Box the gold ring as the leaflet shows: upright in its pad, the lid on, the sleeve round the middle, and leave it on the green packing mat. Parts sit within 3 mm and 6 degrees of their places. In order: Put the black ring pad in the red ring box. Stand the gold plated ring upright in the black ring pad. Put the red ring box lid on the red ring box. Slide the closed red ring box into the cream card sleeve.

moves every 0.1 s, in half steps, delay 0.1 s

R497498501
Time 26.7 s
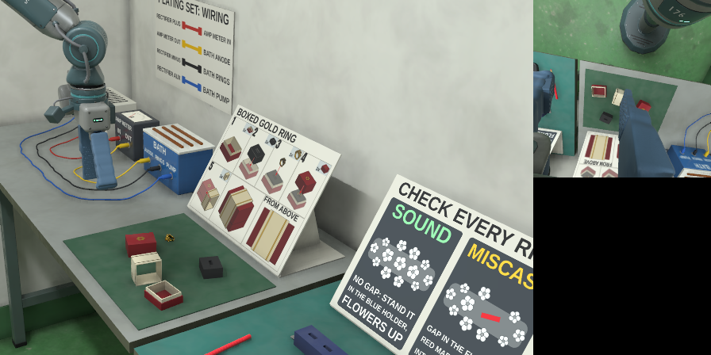C522 R421629561500600500453500588090e343511548

E503510
E509535
E517563
E522580
E520575
E514550
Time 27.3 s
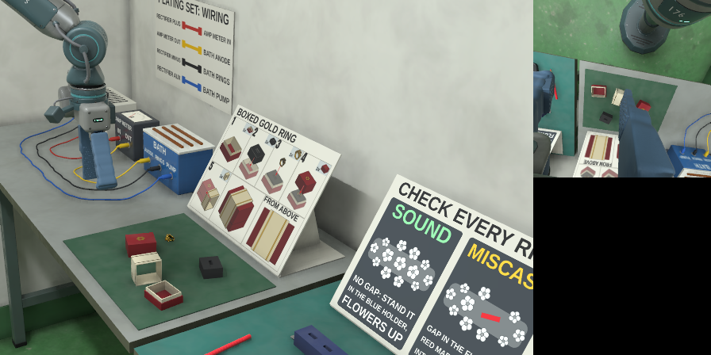C522 R421629561500600500453500588090e343511548

hold
hold
hold
hold
hold
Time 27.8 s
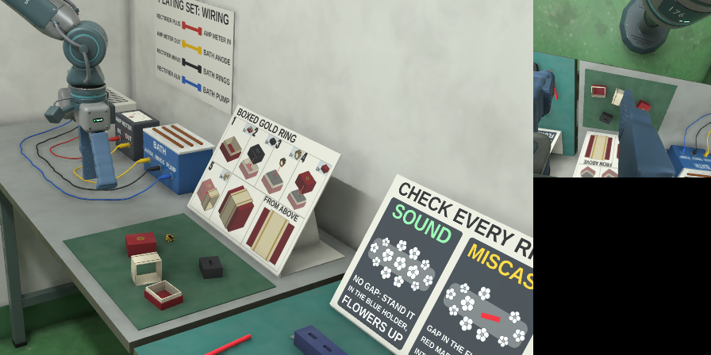C522 R421629561500600500453500588090e343511548

hold
R511510506500498500500
R527524512500494500493
R546540525500480500500
R557550534501466498488
R559552537501454498500
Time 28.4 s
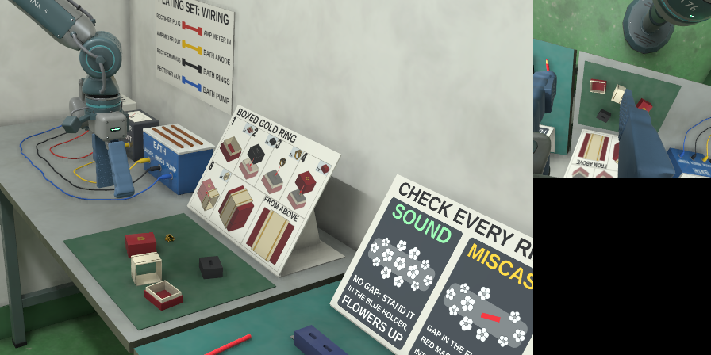C522 R429636564499600500444500583081e352514550

R560550537501446498496
R560550535500442497500
R561554534500440497495
R559554533502440499500
R557552534502442499496
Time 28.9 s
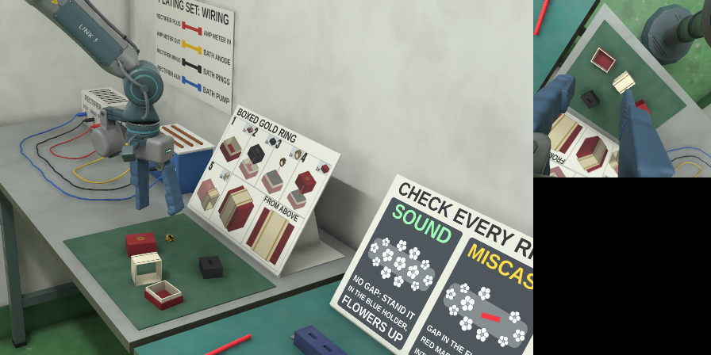C522 R445651574500600500411500545069e373523557

R556550533501442497500
R556552533499440498495
R557556534500442498500
R557562536502444498496
R555566530502456498500
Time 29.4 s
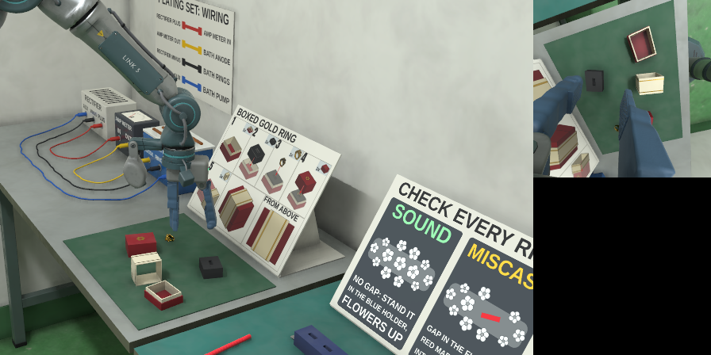C522 R461666583499600500400499492057e390537563

R549568523500468498500
R530558512501484496500
R511542505501494496500
R500518500
hold
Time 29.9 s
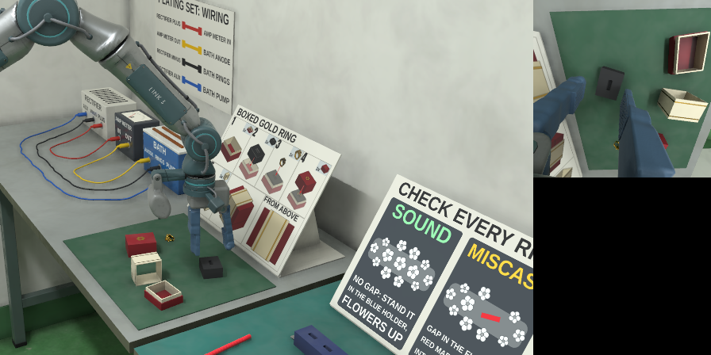C522 R470681587500600500404500472056e402552567

hold
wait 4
R496496501
R496494501
hold
hold
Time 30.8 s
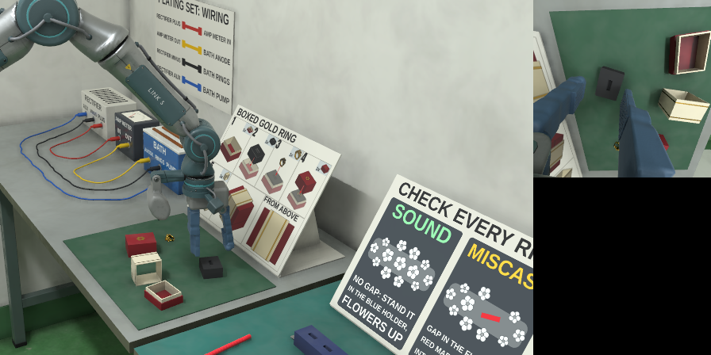C522 R470681587500600500404500472056e402552568

hold
R501508498
R504520495500502500500
R504528495
R501530496
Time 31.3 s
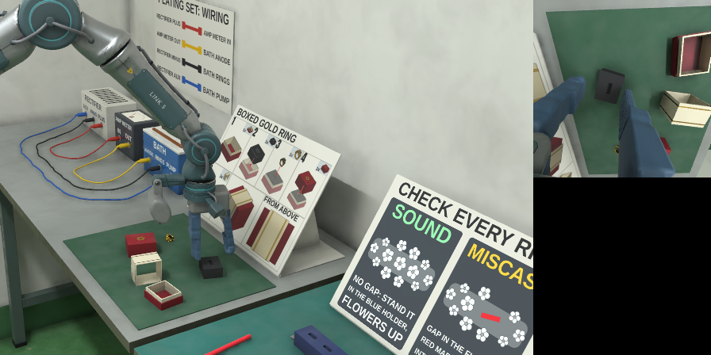C522 R471684586500600500404500473056e403553568

R499526498
R499518498500500500490
R501506498
R502498501
R501496502
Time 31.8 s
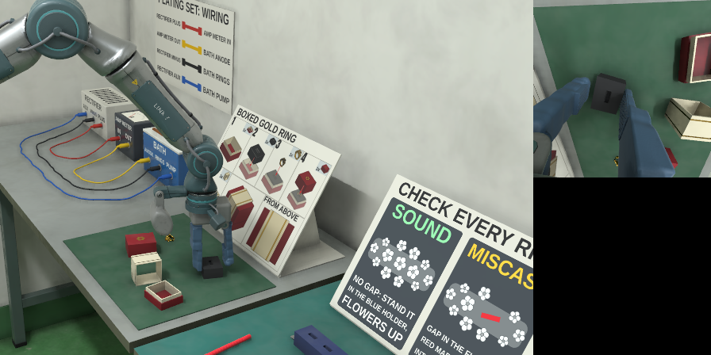C522 R472689586500600500404500473046e406558568

hold
hold
R498498501498500499491
hold
R496498501500500500500
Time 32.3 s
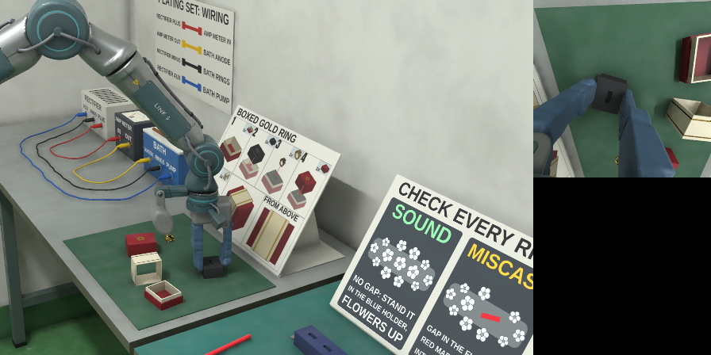C522 R472689586500600500404500473041e406558568

hold
R498498499
hold
hold
R497484497
R494468492500498500500
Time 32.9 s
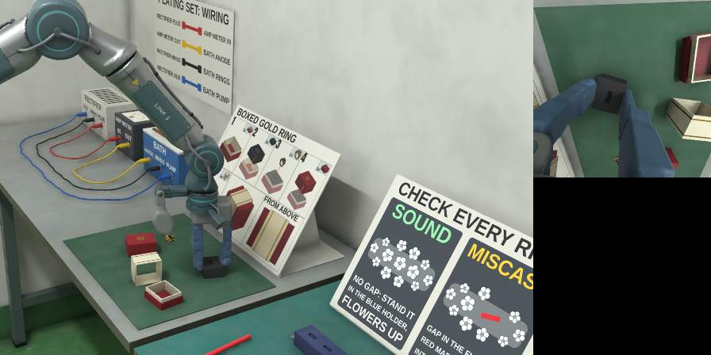C522 R472689586500600500404500473041e406558568

R481454472502490499500
R466452451505482497500
R455466431508472496500
R446482425510466495500
R446494427511466496500
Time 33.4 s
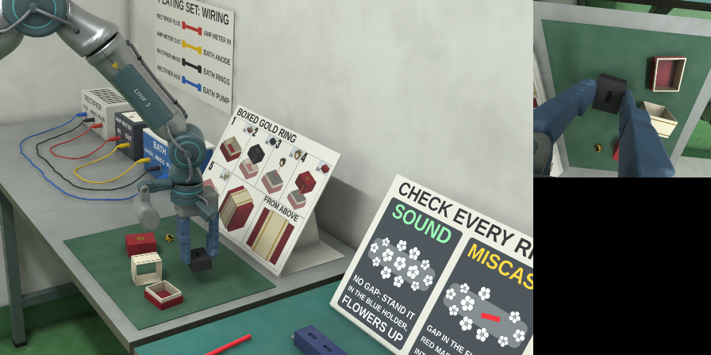C522 R464680574502600505410504457041e400547561

R449496433508468497500
R452496439507472500500
R459496443506476499500
R468496456503486500500
R477496471501494498500
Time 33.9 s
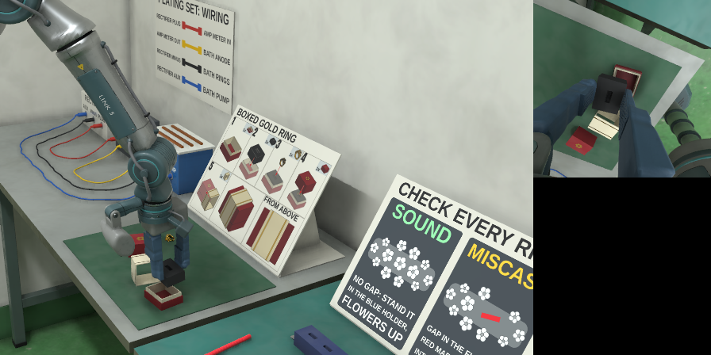C522 R453680557503599513423510437041e394539548

R488496487500498500500
hold
hold
hold
hold
hold
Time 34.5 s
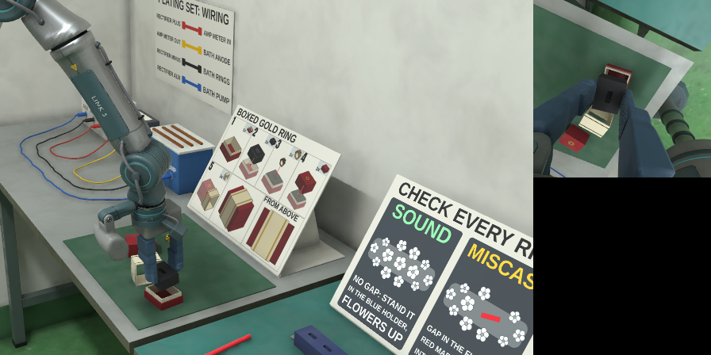C522 R451679555502599514424511436041e393538545

hold
R500506497503500500500
R501514493506500500500
R500516494
R500512500
R497508503500500500500
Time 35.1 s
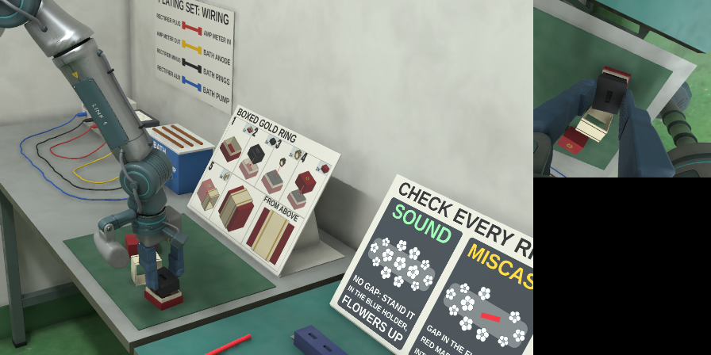C522 R451682553502599516424512436041e395540544

R496506502
R495502496
R495500493
R497498495494500500500
R497500497487500502500
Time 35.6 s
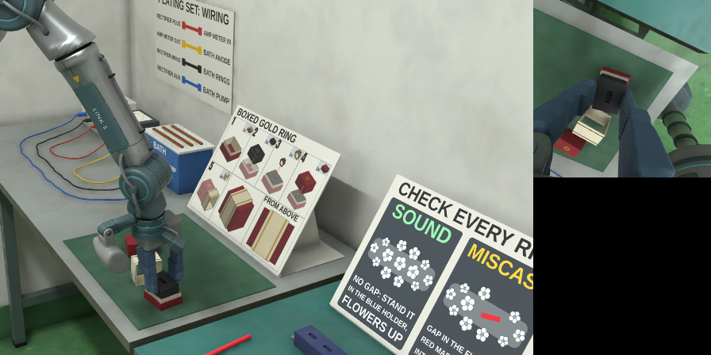C522 R451684553502599516424512436041e396541543

R497502500485500503500
R497502500485500503500
R499504502487500500500
R499508502492500501500
R497510500
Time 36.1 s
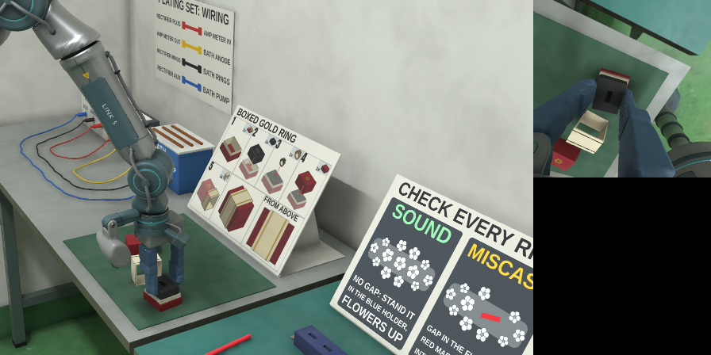C522 R451686553500600504424503435041e397542548

R499508502500500500515
R496504502500500500511
hold
hold
hold
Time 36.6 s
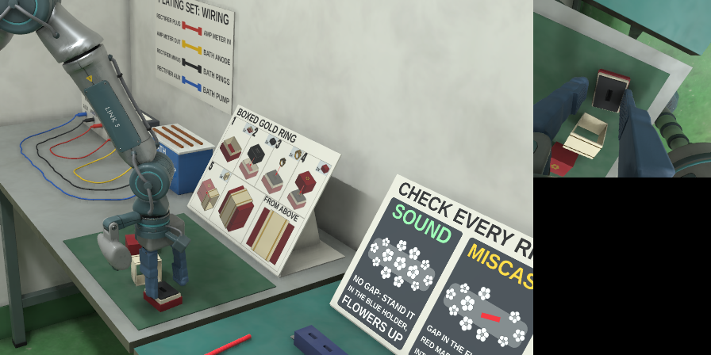C522 R451687553500600503424502435052e398543548

hold
hold
R495480503
R494462510500504500497
R494452534500518500500
R494454557500536500495
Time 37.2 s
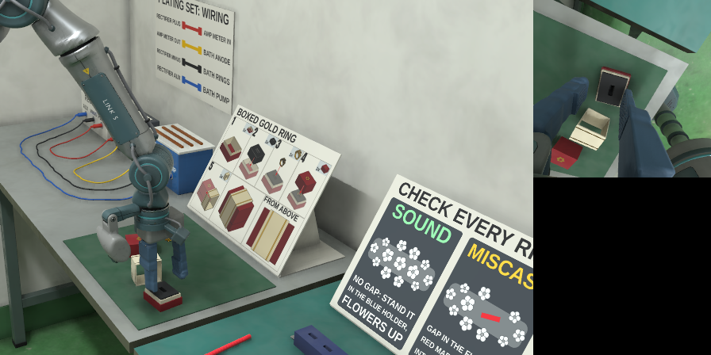C522 R450681556500600503420502439049e395539550

R495468566500550500500
R495482563500556500500
R495492558500560500500
R494496555500562500497
R494498556500562500507
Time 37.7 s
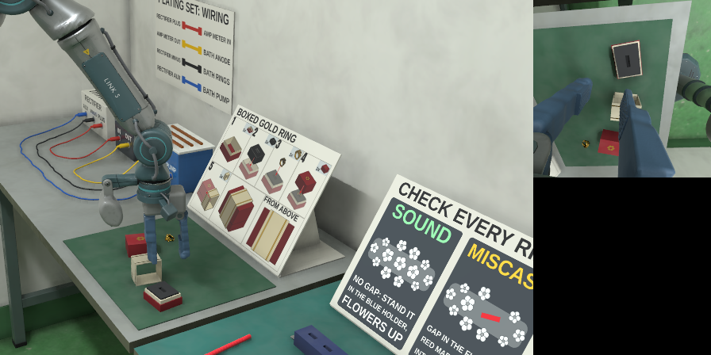C522 R450677571501600502402501481044e391537557

R497498556500562500500
R495496556500562500500
R494496557500562500497
R492496559502560500507
R493496560503560501505
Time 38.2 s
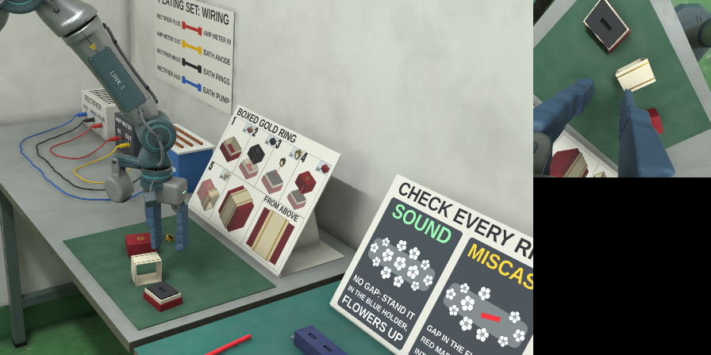C522 R449677586502600500407502538043e390538566

R494496558501562502500
R496496559501562502506
R495496558500562500500
R493498558500562500500
R493500561502560501500
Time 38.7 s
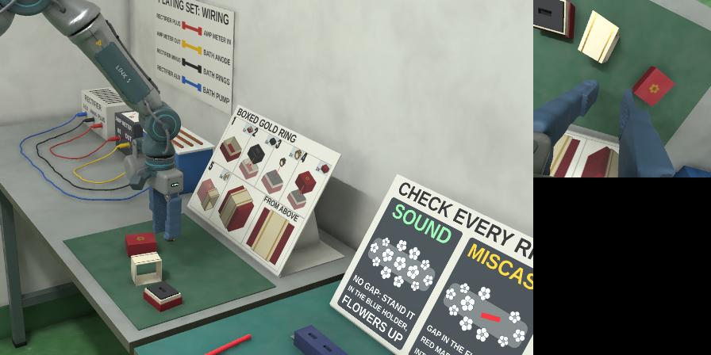C522 R448676603501600499448501585037e389541576

R495502562502560501497
R495504566503554499500
R492508567503546499500
R492516553500528500500
R495520534500512500500
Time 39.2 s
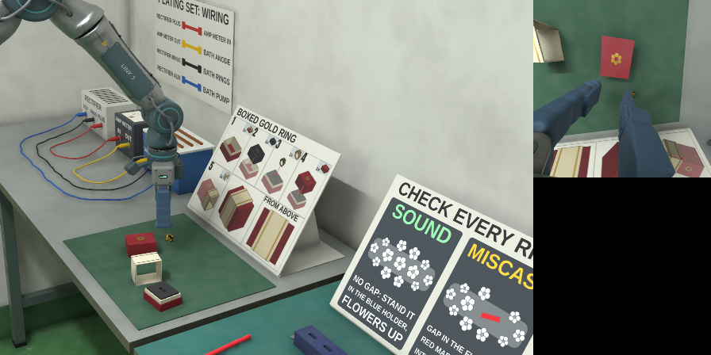C522 R447678619500600500488500599034e389545584

R496514514
R500502504
hold
R498498498
hold
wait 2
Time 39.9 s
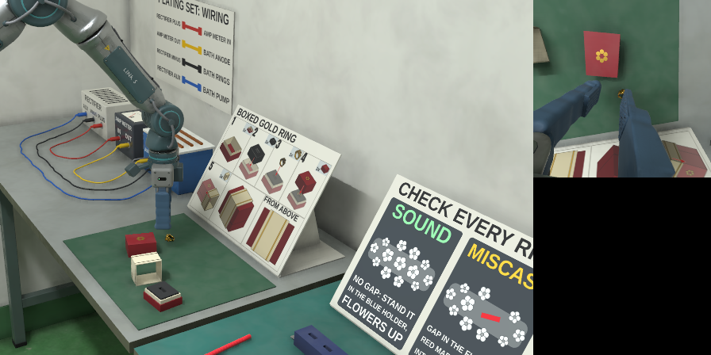C522 R446681622500600500490500600034e390548587

hold
hold
R500498498
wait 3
R497508506
R499518512502502500500
R502530518
R502534520500502500500
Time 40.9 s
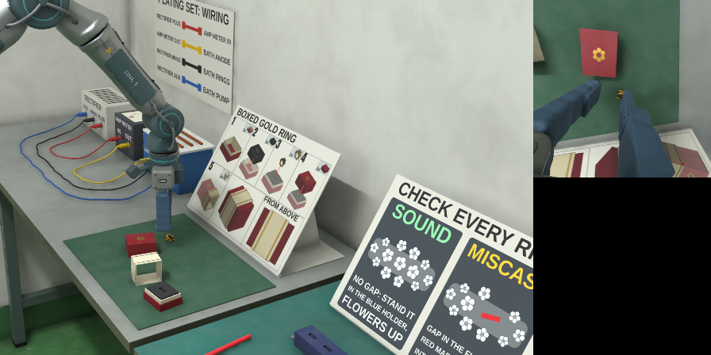C522 R446683623500600500491500600034e391549588

R501536514500502500500
R499532508
R500522502
R498514498500500498493
R498506494
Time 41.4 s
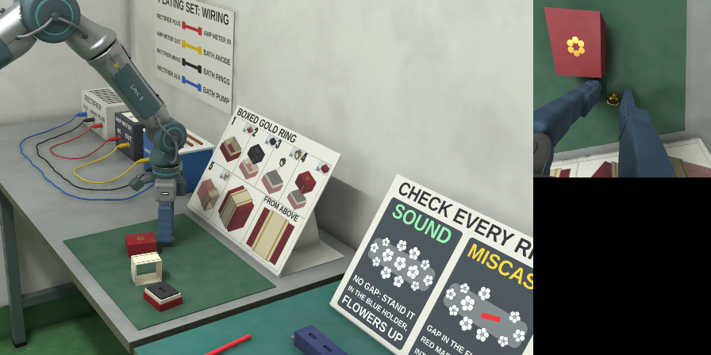C522 R447692627500600500492500600034e394556592

R499500492
hold
hold
R498500498502500500489
hold
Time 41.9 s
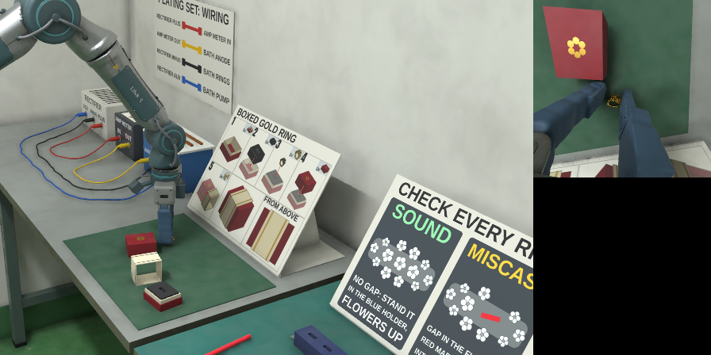C522 R447693626500600500492500600023e394556591

R498500498500500500500
hold
hold
hold
R498480498
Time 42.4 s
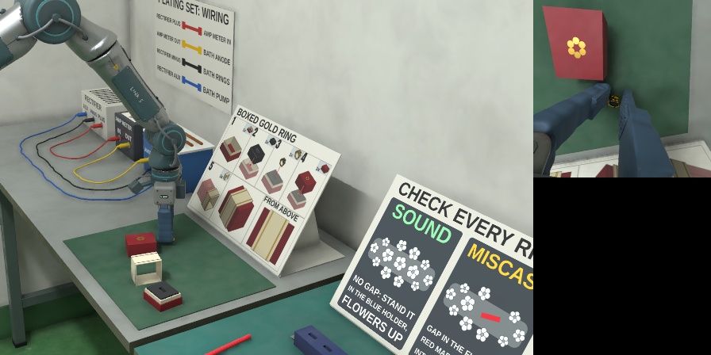C522 R447693626500600501492499600020e394556591

R500460494500504500500
R501438482500522500500
R502430468500540502500
R506438460500554504500
R509456457501560510500
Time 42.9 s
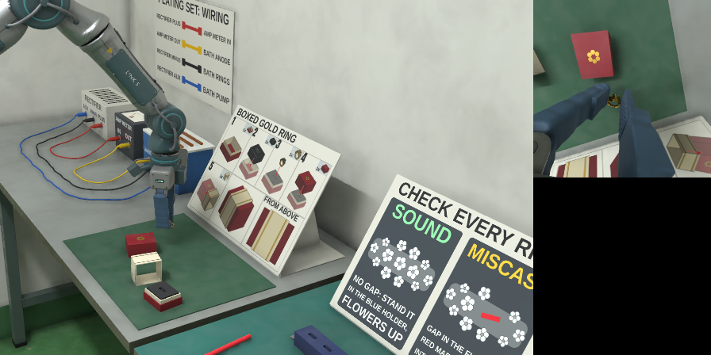C522 R448679620499600501518499598020e390547585

R510474455505562517500
R509482453511560522500
R509490450515558524500
R508496451520556526500
R509496451523556525500
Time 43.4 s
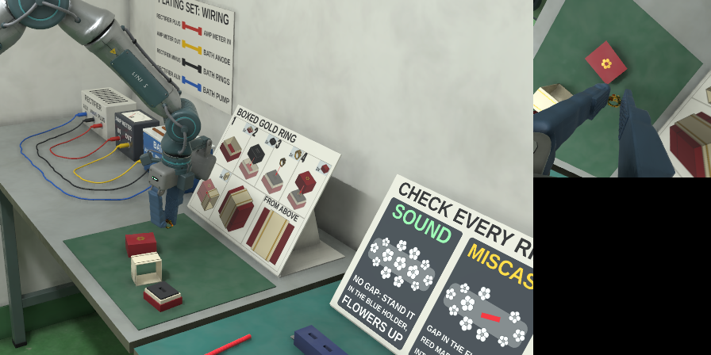C522 R451675609485598513564499577020e395546576

R509494451526556522500
R508494451527556518500
R507494451528556515500
R508494449532554513500
R509494447533556510500
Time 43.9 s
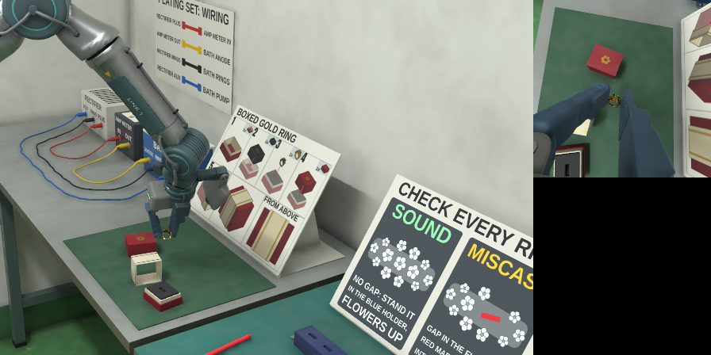C522 R454674595485586549595500530020e401547555

R508494446532556504500
R508494447533556500500
R507494448534556499500
R506496448534556496500
R504496445533556492500
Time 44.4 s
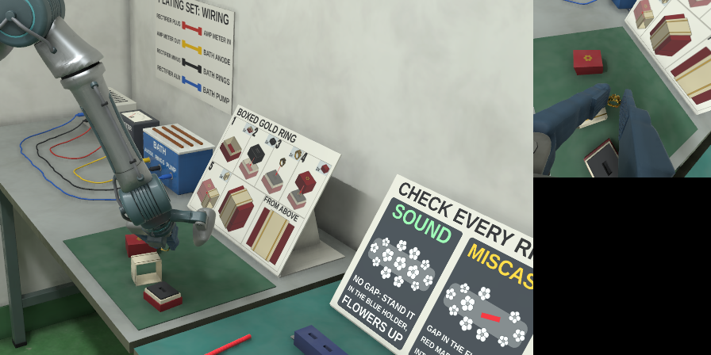C522 R456674582513568572599500483020e401547540

R500496445532556489500
R500496445531556485500
R504498441529554482500
R504504432525550480500
R502512429522544479500
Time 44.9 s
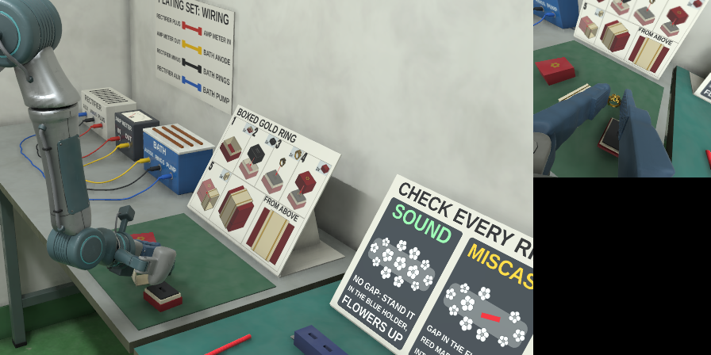C522 R457674566557542571578500437020e403552526

R500520446514528485500
R501522470507514493500
R501514490
hold
hold
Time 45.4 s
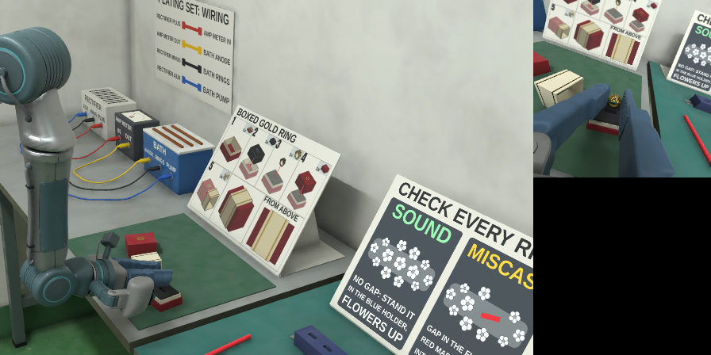C522 R458678556572531562565500424020e408564516

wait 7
R497498503
hold
hold
R497496500
R497498500501500498500
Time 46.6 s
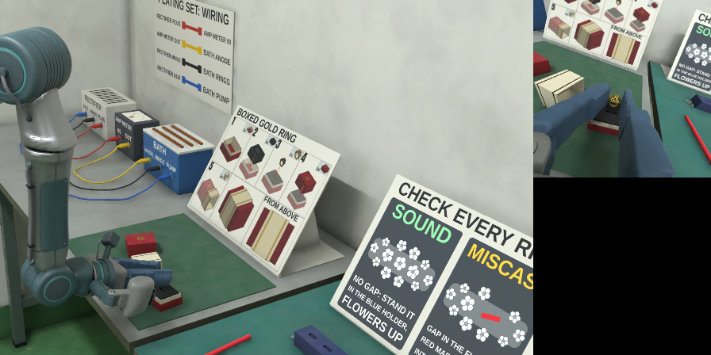C522 R458678556572531562565500424020e408564517

R496504499502500494500
R496510499502500491500
R498510499501500493500
R499510501
R497508500
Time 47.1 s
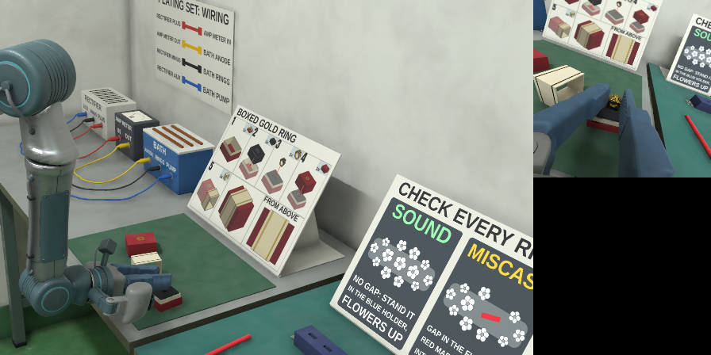C522 R458681556573527563565498424020e410568515

R496508499
R499506499
R500502500500500500515
R499500501500500500504
R497498500500500500511
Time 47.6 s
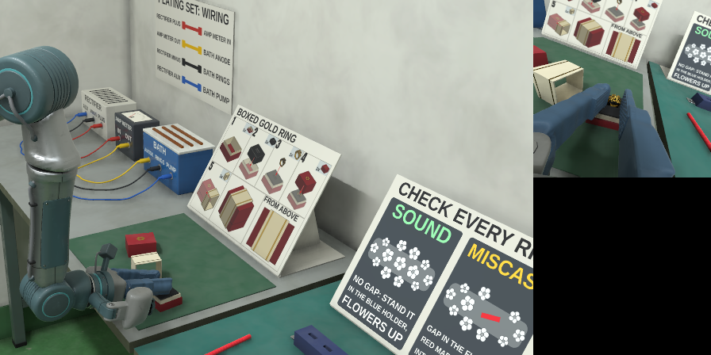C522 R458683556573527563565498424021e411571515

R499498499
hold
hold
hold
hold
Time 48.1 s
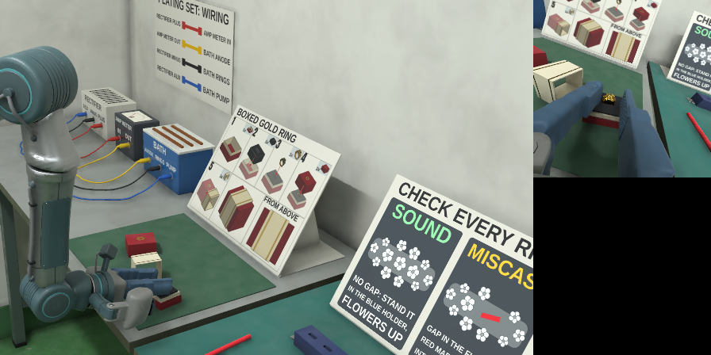C522 R458683555573527563565499424031e411571514

hold
R497480503
R496462510497496500505
R491458530492482506500
R486464551483466514507
R486476556475454517500
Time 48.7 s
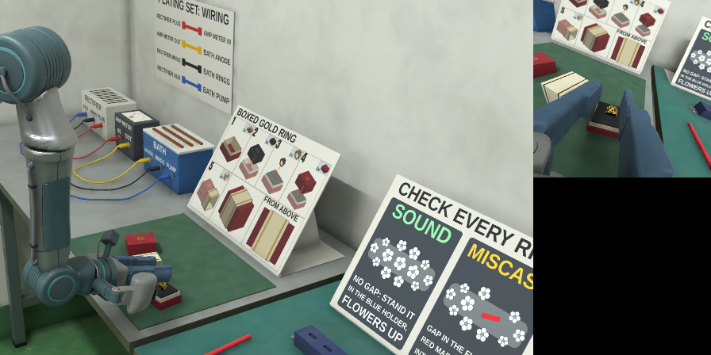C522 R457677560566532568572498430038e408563517

R487486551472446517503
R486492545472444516500
R483496542469444514500
R480500542467444509500
R481502543468444505504
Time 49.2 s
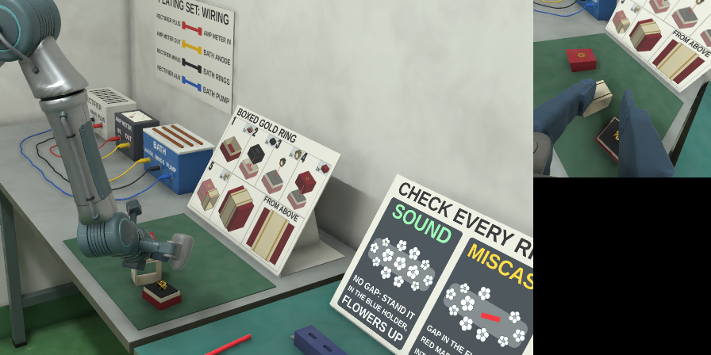C522 R454674572524558578596497473041e402550528

R481500544468444503500
R481498543468444500503
R479498541468444497500
R477500539469444494500
R479500538469444491500
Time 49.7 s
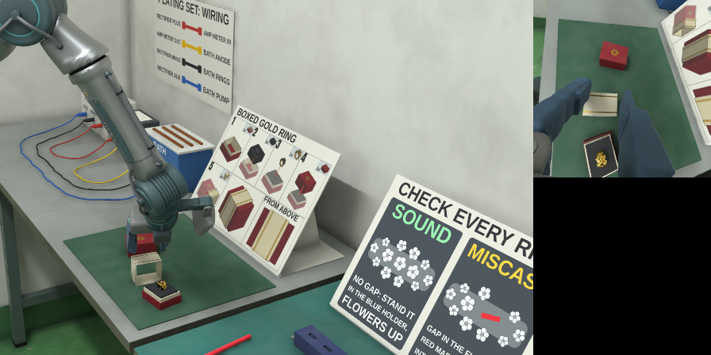C522 R449675584487579560597497526048e401547543

R479500537470444488505
R478500536472444485500
R478500536474444482500
R478500536476444479500
R479500535478446477504
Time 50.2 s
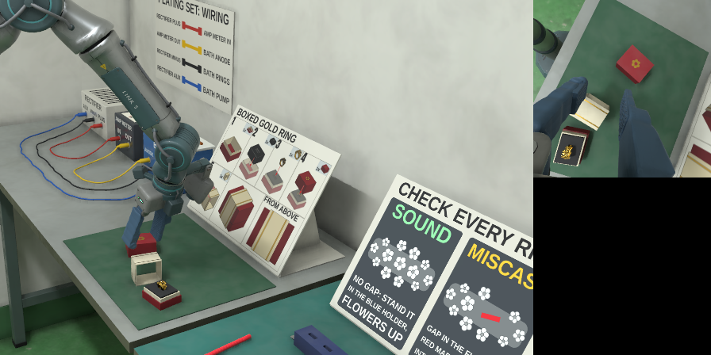C522 R444676594477594523566498575053e397544564

R478500532481446475500
R478502531483444473503
R478502531487442473500
R479502533492442475503
R479502534497440482500
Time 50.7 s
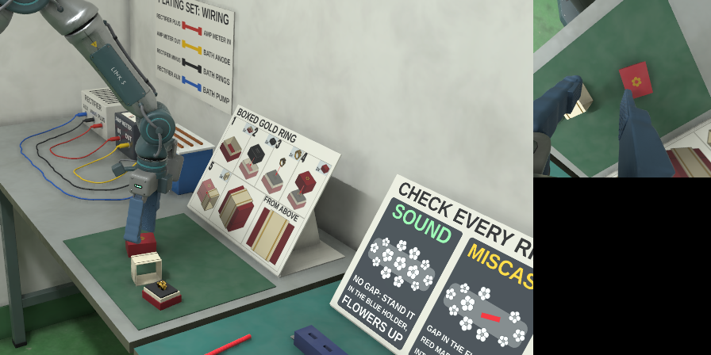C522 R438677603494600502519499598063e387539576

R478502537498440488503
R477504544500442494500
R478508549500448496500
R482514540500468500500
R486520523500486500500
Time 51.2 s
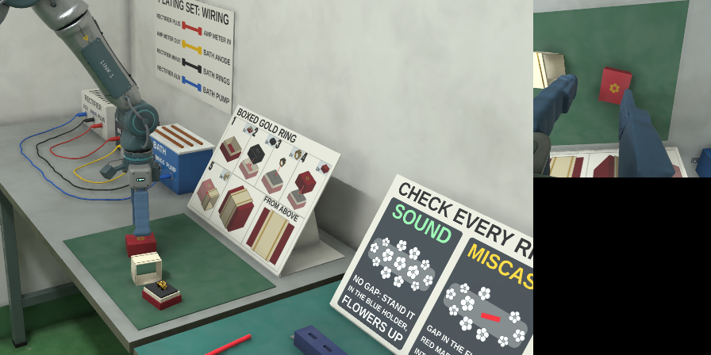C522 R434679614501600499473501596066e383539582

R491514510502496501500
hold
R499496497
hold
hold
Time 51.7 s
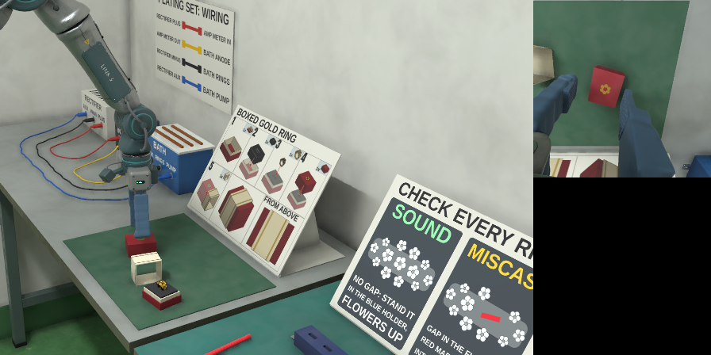C522 R432681616500600500470500595066e384540585

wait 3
R499498496
hold
R499498497
hold
hold
R500510500
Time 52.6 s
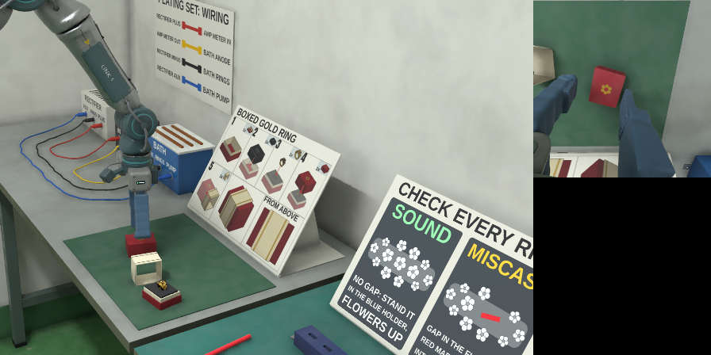C522 R432681615500600500470500595066e384540584

R500524500
R499534497
R499532497
R497526497
R496518499501500498490
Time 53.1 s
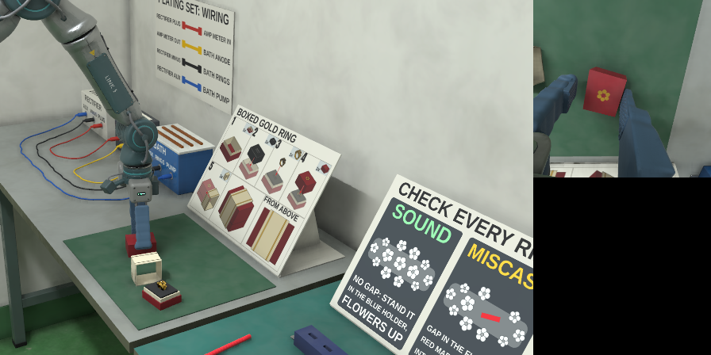C522 R433689615500600500470500595066e387545586

R497508497
R499500496
hold
R499498496
R499498497500500500491
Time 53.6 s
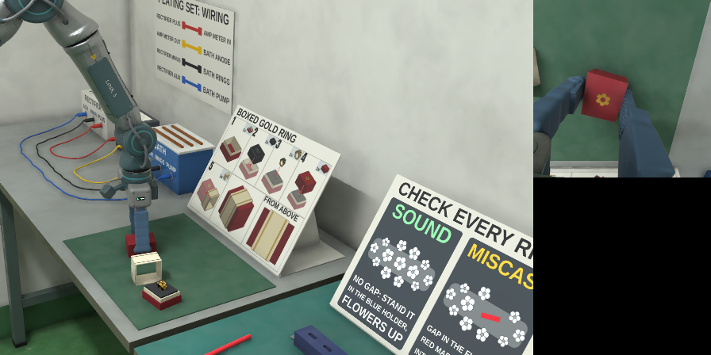C522 R433691615501600500470500595056e388546587

hold
hold
hold
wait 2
R501480498
R504460495500502500500
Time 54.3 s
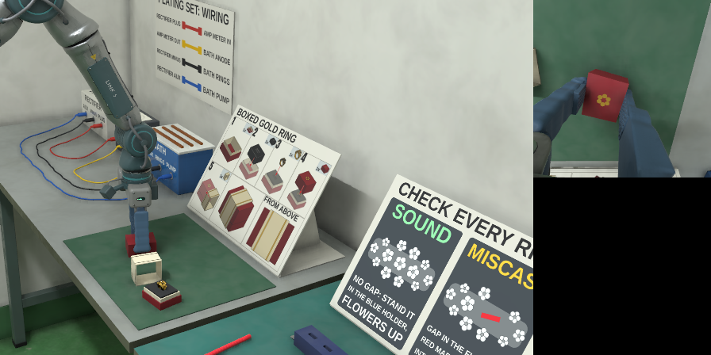C522 R433690615500600500470500595051e388546587

R508436482500514500500
R516424467499528497500
R527432447497542497500
R535454430495552497500
R538476418494556495500
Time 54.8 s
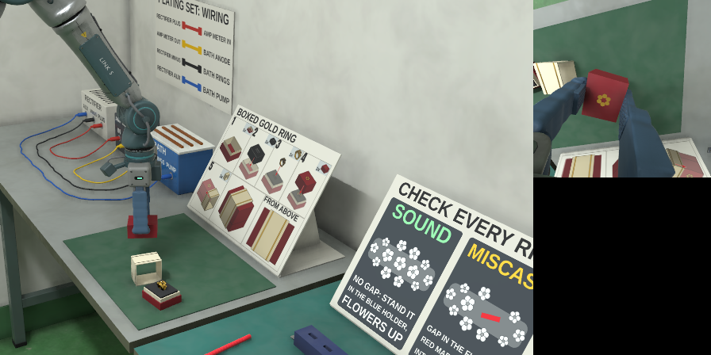C522 R437675606502600499494501600051e383537579

R537488414492556496500
R540496412492556497500
R543500412491556498500
R543500409491556497500
R540500411492556497500
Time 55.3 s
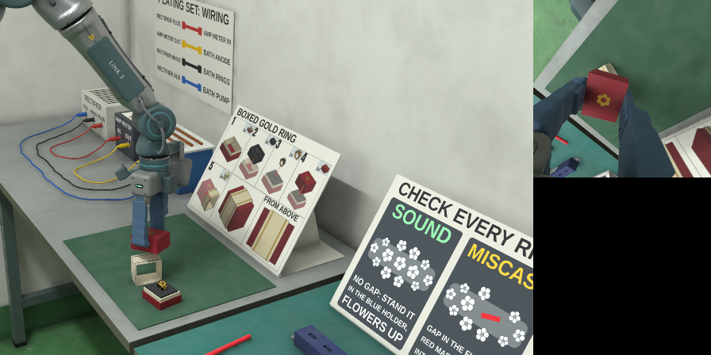C522 R449673583501600492545507589051e387536569

R540504416493548499500
R538510422493540500500
R527518443494524500500
R515520466497510497500
R505514489
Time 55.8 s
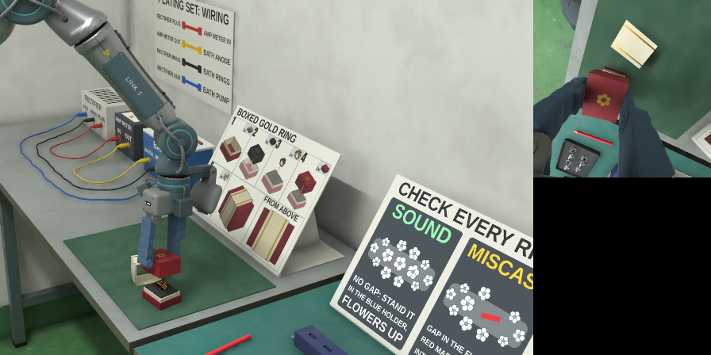C522 R458676564498599487573511568051e395542560

hold
R497498500
hold
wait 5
R497496503
hold
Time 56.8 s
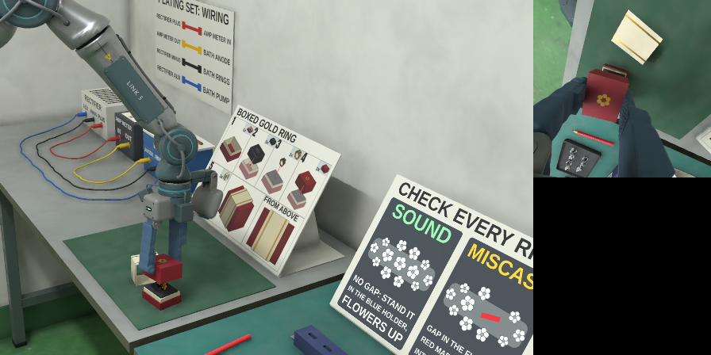C522 R459677563499599486573510567051e396543559

hold
R496498502
hold
hold
R496506502
R496516502499500501500
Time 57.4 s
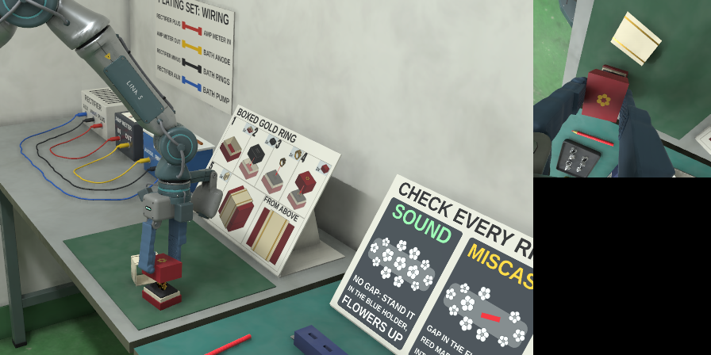C522 R458677563499599486573510568051e396543560

R496522502
R497520500499500499500
R496518499
R496514499
R497510500
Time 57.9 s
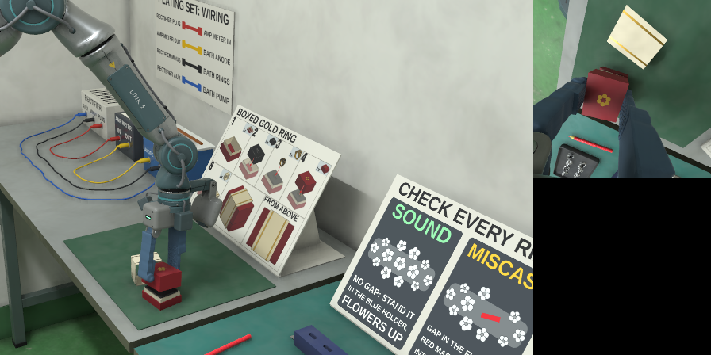C522 R458684563498599485573511567051e399546561

R500506500
R500502497
R498500493
R497498492506500500500
R497498494513500498500
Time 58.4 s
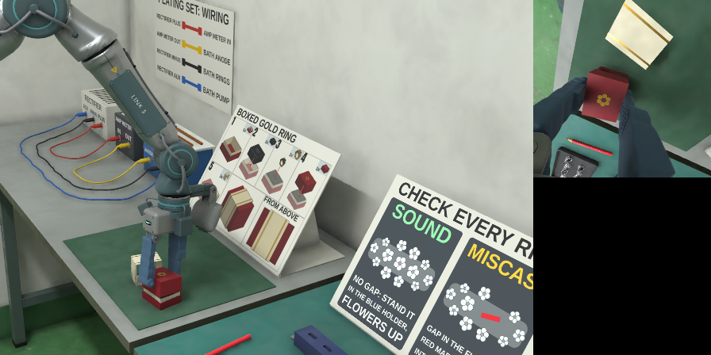C522 R458685563499599486573511567051e400547560

R498500496516500498500
R497500497516500498500
R497502497513500498500
R499504499507500498500
R499504499503500500500
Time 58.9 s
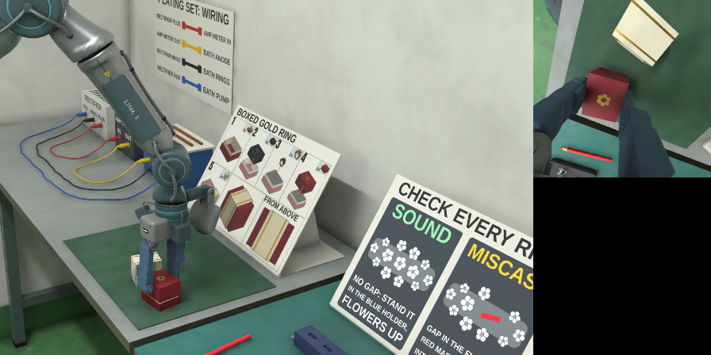C522 R458686561500600498573502568051e400546555

R499502501501500499515
R499500501500500500512
R499500504
hold
hold
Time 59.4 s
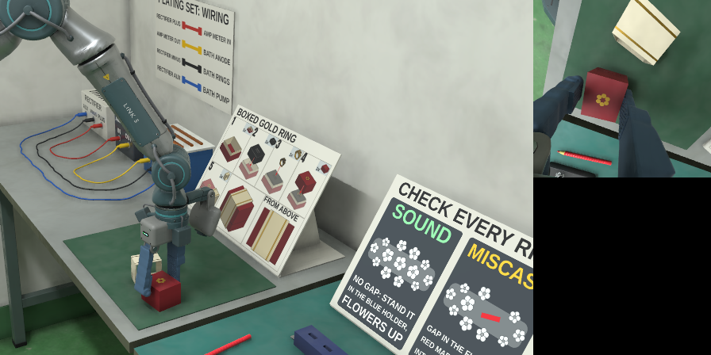C522 R459687562500600499573501568063e401547555

R497496500
hold
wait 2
R493502507
R488510513500500500505
R482518519499500501500
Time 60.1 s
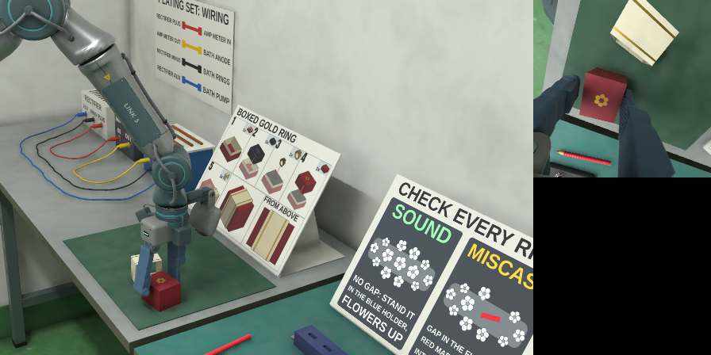C522 R458687562500600499573501568063e401547555

R480522522497500503503
R482518519
R486510512500502500490
R490502502
R493500499500500500500
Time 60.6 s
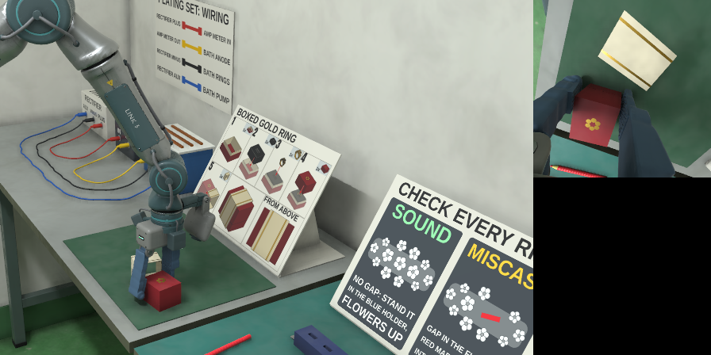C522 R454692566498600498573503568058e402549559

R496498499
hold
R497498500500500500486
hold
hold
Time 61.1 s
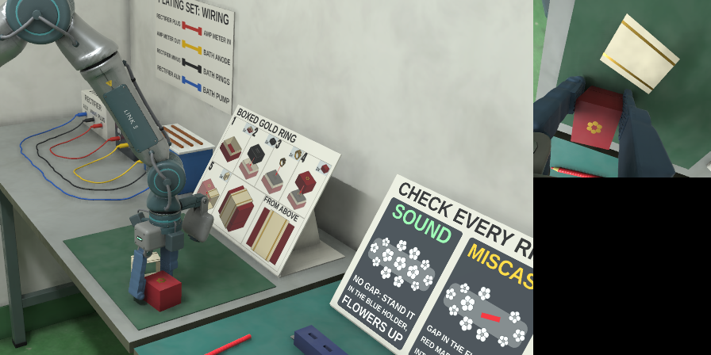C522 R454693566498600498573503568056e402549558

hold
hold
hold
R497484500
R496466502
R497442503501504501500
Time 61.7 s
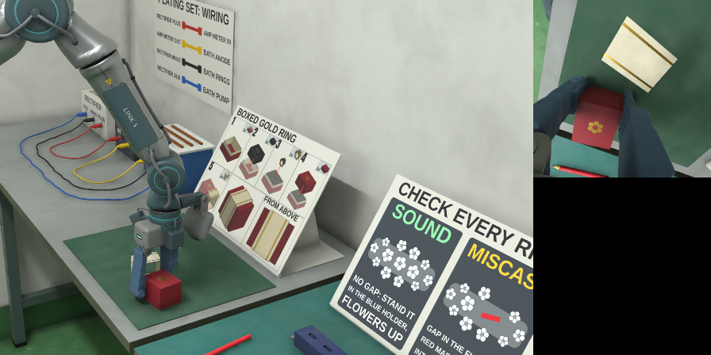C522 R454691566498600498573503568054e402549558

R495430509501508501500
R490432529503512503500
R479448551505516504500
R472470575507520504500
R465488587508522503500
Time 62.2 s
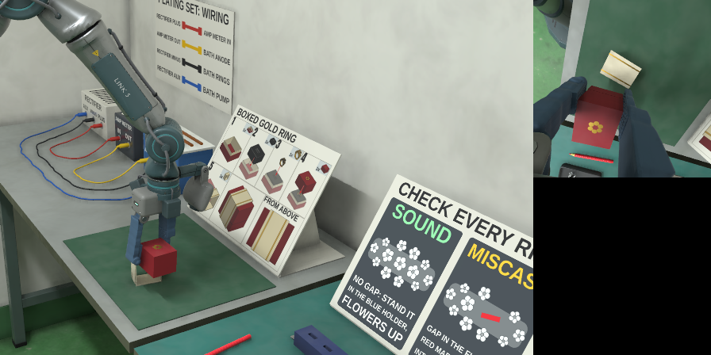C522 R451676574496600501580503560054e393540559

R465496588508522503500
R465500587508522503500
R465498586510522503500
R463498585510520503500
R468516571508520502500
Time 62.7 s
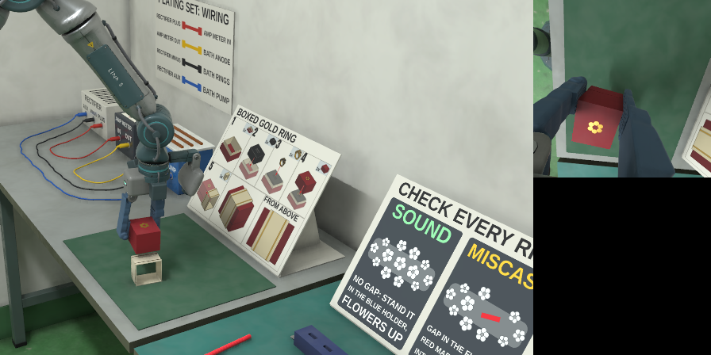C522 R442675597494599509591502542054e389538569

R474540550508518501500
R490554515506512502500
R507552488504508501500
R512538479
R506524483
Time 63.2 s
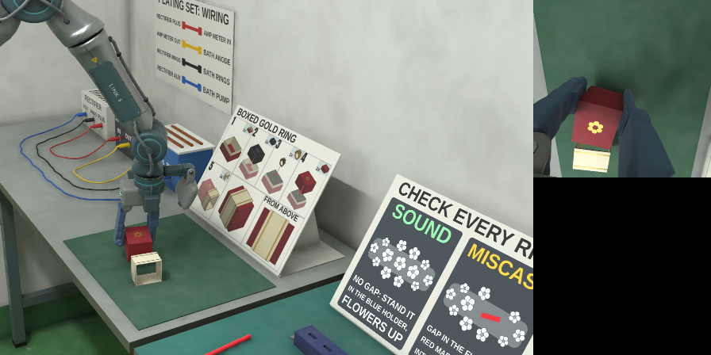C522 R440687604494599514595502531054e393543575

R501508492
hold
hold
R498498499
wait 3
R501502490499500497500
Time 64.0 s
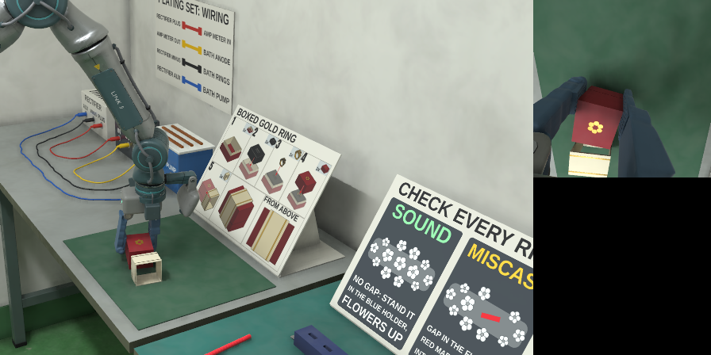C522 R440689603494599514595501531054e395546574

R506506483
R506504481499500497500
R507500485
R504498493
R504498499
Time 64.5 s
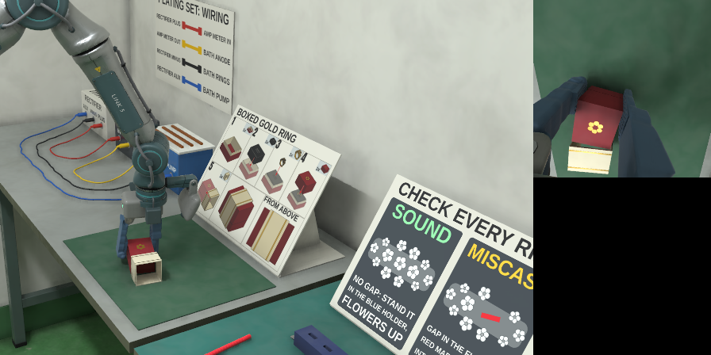C522 R442690599496599513595500531054e396546572

R505498504
R504498506
R503496503
R502494501
R501492498
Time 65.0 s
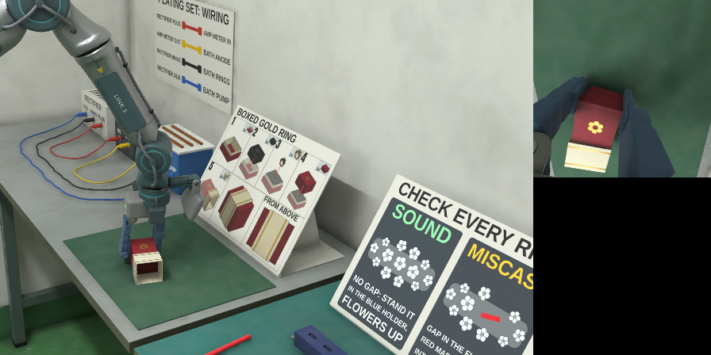C522 R443690600496599513595500531054e396547573

R501492498
R501496496496500499500
R502500492492500498500
R500504487489500496500
R500508487485500495500
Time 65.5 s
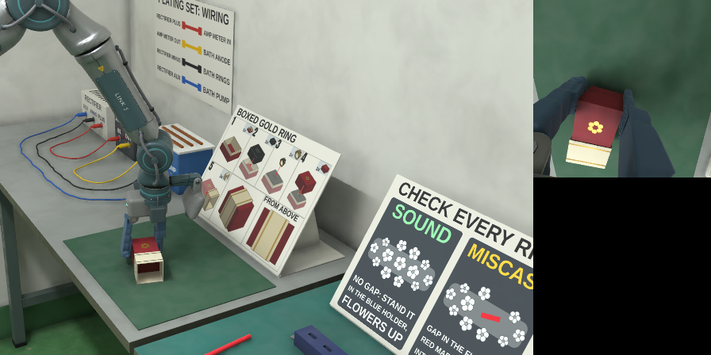C522 R444690599497599510595500531054e396547573

R499508489485500495500
R501508492485500495500
R500504494
hold
hold
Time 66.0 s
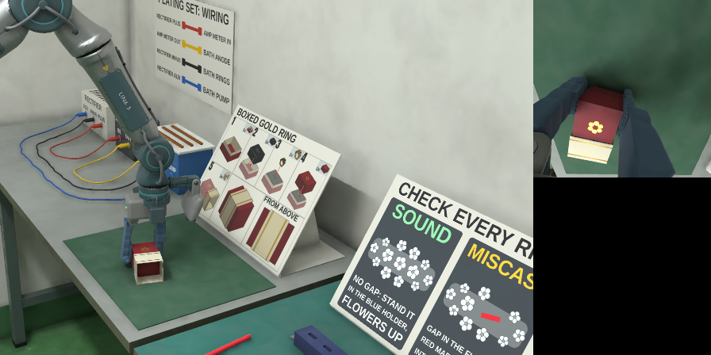C522 R445692596500600499595500531054e396548576

hold
hold
R498498499500500500515
R498498499500500500510
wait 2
R499498502
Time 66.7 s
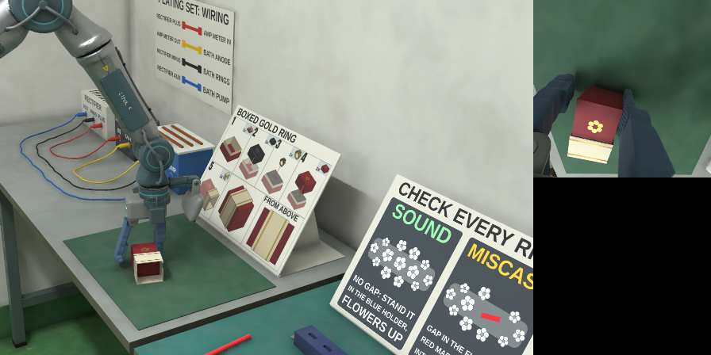C522 R445692596500600499595500531069e396548576

R501496504
R498496512
R493496521
R489498528503500499500
R486498529
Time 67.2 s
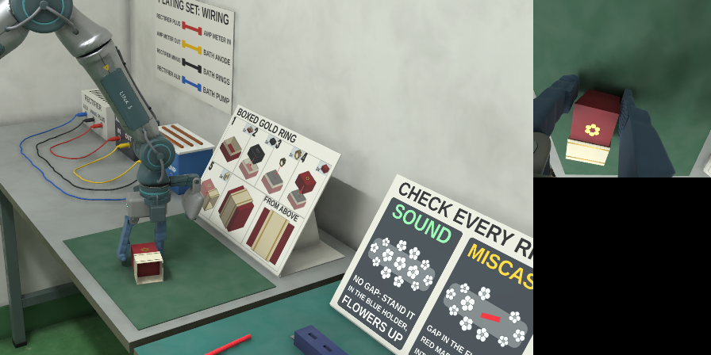C522 R445692599500600499595500531064e396548578

R481498521502500501460
R476498509500500500460
R474498496500500500460
R472498489
R481498488502500501460
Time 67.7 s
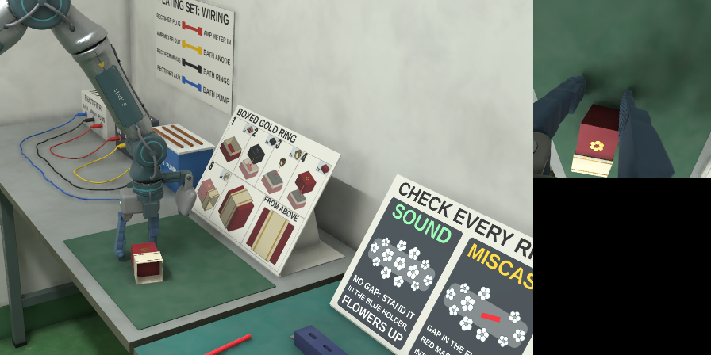C522 R440692603500600500595500531046e393547580

R492498491500500500476
R501498492
R503498490
R503498484
R503498478
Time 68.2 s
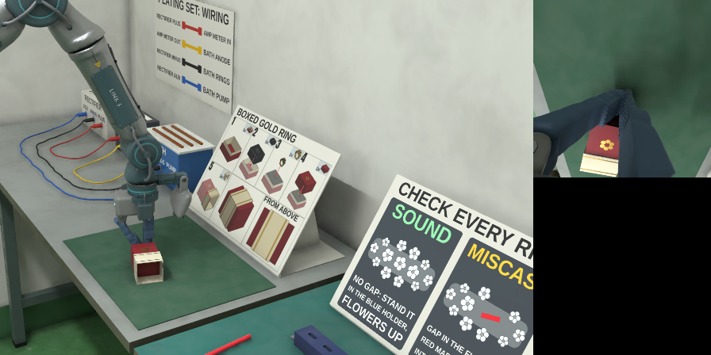C522 R438692600500600500595500531000e393546579

R504498476
R506498477
R506498477
R506498477
R507498479
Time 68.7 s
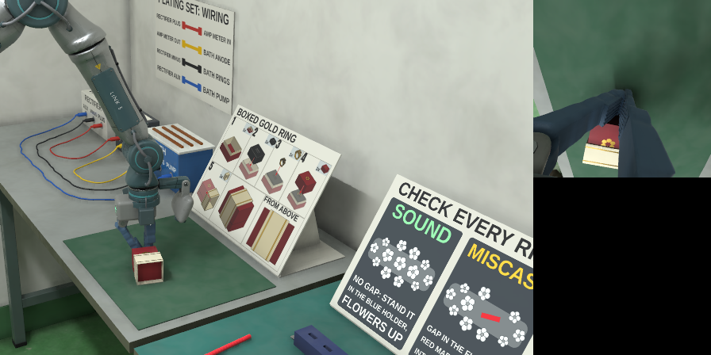C522 R440692595500600500595500531000e394546575

R506496483
R504496487
R501498490
R500498494
R499498497
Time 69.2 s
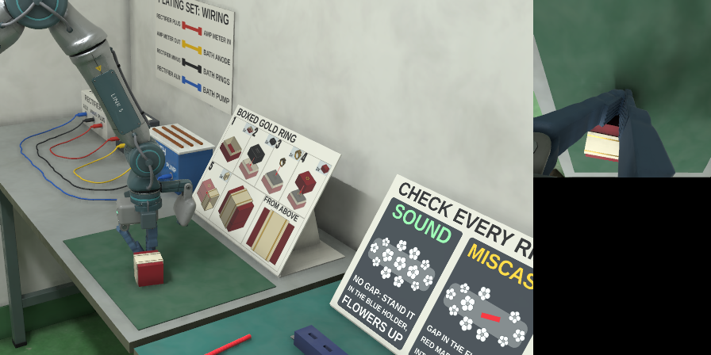C522 R441692590500600500595500531000e395546573

hold
hold
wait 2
R494488511
R489472522500500500533
R487446527
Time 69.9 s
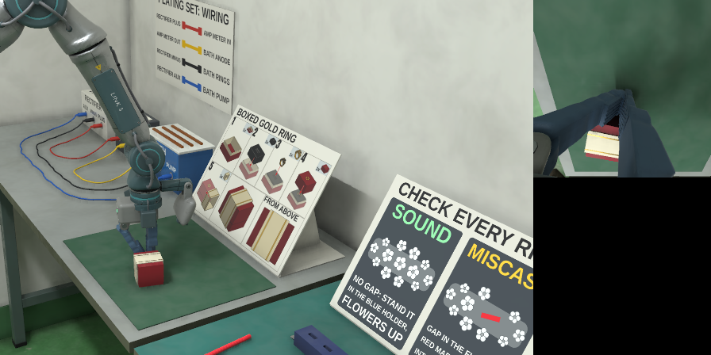C522 R441691592500600500595500531000e395545573

R488422523500500500540
R490412518500500500540
R491416514502500501540
R493436508502500501540
R496458505500500500530
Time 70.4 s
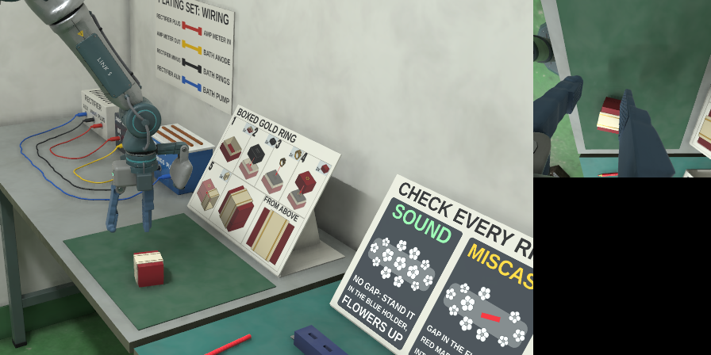C522 R439671597501600500595499531072e383534572

R497480503
hold
R498498499
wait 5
R499498497
hold
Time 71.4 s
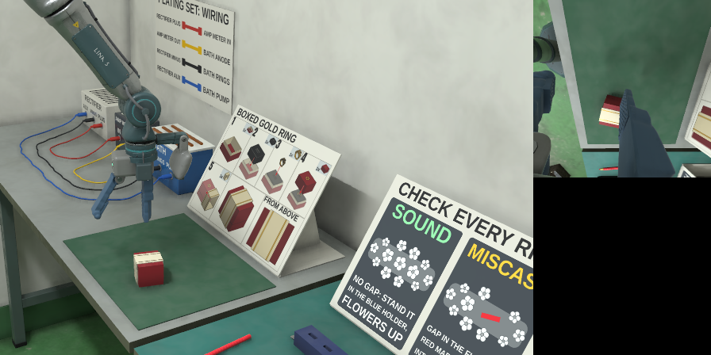C522 R438668597501600500595499531090e380532571

hold
hold
hold
hold
hold
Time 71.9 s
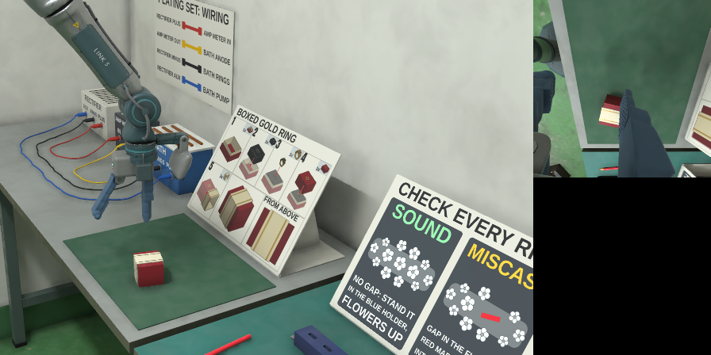C522 R438668597501600500595499531090e380532571

hold
hold
hold
hold
hold
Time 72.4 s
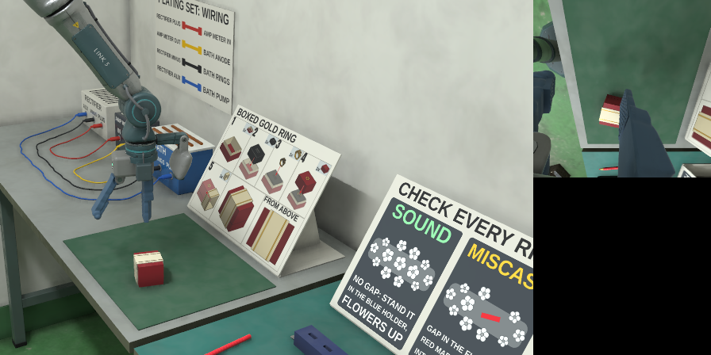C522 R438668597501600500595499531090e380532571

done
